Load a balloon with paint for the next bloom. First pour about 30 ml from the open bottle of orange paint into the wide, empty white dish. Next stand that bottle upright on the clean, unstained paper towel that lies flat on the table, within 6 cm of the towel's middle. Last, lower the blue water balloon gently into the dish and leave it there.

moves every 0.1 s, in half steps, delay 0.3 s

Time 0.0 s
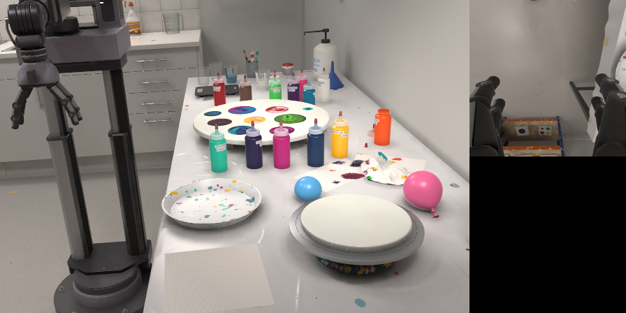C521 R376587551500600500600500504126t518426647i518574647m482574647r482426647e370525576

hold
R512500504498502500500t500506500i500494500m500494500r500506500
R529500512498506500500t500512500i500489500m500489500r500511500
R550500521496512499500i500489500m500489500r500511500
R569500530492516497500t500502501i500495501m500495501r500505501
R587500539491520495500t500512502i500479503m500479503r500521503
R601498542491522495500t500499499i500498499m500498499r500502499
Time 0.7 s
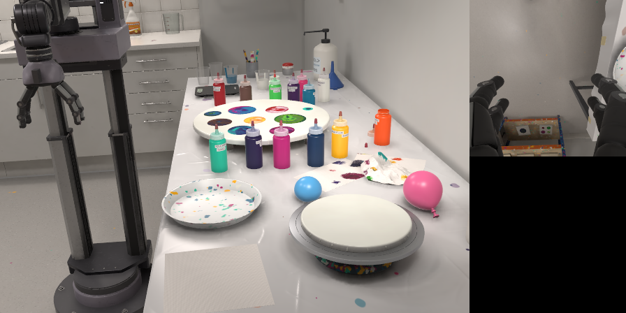C521 R380587553500600499600500501115t518435647i518566647m482566647r482434647e373525577

R607498543491524493500t500500498
R605498543491524493500t500498499i500501499m500501499r500499499
R605498545491524491500t500500499i500505499m500505499r500495499
R603496545491522491500t500501500
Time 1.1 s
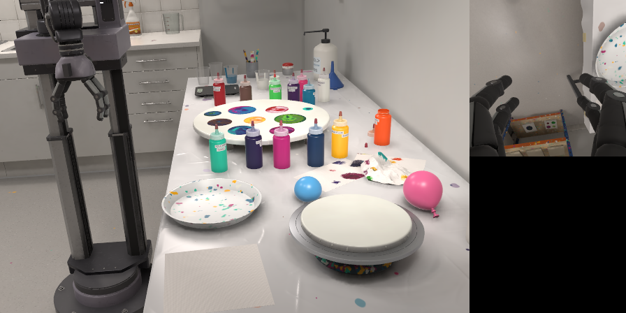C521 R399586561502600492599497486097t518441648i518554648m482554648r482446648e386525588

R605496543491522489500
R605496543494524487500
R607496543494524487500
R605496543494524487500
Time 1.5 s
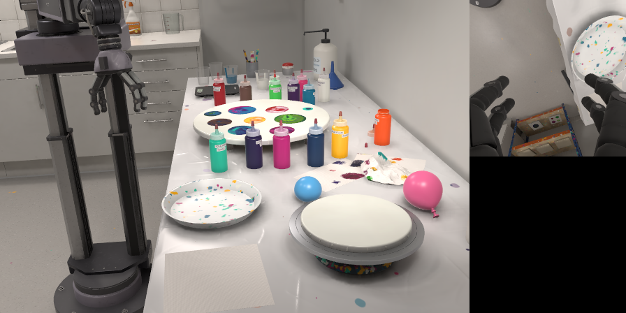C521 R421586570506599485595490470104t518439646i518560647m482560647r482440647e402525600

R603494543496522485500
R603494545496524483500
R603494543496524483500
R607494545496524483500
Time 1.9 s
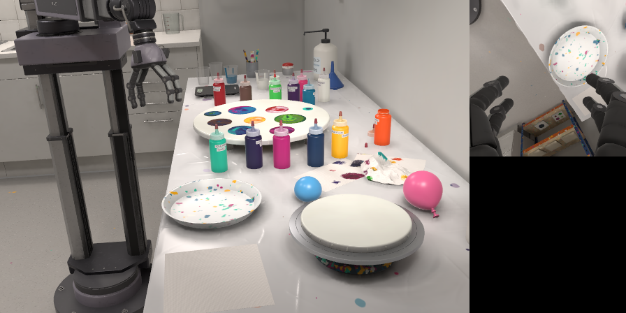C521 R444585580511597478587480454106t518439647i518561647m482561647r482439647e419525611

R605494543498524484500
R605492543499526482500
R603490543501524482500
R601490542501524482500
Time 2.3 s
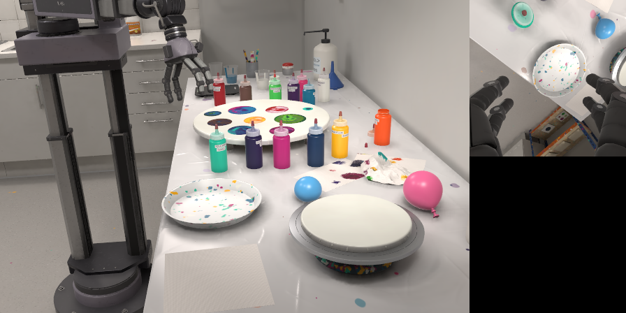C521 R466583589518595473574469441106t518439647i518561647m482561647r482439647e434525621

R601490542501526482500
R605492543501526480500
R605490543503524478500
R605490543503526478500
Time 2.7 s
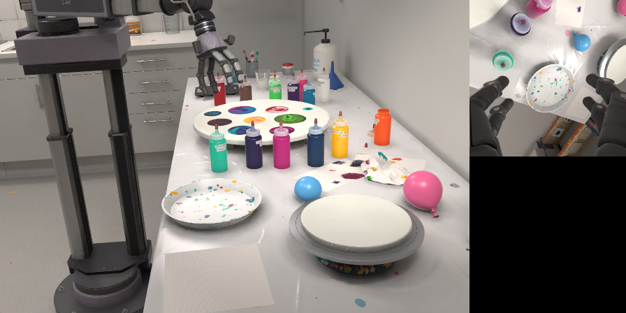C521 R488581599525592469557460428106t518439647i518561647m482561647r482439647e450525631

R603490545503526478500
R603490543503526478500
R605488543505526478500
R605486543505526478500
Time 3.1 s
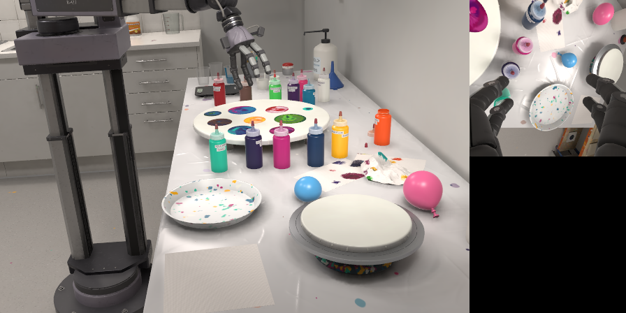C521 R511579608531588465536455418106t518439647i518561647m482561647r482439647e467525640

R605486545507526477500
R603488543507526477500
R605488543507526477500
R605486543508526475500
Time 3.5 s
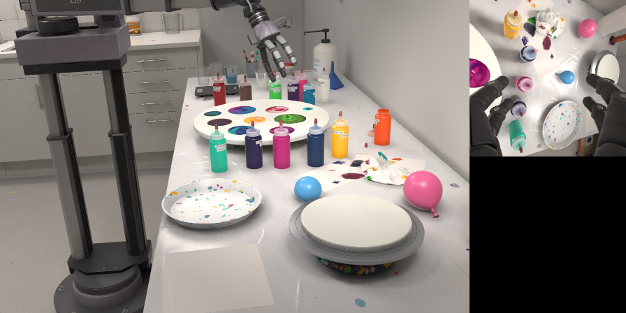C521 R533577617538584461513454412106t518439647i518561647m482561647r482439647e484525649

R605486545508526475500
R603486543510526475500
R603486541510526475500
R603486543510526475500
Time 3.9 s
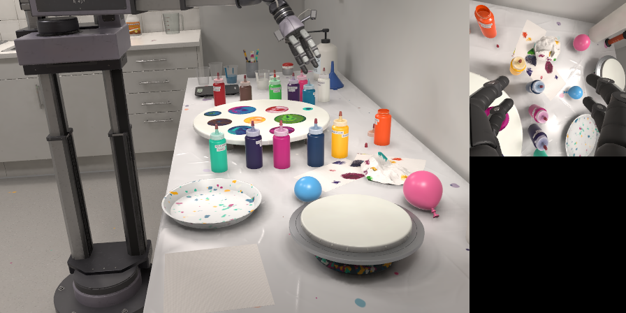C521 R555574627544579458487459410106t518439647i518561647m482561647r482439647e502525659

R603486543510526475500
R603484543512526473500
R603484543512524473500
R601484542512524473500
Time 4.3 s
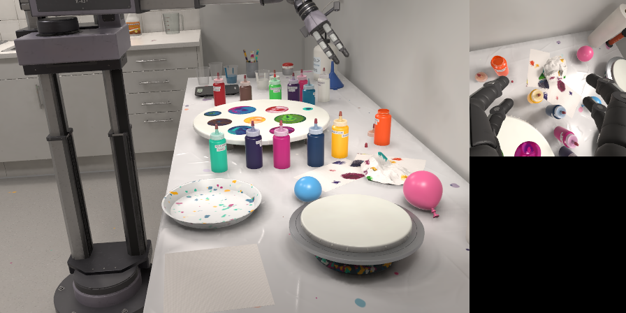C521 R575571635548575455467468411106t518439647i518561647m482561647r482439647e520525668

R599484542512524473500
R590484537510522475500
R574486531509516481500
R555490522506512485500
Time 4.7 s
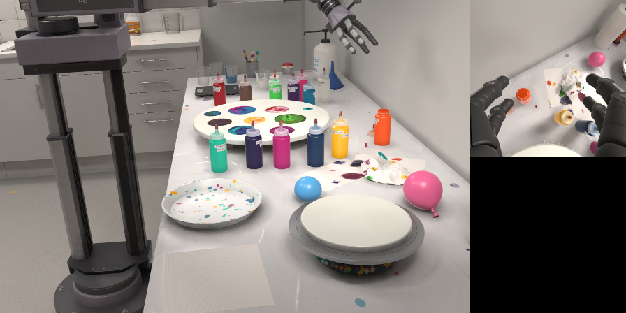C521 R599567645554569451444487419106t518439647i518561647m482561647r482439647e539525678

R532494515503508490500
hold
R502500500
hold
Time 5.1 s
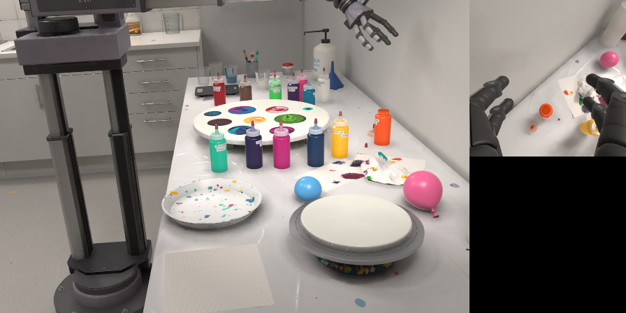C521 R613565651556565449434498425106t518439647i518561647m482561647r482439647e553525685

hold
R498504500
R498510500
R500518500e498518498
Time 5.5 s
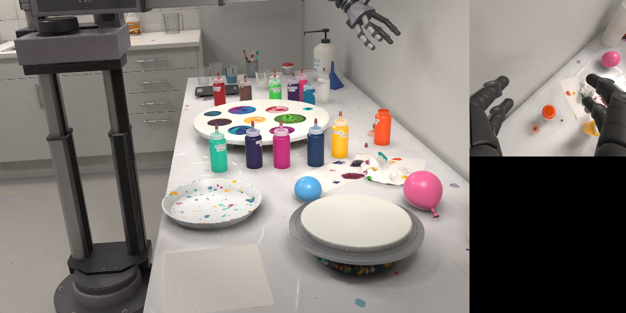C521 R614565652557564449433500426106t518439647i518561647m482561647r482439647e555525686

R502526500e500526498
R500536500e500534498
R500544500e500542498
R500552500e503546496
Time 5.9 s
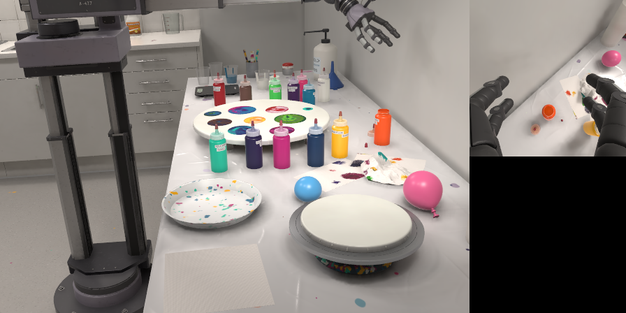C521 R614567652557564449433500426106t518439647i518561647m482561647r482439647e554527686

R500560500e505546495
R500558500e503546494
R500554500e503546496
R500550500e500544498
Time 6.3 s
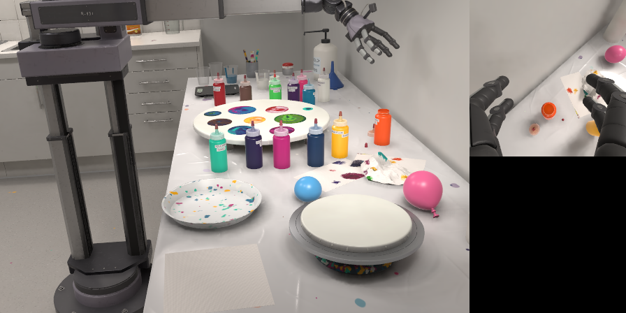C521 R614577652557565449433500426106t518439647i518561647m482561647r482439647e555536686

R500554500e500546498
R500554500e500546498
R500552500e500544498
R500552500e500546500
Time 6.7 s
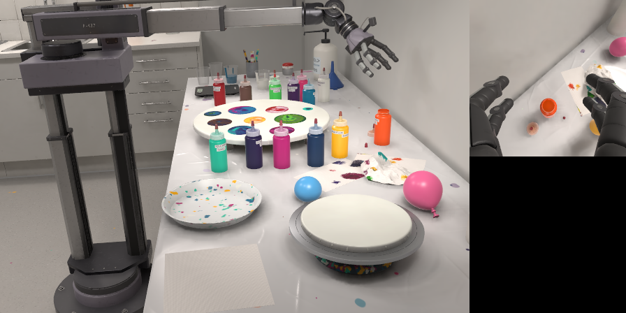C521 R614587652556565449433500426106t518439647i518561647m482561647r482439647e555546686

R500552500e500544498
R500552500e500546498
R500552500e500544500
R500552500e500546500
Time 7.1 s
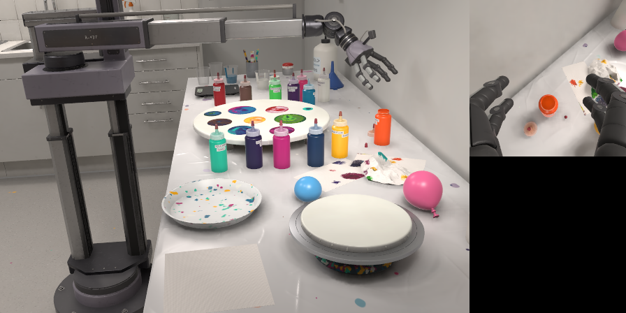C521 R614597652556566449433500426106t518439647i518561647m482561647r482439647e555556686

R500554500e500544498
R500554500e500546498
R500554500e500546498
R500552500e500544500
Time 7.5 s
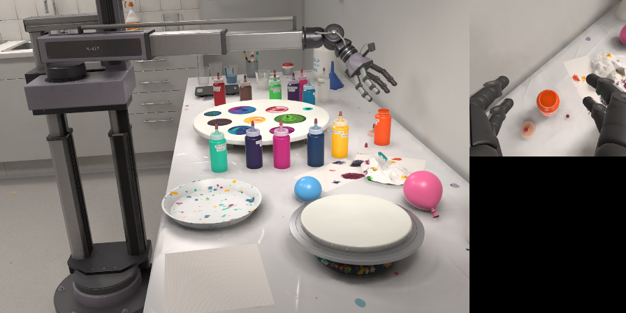C521 R614607652556566449433500426106t518439647i518561647m482561647r482439647e555566686

R500552502e500546500
R500552502e500546500
R500552500e500546500
R500552500e500546498
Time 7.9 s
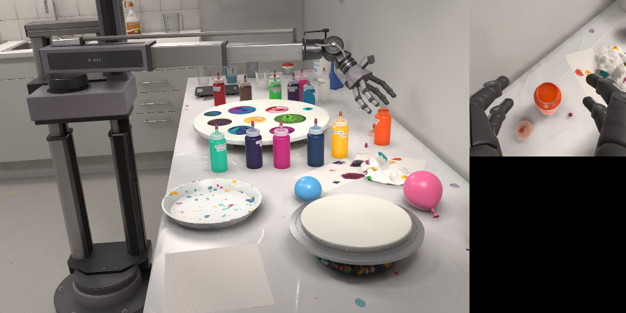C521 R614617652556566449433500426106t518439647i518561647m482561647r482439647e555576685

R500548500e500544500
R500542500e496546501
R500532500e496538501
R500520500e498522500
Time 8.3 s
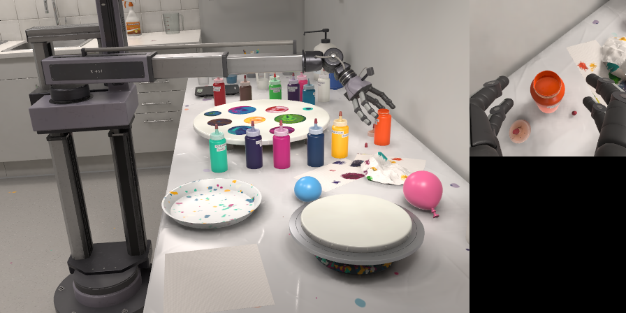C521 R614627652556566449433500426106t518439647i518561647m482561647r482439647e555586686

R500510500e500510498
hold
hold
Rt500502500
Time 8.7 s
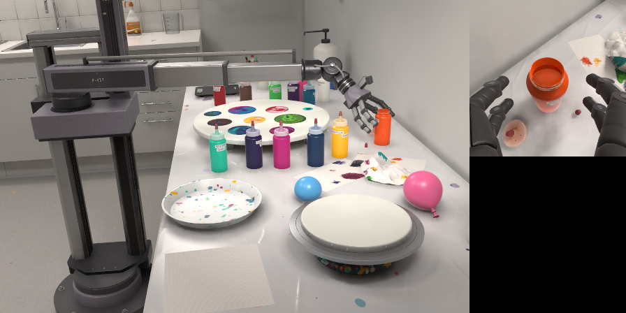C521 R614633652557564449433500426106t518439647i518561647m482561647r482439647e554593686

R503504496504500503500t500507500i500495500m500495500r500505500
R507510493505500505500t500506500
R509512491505500505500
R507512493505500505500i500495500m500495500r500505500
R505508497i500495500m500495500r500505500
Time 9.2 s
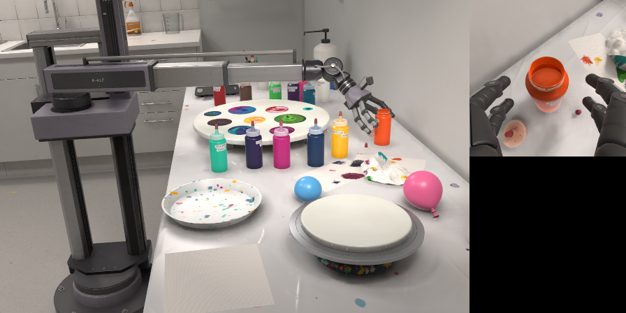C521 R614634651557565449433500426103t518441647i518560647m482560647r482440647e555594686

Rt500501500i500495500m500495500r500505500
Rt500503500i500495500m500495500r500505500
Rt500503500i500495500m500495500r500505500
Rt500504500i500495500m500495500r500505500
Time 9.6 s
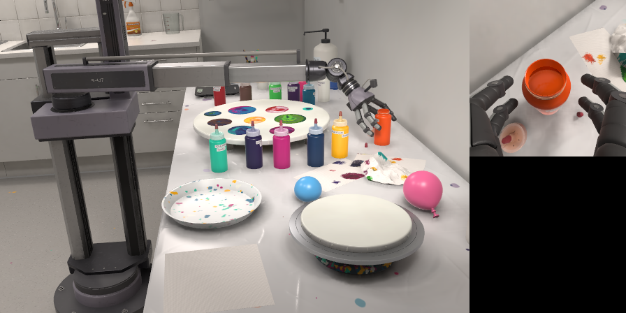C521 R616636650554569452433501426092t518445647i518553647m482553647r482447647e558594683

Rt500503500i500495500m500495500r500505500
Rt500504500i500495500m500495500r500505500
Rt500504500i500495500m500495500r500505500
Rt500504500i500495500m500495500r500505500
Rt500504500i500495500m500495500r500505500
Rt500504500i500495500m500495500r500505500
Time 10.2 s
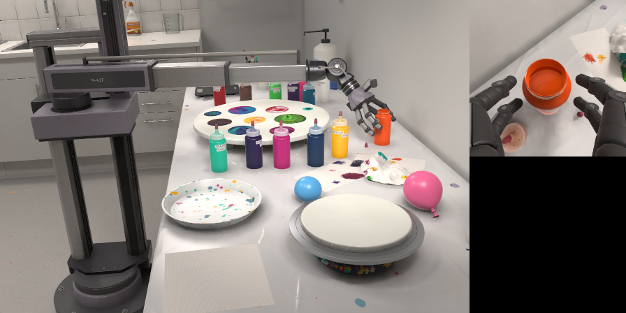C521 R616636650554569452433500426079t518451647i518545647m482545647r482454647e558594683

Rt500504500i500495500m500495500r500505500
Rt500505500i500495500m500495500r500505500
Rt500505500i500495500m500495500r500505500
Rt500505500i500495500m500495500r500505500
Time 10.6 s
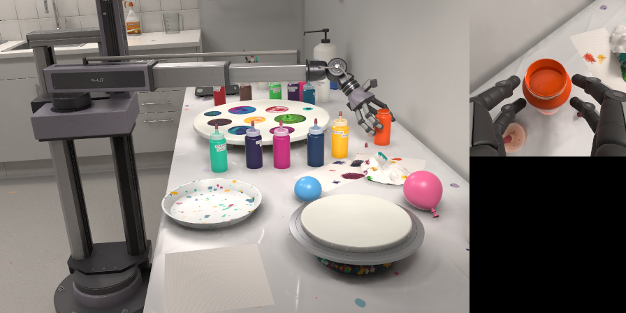C521 R616636650554569452433500426069t518455647i518540647m482540647r482460647e558594683

Rt500505500i500495500m500495500r500505500
Rt500505500i500495500m500495500r500505500
Rt500505500i500495500m500495500r500505500
Rt500505500i500495500m500495500r500505500
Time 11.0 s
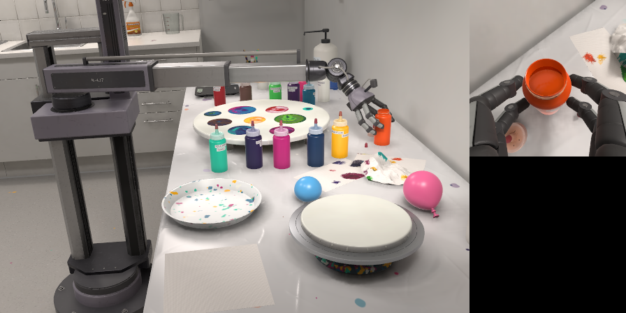C521 R616636650554569452433500426057t518461647i518535647m482535647r482465647e558594683

Rt500505500i500495500m500499500r500501500
Rt500505500i500499500m500500499
Rt500501500i500499500m500498500r500502500
Rt500505499i500491498m500490498r500510498
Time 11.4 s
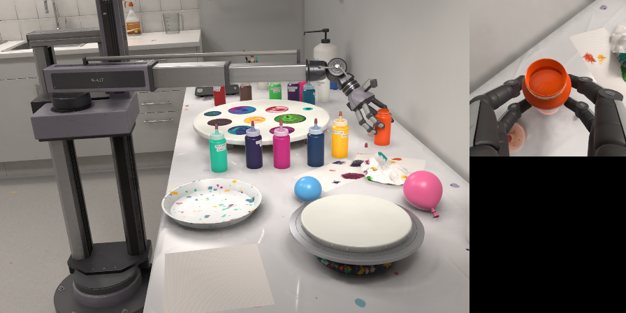C521 R616636650554569452433500426048t518466647i518530647m482531647r482469647e558594683

Rt500510497i500482495m500482496r500518495
Rt500514496i500477493m500477493r500522493
Ri500479493
hold
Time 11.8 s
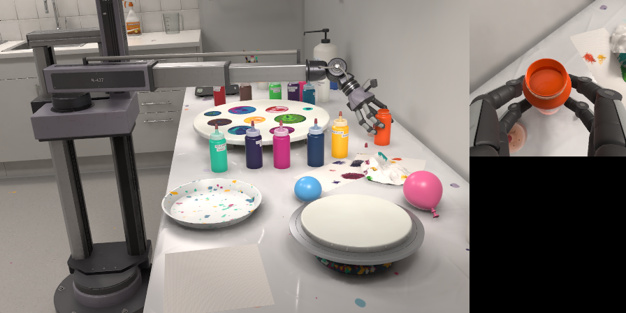C521 R616636650554569452433500426044t518469647i518529647m482530647r482470647e558594683

R500494500
R498484500i500481494m500480494e500484502
R498470500e500472502
R500458500e500462502
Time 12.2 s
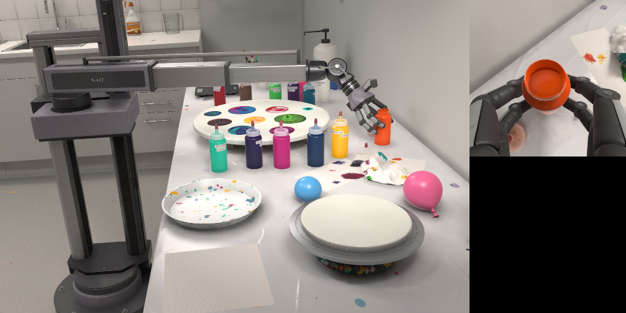C521 R616636650554569452433500426040t519471646i518526646m482528646r482471646e558594683

R500448500e499456504
R500438500e495454505
R500440500e495456505
R500448500e500456502
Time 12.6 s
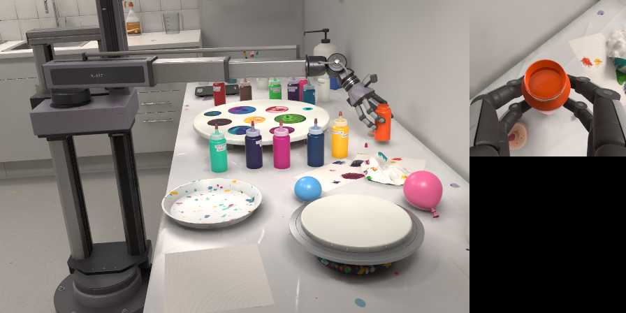C521 R616630650554568451433500426040t519471646i518526646m482528646r482471646e558588683

R500446500503500505500e500454502
R498448500e500456502
R500448502e500454502
R500446500e500454502
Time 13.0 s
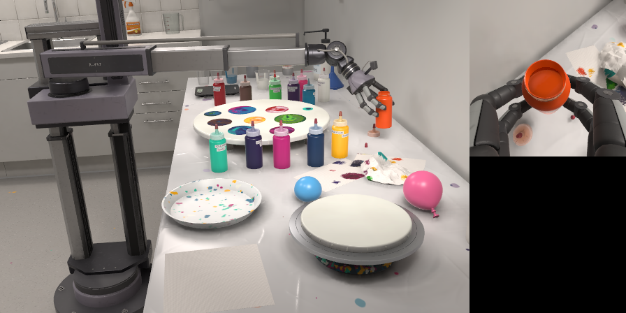C521 R616619650555567450433500426040t519471646i518526646m482528646r482471646e557578683

R500446500e498456502
R500448500e500456502
R500446500e500454502
R500448500e498454502
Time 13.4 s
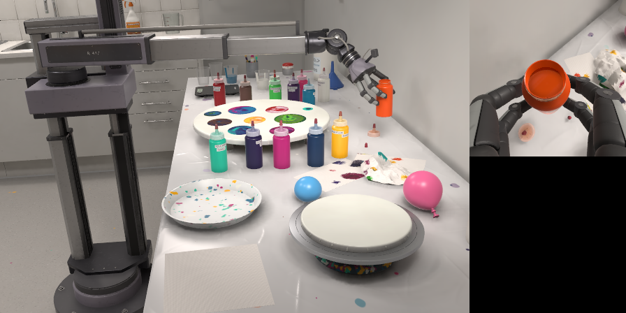C521 R616609650555567450433500426040t519471646i518526646m482528646r482471646e557568684

R498448502e498456502
R498452500e500456500
R500458500e502454498
R500470500e504466499
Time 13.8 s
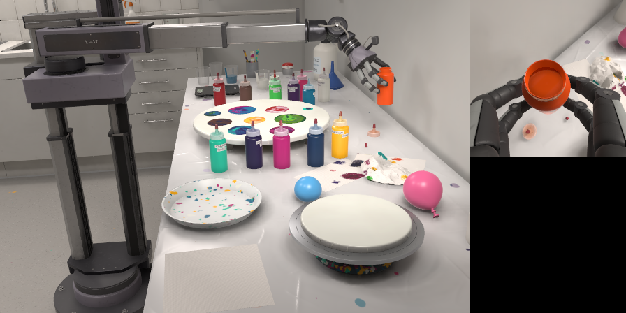C521 R616599650555567450433500426040t519471646i518526646m482528646r482471646e557558683

R500484500
hold
hold
hold
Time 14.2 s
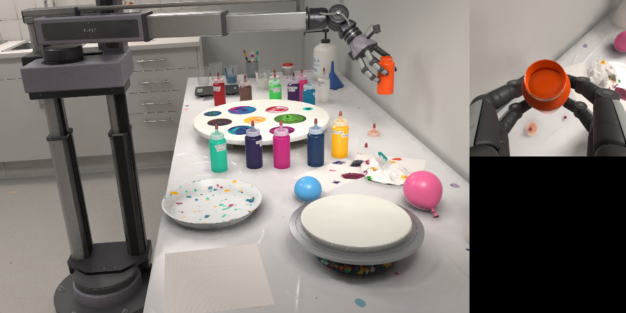C521 R616591650554569451433500426040t519471646i518526646m482528646r482471646e558549683

hold
R483500490500498500500
R467500475500496500500
R445500460500492500500
R432502450500490500500
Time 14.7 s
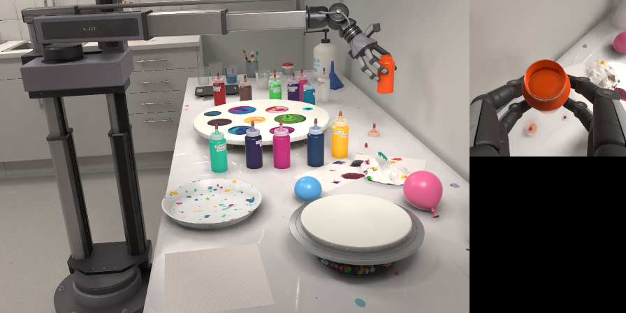C521 R616591650554569451433500426040t519471646i518526646m482528646r482471646e558549683

R420502440500488500500
R412500433500488500500
R407500430502488502500
R407500430502490502500
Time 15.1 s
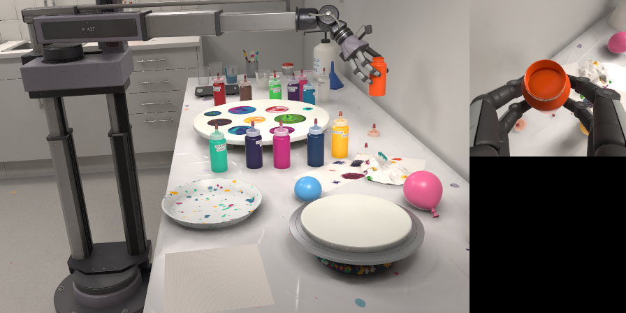C521 R606591642556569454437500422040t519471646i518526646m482528646r482471646e547549675

R409500431500492500500
R407502428500492500500
R409502431500494500500
R407502430500496500500
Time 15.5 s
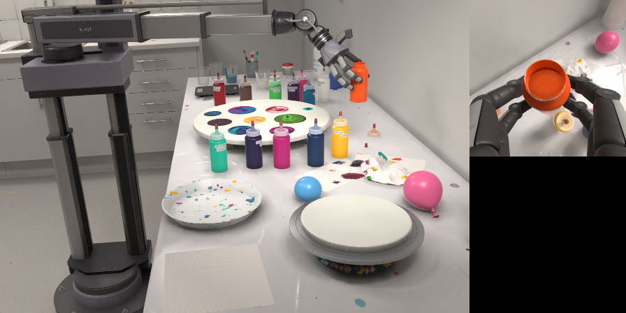C521 R587591628559570460444500417040t519471646i518526646m482528646r482471646e527548659

R408500433500496500500
R408498433
R408500433
R410500433500502502500
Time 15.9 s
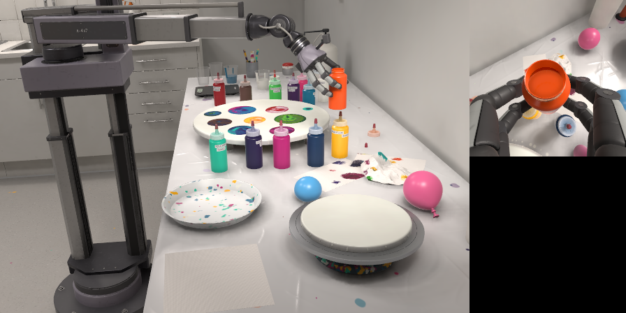C521 R568592613561570463448500415040t519471646i518526646m482528646r482471646e507549645

R409500431500504502500
R407500430500506502500
R409500431500508500500
R410500433500510500500
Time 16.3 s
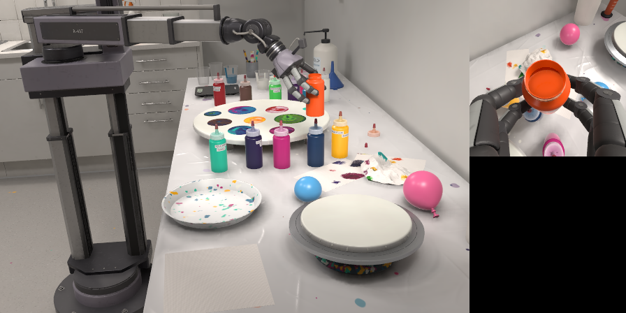C521 R549592598562570463449500414040t519471646i518526646m482528646r482471646e489549632

R410500433498510502500
R408500433498510502500
R408498433495510503500
R408498433491506507500
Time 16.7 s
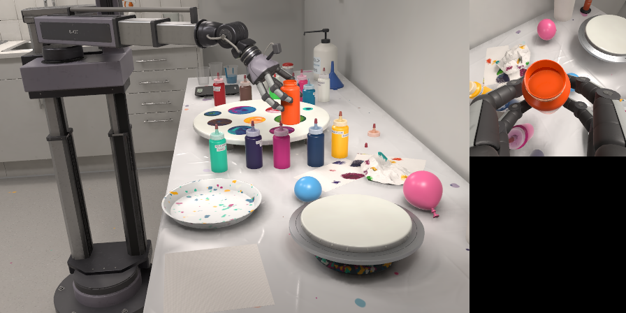C521 R529592583560570460444500417040t519471646i518526646m482528646r482471646e472549621

R408498433488500510500
R409498431486496512500
R410498433482494516500
R408498433479492517500
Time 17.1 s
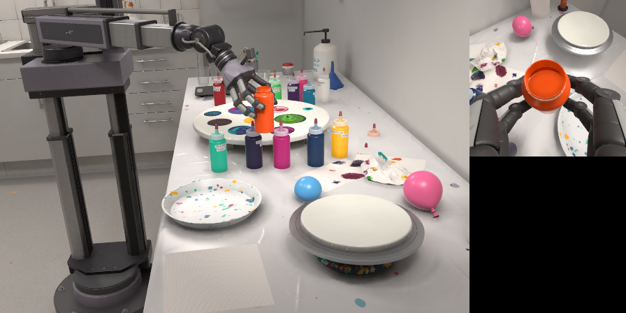C521 R510592568555570454439496420040t519471646i518526646m482528646r482471646e457549612

R406498432479490519500
R410498433479488519500
R423498441481490518500t500514497i500480494m500479494r500522494
R436498453486492516500
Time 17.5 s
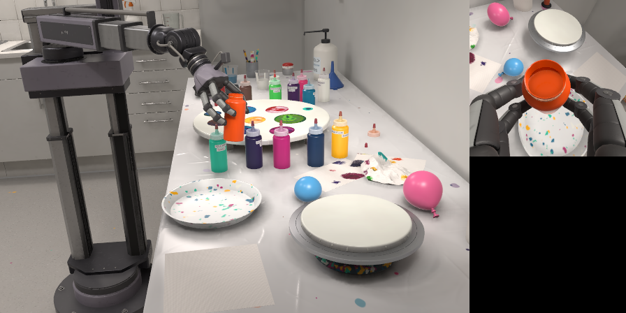C521 R491591553550569448444480419040t519471646i518526646m482528646r482471646e442548603

R452498465488494512500
R465498475493496509500
R482500487495498505500
R493500495
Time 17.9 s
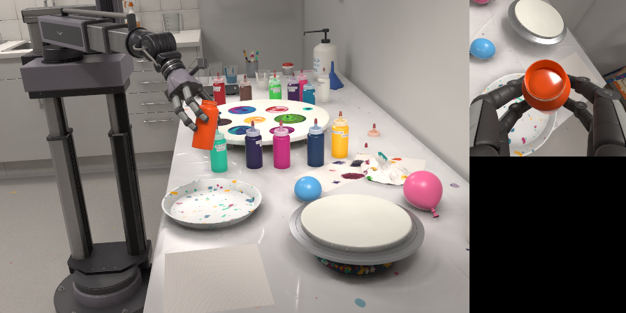C521 R474591541546568443454463419039t519471646i518526646m482528646r482471646e430549595

hold
hold
R500504500
R500512502e500514500
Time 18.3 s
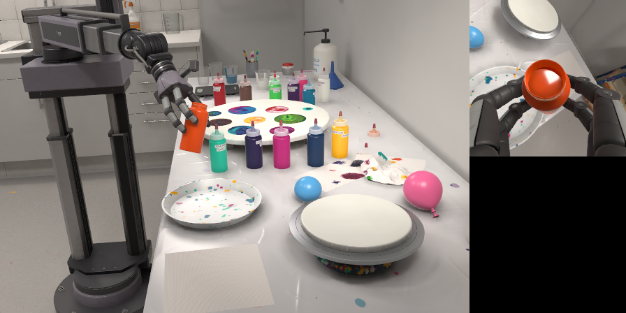C521 R469591537544568441458458420039t519471646i518526646m482528646r482471646e427549593

R500526502e500528500
R500542500e500538498
R500554500e503546494
R500560500e503546494
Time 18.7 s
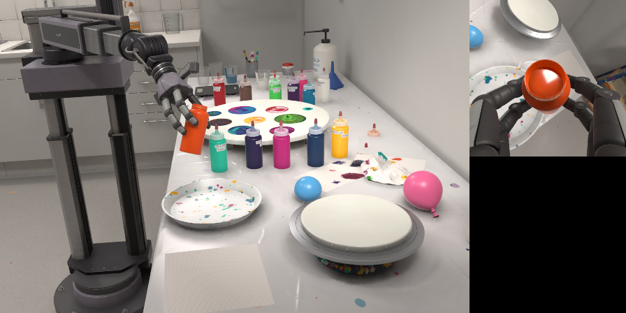C521 R469592537544568441458458420039t519471646i518526646m482528646r482471646e427550593

R500556500e503544496
R500554500e501546496
R500552500e498546500
R500550502e498546500
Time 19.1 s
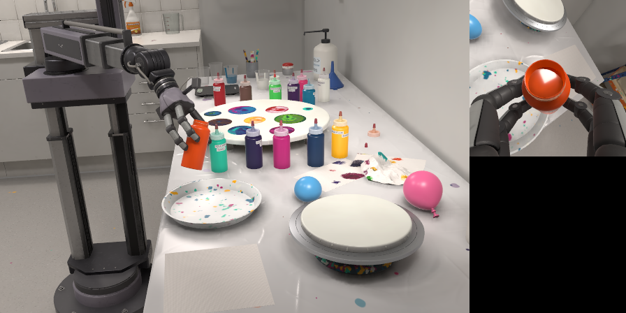C521 R469603537543569442458459419039t519471646i518526646m482528646r482471646e428559593

R500550502e500544500
R500552500e500546498
R500552500e500546498
R500546500e498546502
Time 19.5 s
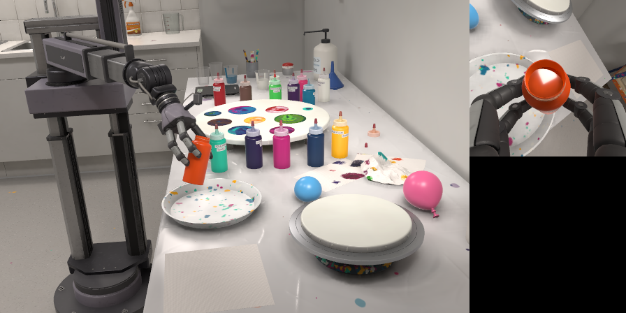C521 R469613537543569442458459419039t519471646i518526646m482528646r482471646e428569592

R500532502e495538503
R500516500e498520502
hold
hold
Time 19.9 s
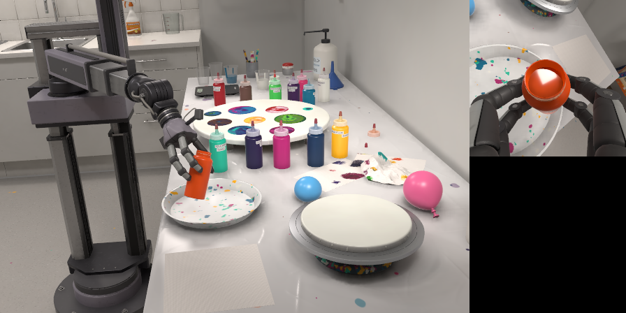C521 R469622537544569442458458419039t519471646i518526646m482528646r482471646e428579593

hold
hold
R498498500497494504500
R496498499493488509500
R494496497488484514500
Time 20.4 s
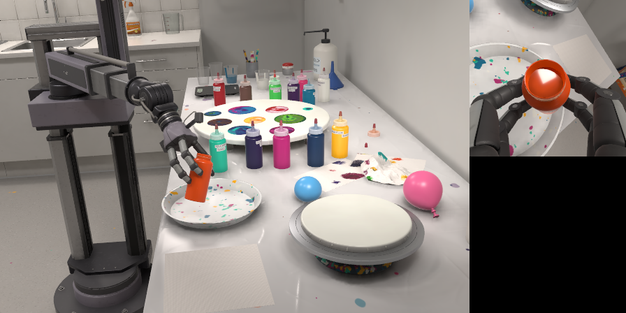C521 R469623537544568441458458420039t519471646i518526646m482528646r482471646e427582593

R497494495483480518500
R499494494481476520500
R499496494483476520500
R501498492483478522500
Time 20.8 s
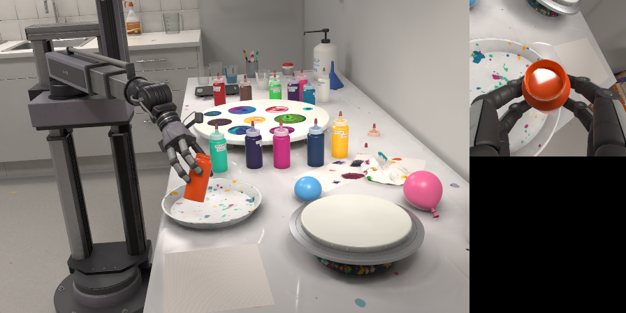C521 R469623537544567441466452419039t519471646i518526646m482528646r482471647e427582593

R501498492483478522500
R503498492483476522500
R503498492485476522500
R505498493485476522500
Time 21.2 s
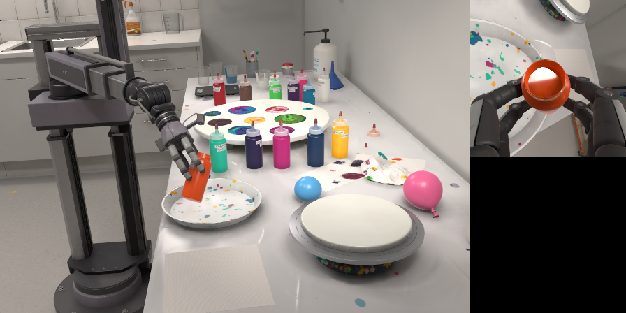C521 R469622535545566440488438423039t519471646i518526646m482528646r482471647e426582592

R505498495483476520500
R505498495483476520500
R505498495483476522500
R507498495485478522500
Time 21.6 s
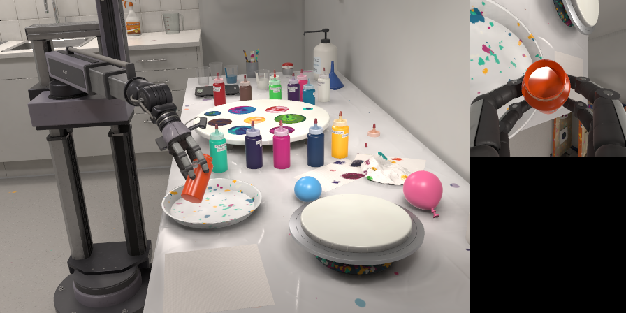C521 R470622533545566440512429431039t519471646i518526646m482528646r482471647e427581591

R506498497485478522500
R506498497483476522500
R506500497483476520500
R508500499485478518500
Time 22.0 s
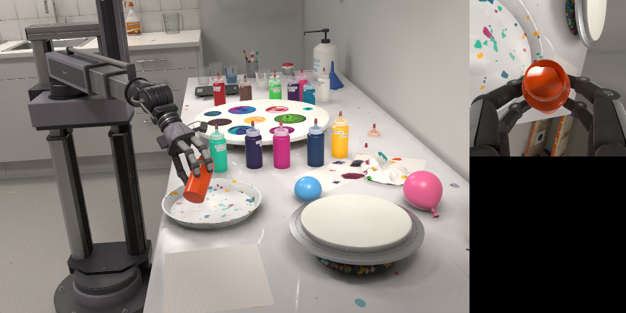C521 R471622532545565439534424444039t519471646i518526646m482528646r482471647e428581590

R508500499488482516500
R506498499490486515500
R504498499492488511500
R502498500495490507500
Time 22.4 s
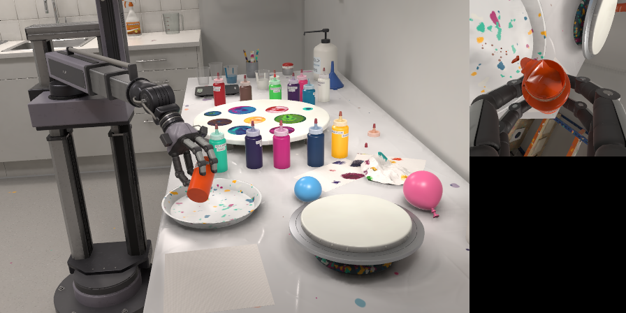C521 R472622532546565439553425460039t519471646i518526646m482528646r482471647e429582589

R502498500495494505500
R502498500497496504500
hold
hold
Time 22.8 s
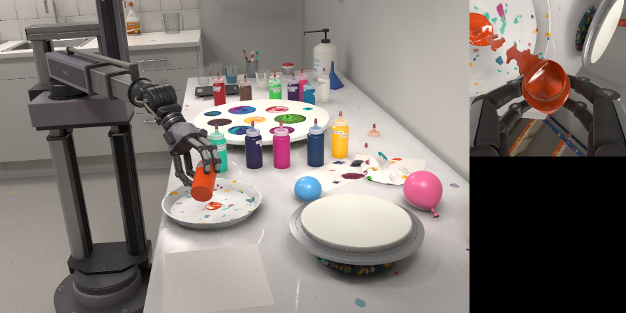C521 R473622531546565439563428471039t519471646i518526646m482528646r482471647e430582589

hold
hold
hold
hold
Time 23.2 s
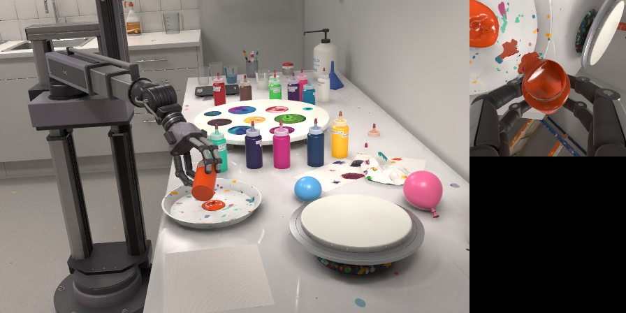C521 R474621531546565439564428473039t519471646i518526646m482528646r482471647e430582589

hold
hold
hold
R498498500500502500500
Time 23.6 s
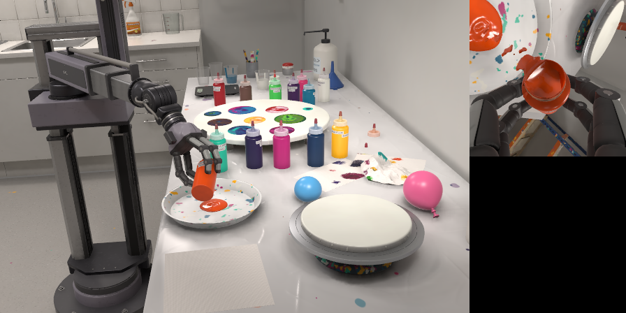C521 R474621531546565439564428473039t519471646i518526646m482528646r482471647e430582589

R496498501505508495500
R494500503510514487500
R492500503515520482500
R490502503517524478500
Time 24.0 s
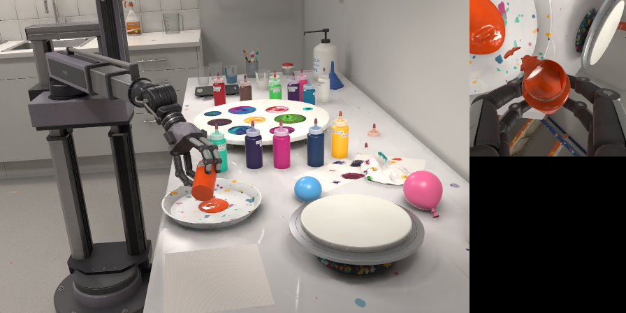C521 R474621531546565439564428473039t519471646i518526646m482528646r482471647e430582589

R492500503517526476500
R492500503517526476500
R491502505517526476500
R491502507517526478500
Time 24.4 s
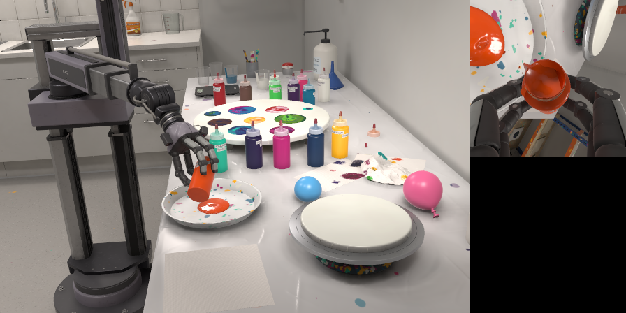C521 R472621532545565439550425457039t519471646i518526646m482528646r482471647e429581589

R493500507517526476500
R495500505517526476500
R496502499517526478500
R499502490517526478500
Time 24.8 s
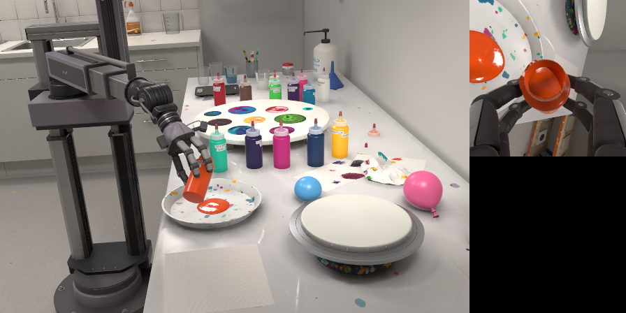C521 R470622533545566439527425439039t519471646i518526646m482528646r482471647e428581590

R502500474515526478500
R504500460515526478500
R503502448515528478500
R503502438517528478500
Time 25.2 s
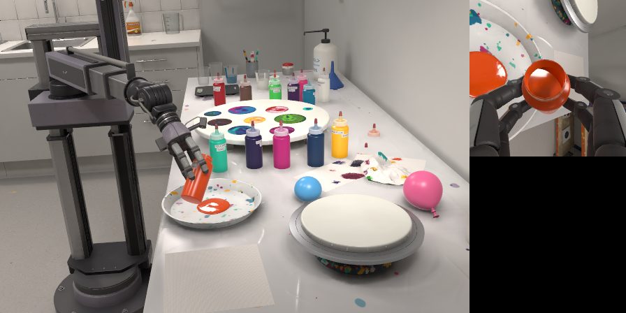C521 R469622532544566440503432427039t519471646i518526646m482528646r482471647e427581590

R504502432515528478500
R504502428515528480500
R506502428515528480500
R506502428515530478500
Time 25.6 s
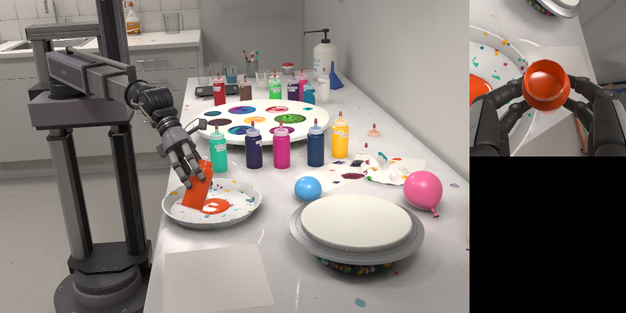C521 R470622522543567439477443421039t519471646i518526646m482528646r482471647e430581580

R506504430515528478500
R507504432515528478500
R514504429515528478500
R518502426515528480500
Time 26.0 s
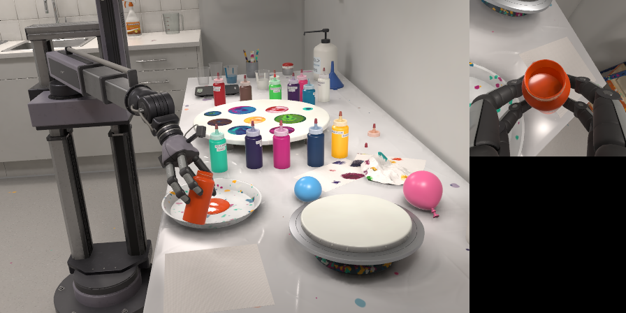C521 R471623508540568438455456422039t519471646i518526646m482528646r482471647e433581565

R521502424515528480500
R523504420517528478500
R522504426515526480500
R521502434512522484500
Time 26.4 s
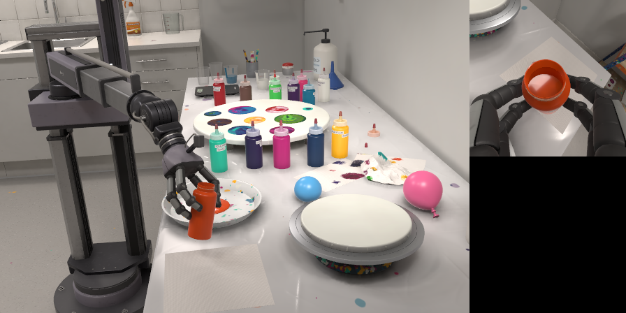C521 R474624491538569438432476431039t519471646i518526646m482528646r482471647e438582551

R518502446510518487500
R513502461507514491500
R507500481505508495500
hold
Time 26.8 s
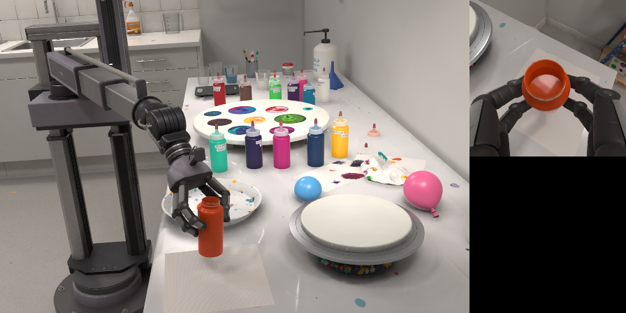C521 R479625476536570439418494444039t519471646i518526646m482528646r482471647e444582535

hold
hold
R500502502
R500516500e500518500
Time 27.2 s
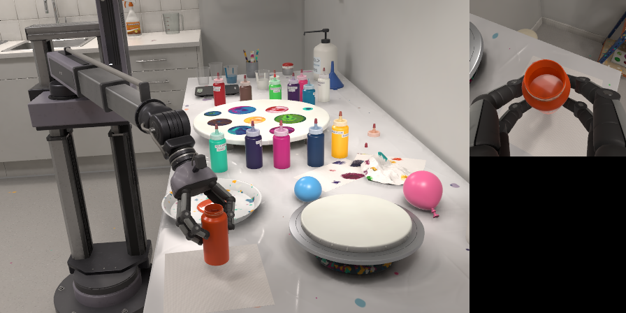C521 R481625470536571439414500449039t519471646i518526646m482528646r482471647e446582529

R500534500e500534500
R500546500e500544500
R500544500e500546500
R500532500e500534500
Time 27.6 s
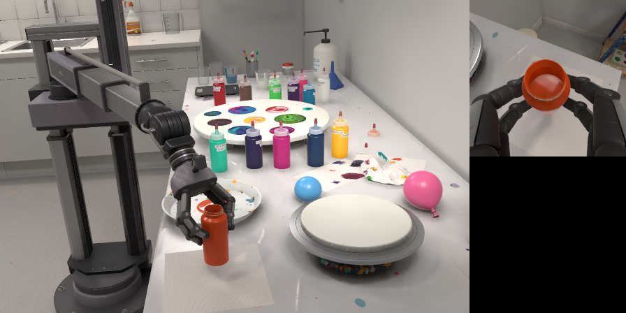C521 R481626470536571440414500449039t519471646i518526646m482528646r482471647e446583529

hold
hold
R500498502
hold
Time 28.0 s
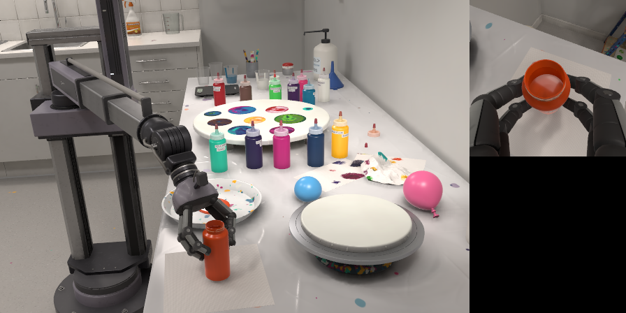C521 R481635470536571439414500449039t519471646i518526646m482528646r482471647e446591529

hold
R500500500
Rt500506498i500490497m500489497r500512497
Rt500492500i500508500m500506500r500494500
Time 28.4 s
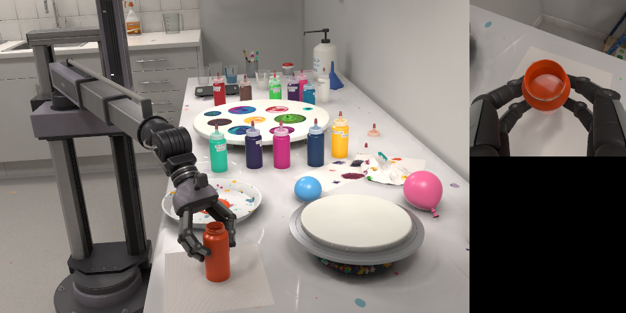C521 R481635470536571439414500449039t519471646i518526646m482528646r482471647e446592529

Rt500484500i500519500m500517500r500484500
Rt500482500i500521500m500519500r500482500
Rt500488500
Rt500496500i500507500m500506500r500494500
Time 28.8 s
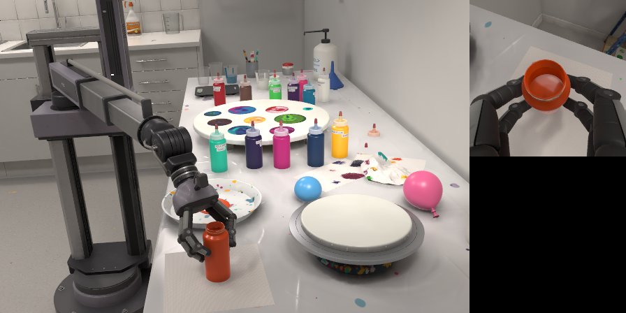C521 R481636470536571440414500449042t519470646i518527646m482529646r482470647e446592529

Ri500501500
hold
hold
hold
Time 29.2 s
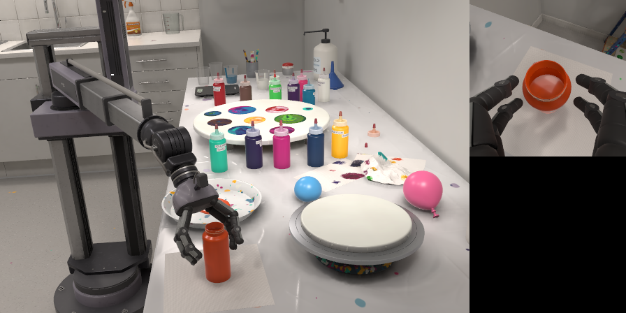C521 R481635470536571439414500449078t519453646i518547646m482547646r482453647e446592529

R500492500e498492500
R500478500e498478500
R500462500e498464500
R500450500e498456502
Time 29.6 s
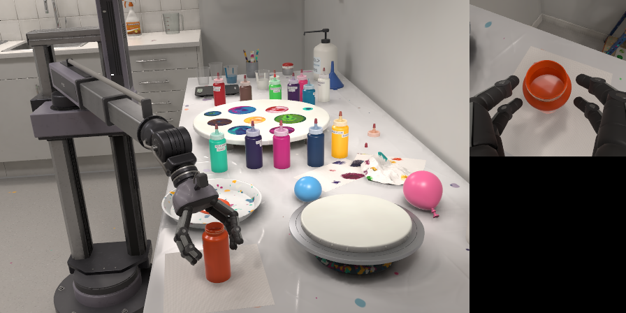C521 R481635470536571439414500449077t519454647i518547646m482547647r482453647e446592529

R500440500e495454505
R500442500e495454505
R500444500e498454502
R500448500e498456500
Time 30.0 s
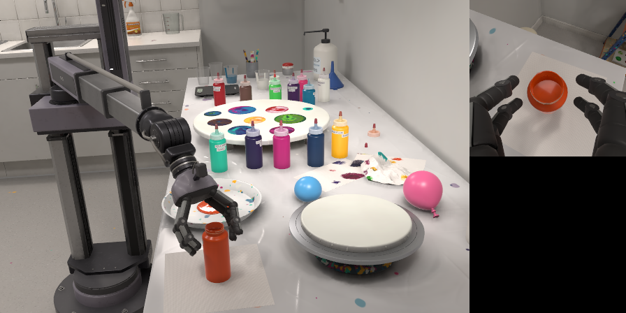C521 R481629470536571439414500449077t519454647i518547646m482547647r482453647e446585529

R500448500e500454500
R500448500e498456500
R500450500e500456500
R500452500e500456500
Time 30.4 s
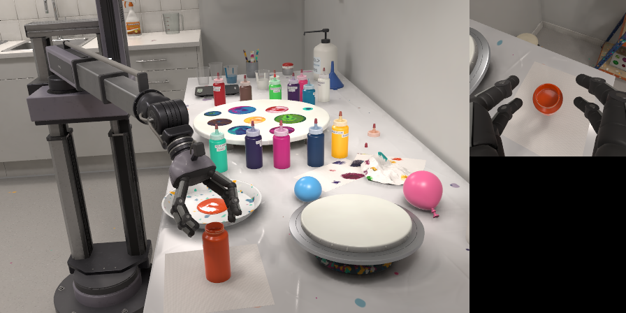C521 R481618470536570438414500449077t519454647i518547646m482547647r482453647e446575530

R500458500e501454496
R500470500e503466496
hold
hold
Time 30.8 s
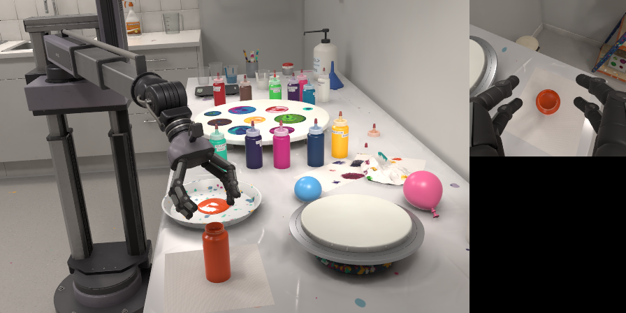C521 R481608470536570439414500449077t519454647i518547646m482547647r482453647e446565530

R504502503
R512500516500498500500t500494500i500506500m500506500r500494500
R522500531500496500500t500488500i500511500m500512500r500488500
R535502551502494500500i500511500m500511500r500489500
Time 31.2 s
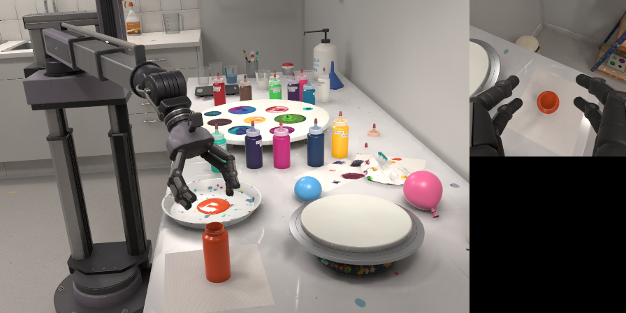C521 R481604470536571439414500449077t519454647i518547646m482547647r482453647e446560529

R547502567502492500500
R557502581502490500500
R564502590502488502500
R564504592502488502500
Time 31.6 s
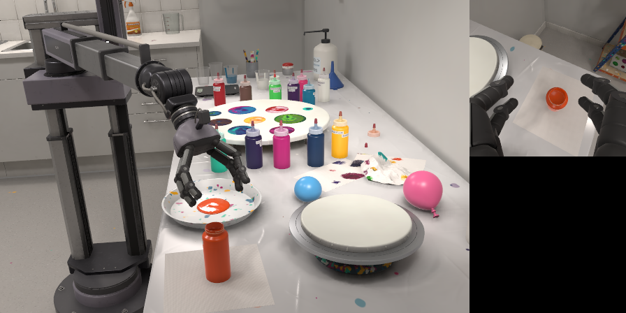C521 R485604477537571441415500447096t519444647i518555647m482556647r482444647e449561534

R566504592502488500500
R568504594502488500500
R564504592502488500500
R564504590502488500500
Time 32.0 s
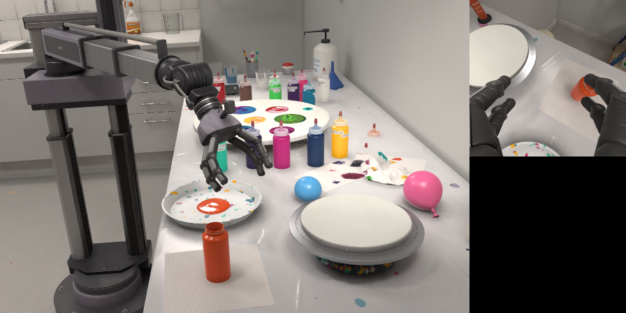C521 R498605495541572444420500440100t519442647i518558647m482558647r482442647e458561549

R566504592502488500500
R564504590502488502500
R566504594502486502500
R566502592502486500500
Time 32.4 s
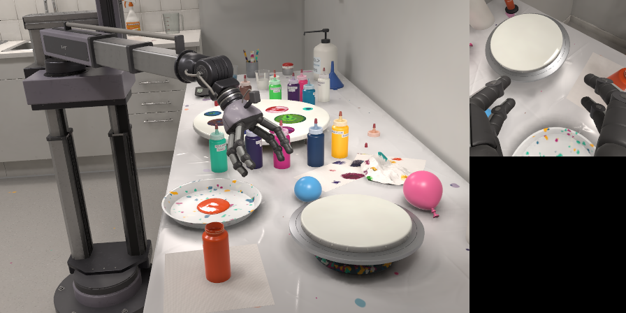C521 R512606515545573449425500434100t519442647i518558647m482558647r482442647e468561565

R564502590502486500500
R561502583502488500500
R552502574502490500500
R542502560502492500500
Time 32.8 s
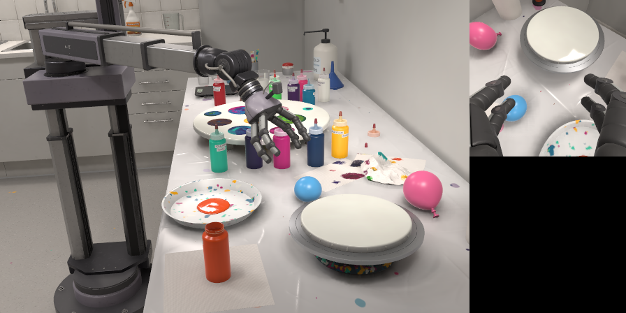C521 R526606535549575454432500427100t519442647i518558647m482558647r482442647e478561580

R529502540500494502500
R517502521500496500500
hold
R500500500
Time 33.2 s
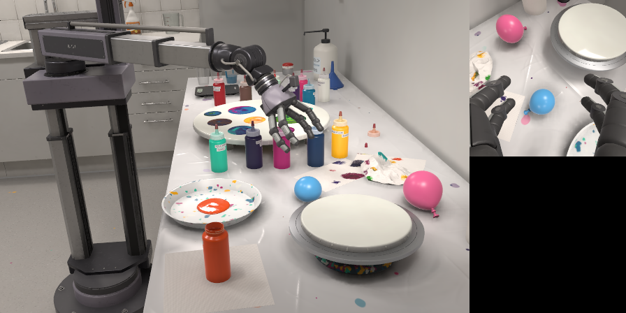C521 R537607551551575459437500422100t519442647i518558647m482558647r482442647e486561592

R500500500500500500500
R500502500
R500508500e500508500
R498520500e498520500
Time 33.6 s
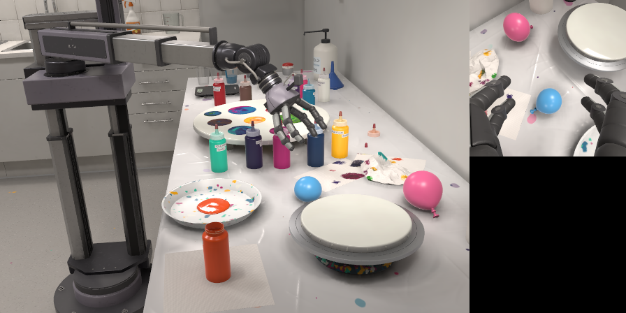C521 R539607554552575460439500421100t519442647i518558647m482558647r482442647e488561594

R500536500e498534500
R500548500e502542498
R500556500e505546497
R500560500e505546495
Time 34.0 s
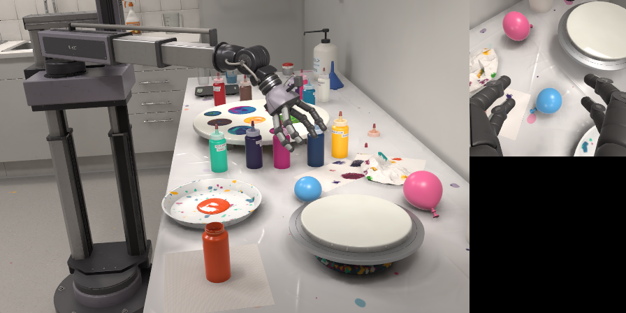C521 R539609554552576460439500421100t519442647i518558647m482558647r482442647e488562594

R500556500e505544497
R500552500e500544500
R500552500e500546500
R500554500e502544498
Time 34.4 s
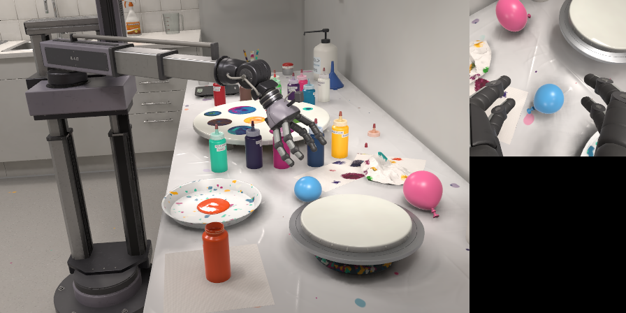C521 R539619554551577460439500421100t519442647i518558647m482558647r482442647e488572594

R500552500e500544500
R500552500e500546500
R500550500e500546500
R500544500e496546501
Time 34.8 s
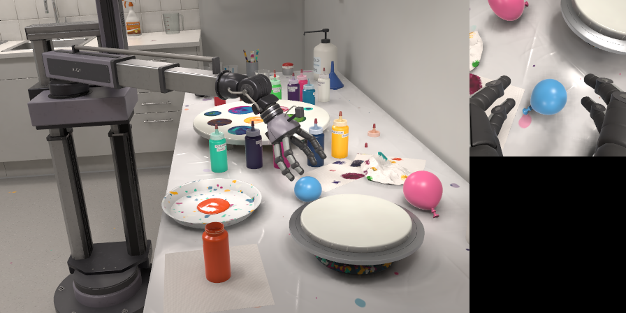C521 R539629554551577461439500421100t519442647i518558647m482558647r482442647e488582594

R500532500e495536503
hold
hold
hold
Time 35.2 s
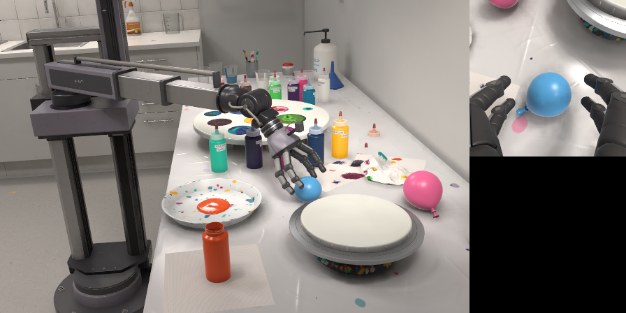C521 R539639554551576460439500421100t519442647i518558647m482558647r482442647e488592594

R502504498502500502500t500508500i500494500m500495500r500505500
R503510496505500507500t500513500i500489500m500489500r500510500
R503514492507500509500t500513500i500488500m500488500r500511500
R503516492507500509500i500488500m500488500r500511500
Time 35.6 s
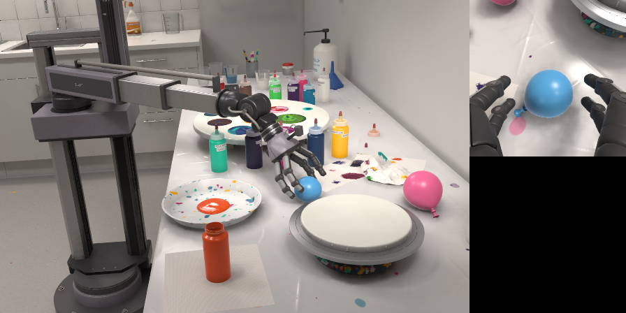C521 R539640554552575460439500421100t519442647i518558647m482558647r482442647e488594594

R503514492507500509500i500488500m500488500r500511500
R503512494507500507500t500502500i500488500m500488500r500512500
Rt500504500i500488500m500488500r500512500
Rt500507500i500488500m500488500r500512500
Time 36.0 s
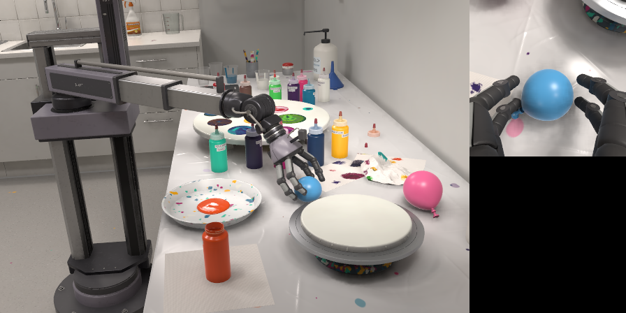C521 R540643553547580463439500421075t519455647i518546647m482546647r482453647e491594591

R500500500t500510500i500488500m500488500r500512500
Rt500512500i500489500m500488500r500513500
Rt500512500i500495500m500494500r500512500
Rt500512500i500494500m500494500r500507499
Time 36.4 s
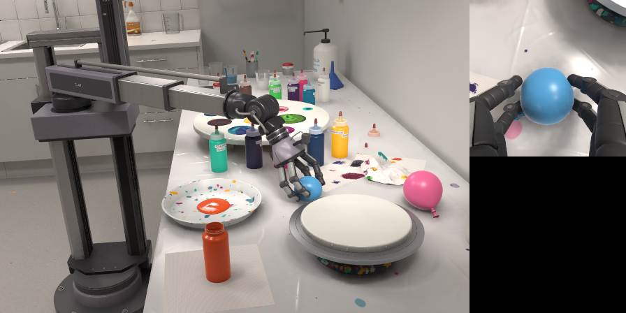C521 R540645552545582465439500421058t519459647i518533647m482534647r482464647e493594589

Rt500505500m500495499r500507499
Rt500506500r500503499
Rt500504499i500494498m500493498r500508498
Rt500508498i500489497m500488497r500513497
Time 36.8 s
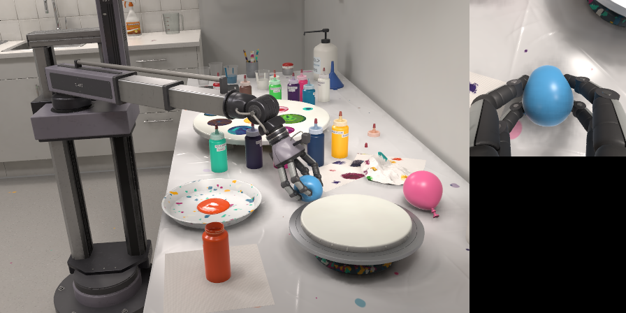C521 R540645552545582465439500421041t519470647i518527647m482527647r482471648e493594589

Rt500511497i500483495m500482495r500519495
Rt500510497
Ri500487496m500486496r500515496
Ri500491497m500490497r500510497
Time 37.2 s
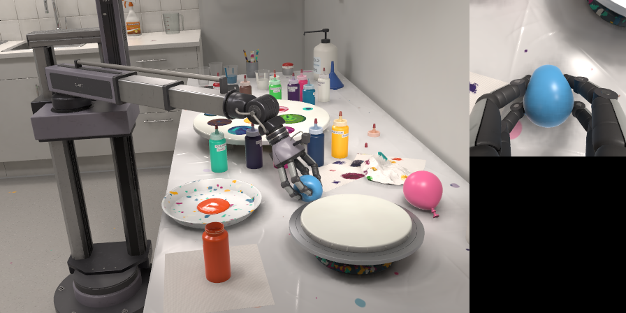C521 R540645552545582465439500421033t519475647i518524647m482525647r482474647e493594589

Rt500504500i500495499m500494499r500507499
Rt500502499i500497499m500496499r500504499
Rt500501500i500498500m500497500r500503500
Rm500497499
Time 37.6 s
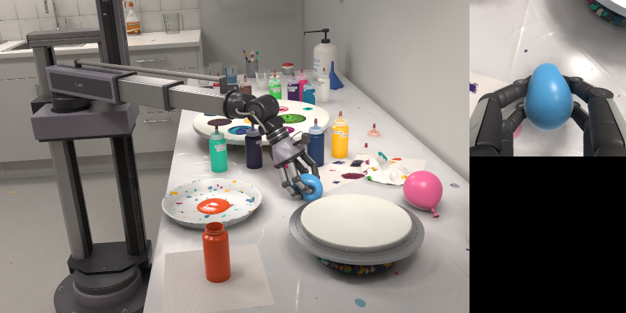C521 R540645552545582465439500421021t519480645i518517645m482518645r482481646e493594589

Ri500497500m500497499r500504499
Rt500502500i500497499m500496499
R500496500496500497500i500497499m500496499r500504499
R500490500493500493500i500497499
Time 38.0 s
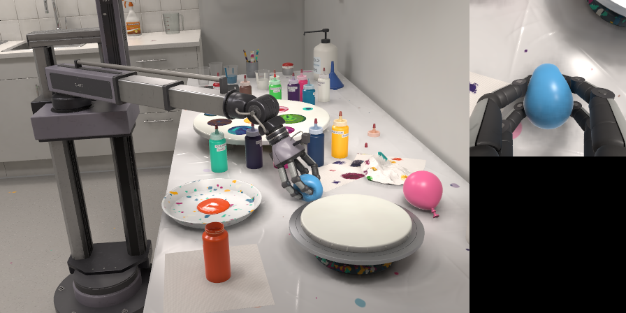C521 R540645552545582465439500421027t519478646i518520647m482521647r482478647e493594589

R500482502490500488500
R500474500488500484500
R498468502485500480500t500502499m500496499
R498462502485500480500r500505499
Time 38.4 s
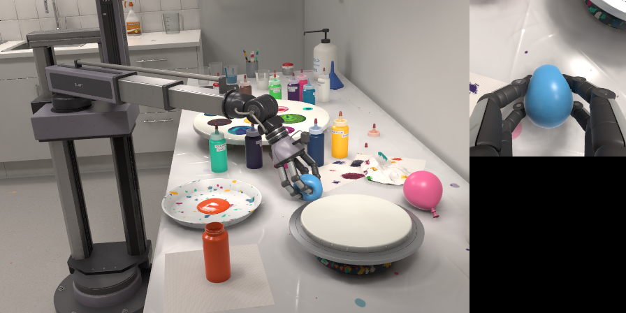C521 R540644552546581464439500421030t519477647i518522647m482523647r482476647e492594590

R498464502484500482500
R500466500486500484500m500494499r500506499
R498476502490500486500t500505499i500493498m500492498r500508498
R500482502495500491500t500506499i500492498m500491498r500509498
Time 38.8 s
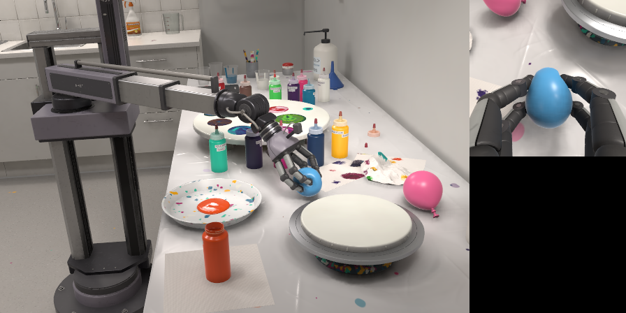C521 R540637552556570456439500421030t519476647i518522647m482524647r482476647e486594595

R500490500497500495500
Rt500504499i500495499m500493498r500508498
R498498500t500502499i500496499r500506498
Ri500497499m500495498
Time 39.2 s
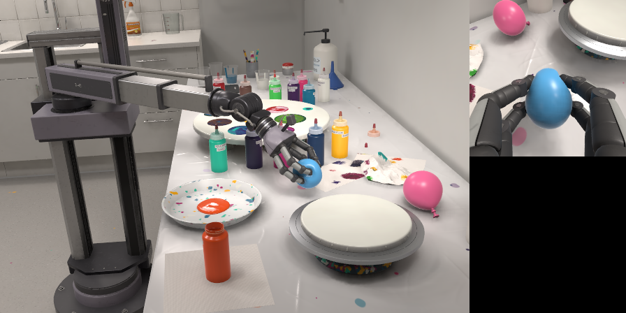C521 R540632552563561451439500421028t519478647i518521647m482523647r482477647e482594598

Rt500501500m500495499r500505499
Ri500497499m500496499r500505499
hold
R488500500i500497499r500505499
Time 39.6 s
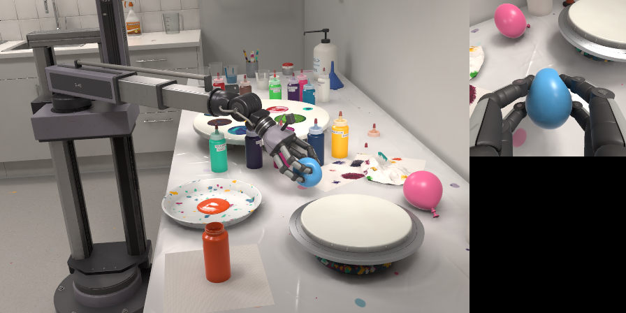C521 R540631552563560451439500421027t519478647i518521647m482523647r482477647e481594598

R472500498500502500500
R452498497500504500500
R438498495500506500500
R426500496502506500500
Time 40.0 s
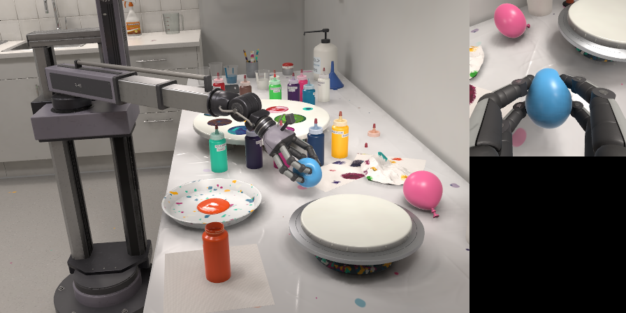C521 R539631552563560451439500421029t519477647i518522647m482524647r482476648e481594598

R420500495502508500500
R414500494500508502500m500495499
R414500494500508502500
R414502494502508502500
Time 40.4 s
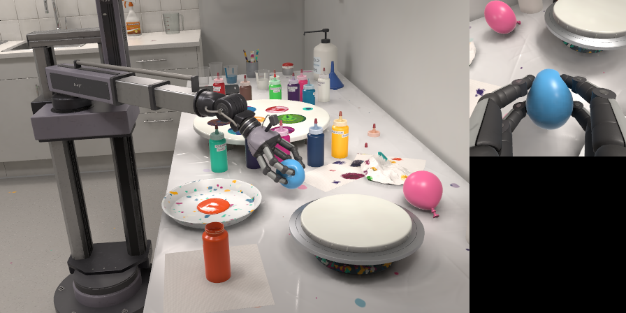C521 R527631551561560449436500423030t519477647i518522647m482524647r482476648e470594599

R416502492502508502500
R418502495502508502500
R416502494502508502500
R418508495503508505500
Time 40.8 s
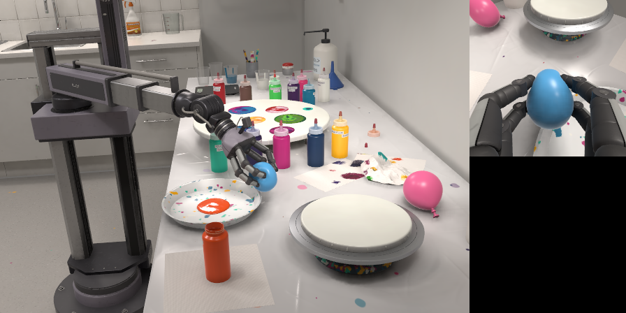C521 R509631549558560445431500427030t519477647i518522647m482524648r482476648e455594600

R420514493507510507500
R430522494511508510500
R444528494514506512500
R458528496516506514500
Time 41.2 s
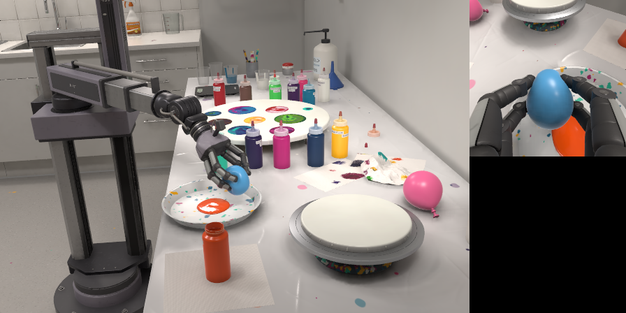C521 R491632548554562443427500431030t519477647i518522647m482524648r482476648e441594601

R472526496514504512500
R482520497511502510500
R490516499509502507500
R496512501507500507500
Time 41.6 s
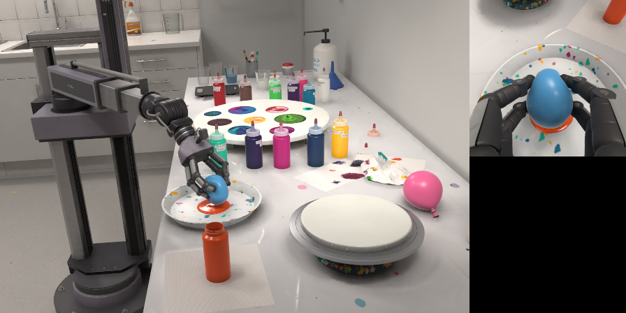C521 R478638547546571447424500435030t519477647i518523647m482524648r482476648e434594599

R500510500507500507500
R502510500505500505500
R502508500506500503500
R500506500504500503500
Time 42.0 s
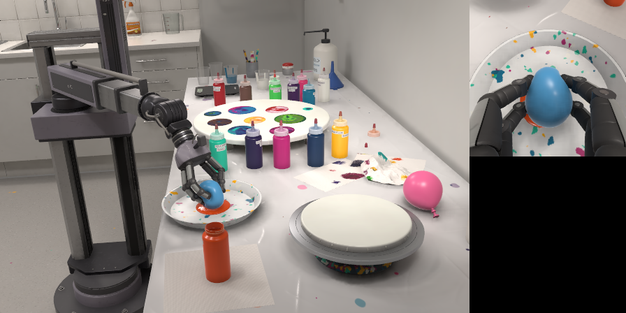C521 R475641546541577451423500436030t519477647i518523647m482524648r482476648e434594596

hold
hold
hold
Rt500498500i500501500m500500499r500500499
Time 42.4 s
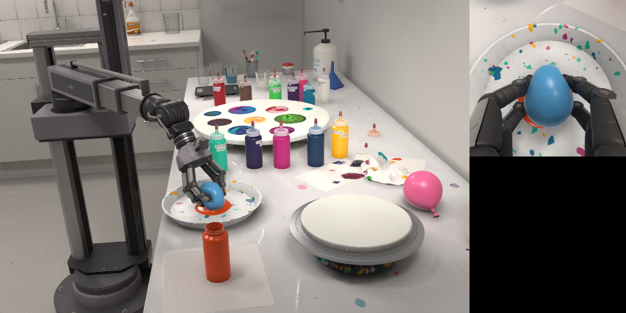C521 R476643546539580454423500436030t519477647i518523647m482524648r482476648e436594594

Rt500485500i500514501m500513500r500487500
Rt500474500i500526500m500525500r500475499
Rt500475499i500526499m500525499r500475499
Rt499482499i500522498m500521498r500479498
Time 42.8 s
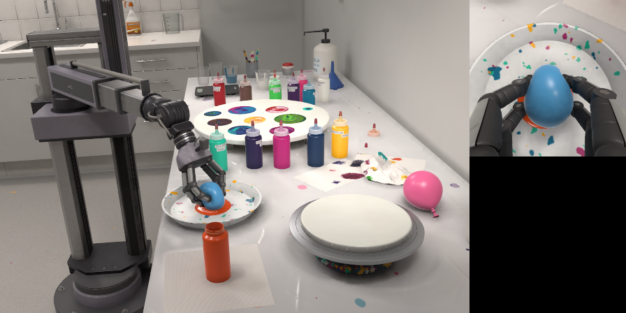C521 R475643546539580454423500436032t519476647i518523647m482525648r482475648e436594594

Rt500493499i500511498m500510498r500489498
Ri500503499m500503499r500497499
Ri500499500m500499500r500502500
hold
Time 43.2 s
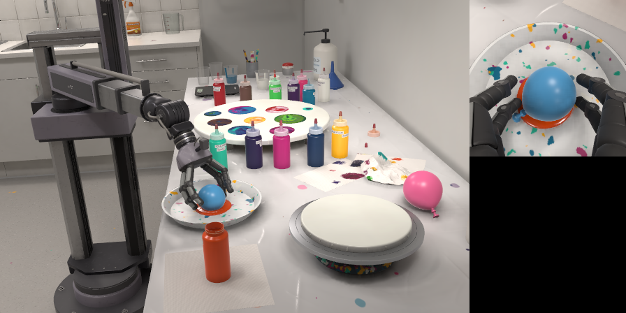C521 R476643546539580454423500436086t519449647i518550647m482551647r482449647e436594594

hold
hold
hold
R500496500
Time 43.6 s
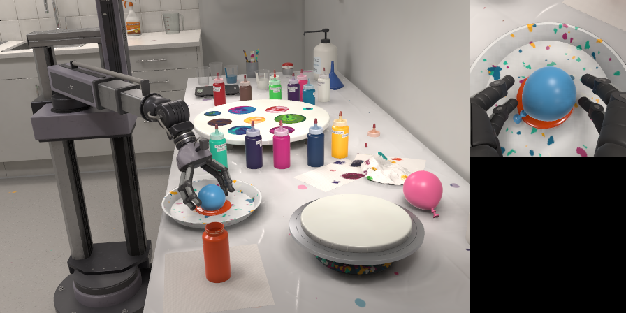C521 R476643546539580454423500436091t519447647i518554646m482554646r482446646e436594594

R500484500e500484500
R500470500e500472500
R500458500e500460502
R500448500e497454504
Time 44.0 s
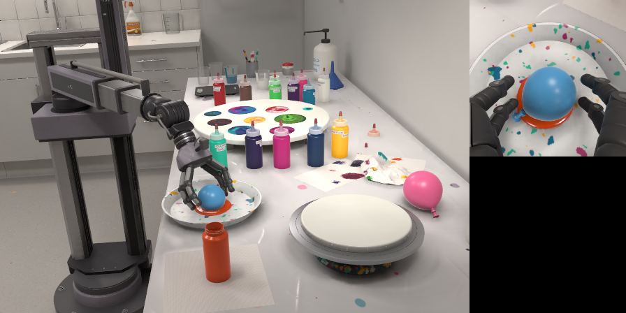C521 R476643546539580454423500436090t519447647i518553646m482553646r482447647e436594594

R500440500e493454507
R500440500e495454507
R500446500e497454504
R500446500e500456502
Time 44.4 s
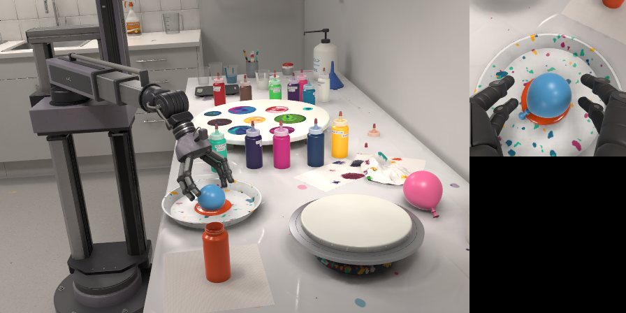C521 R476635546539580454423500436090t519447647i518553646m482553646r482447647e436586594

R500448500e500456500
R500446500e500454502
R500446500e498456502
R500448500e500454502
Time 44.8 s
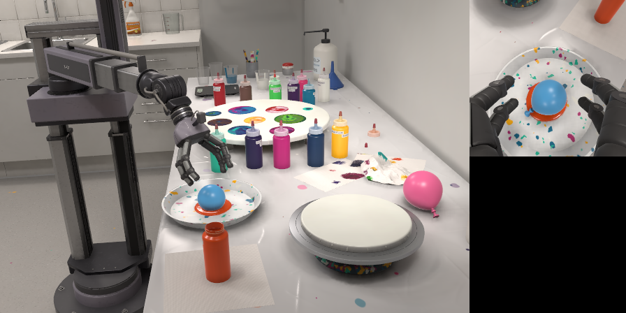C521 R476625546539579453423500436090t519447647i518553646m482553646r482447647e435576595

R500448500e500456500
R500450500e500456500
R500456500e503454496
R500468500e503464496
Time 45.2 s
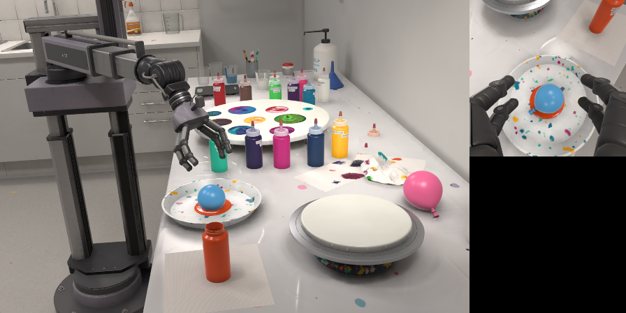C521 R475614546539579453423500436090t519447647i518553646m482553646r482447647e435566595

hold
hold
hold
hold
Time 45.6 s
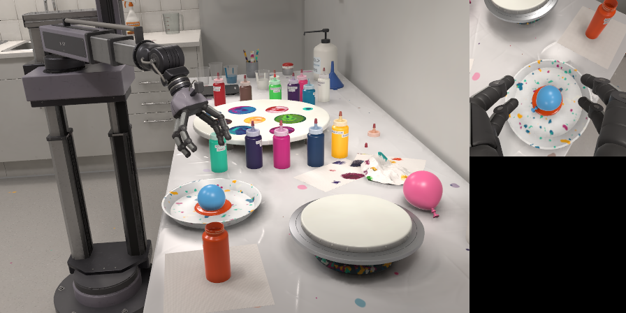C521 R475606546539580454423500436090t519447647i518553646m482553646r482447647e436557594

hold
hold
hold
hold
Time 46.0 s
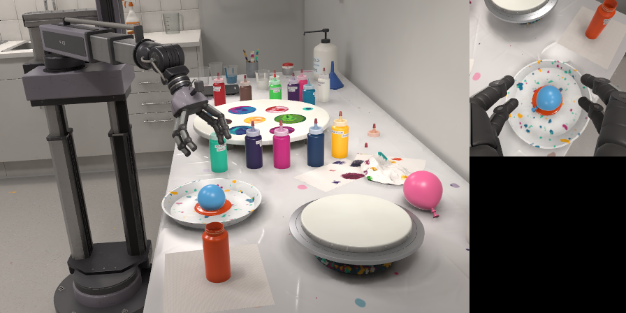C521 R475606546538580454423500436090t519447647i518553646m482553646r482447647e436557594

hold
hold
hold
hold
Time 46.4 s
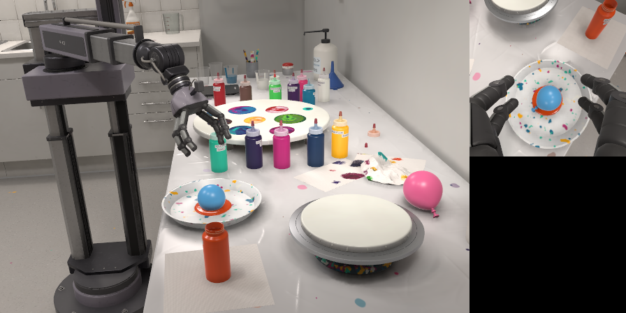C521 R475606546538580454423500436090t519447647i518553646m482553646r482447647e436557594

hold
hold
hold
hold
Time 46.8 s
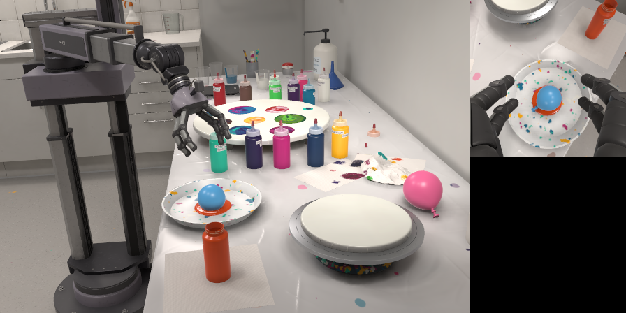C521 R475606546538580454423500436090t519447647i518553646m482553646r482447647e436557594

hold
hold
hold
hold
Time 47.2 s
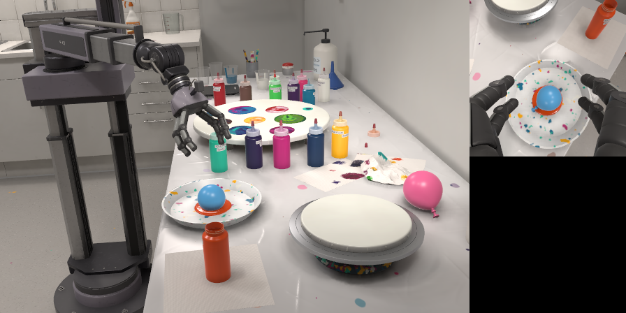C521 R475606546538580454423500436090t519447647i518553646m482553646r482447647e436557594

done
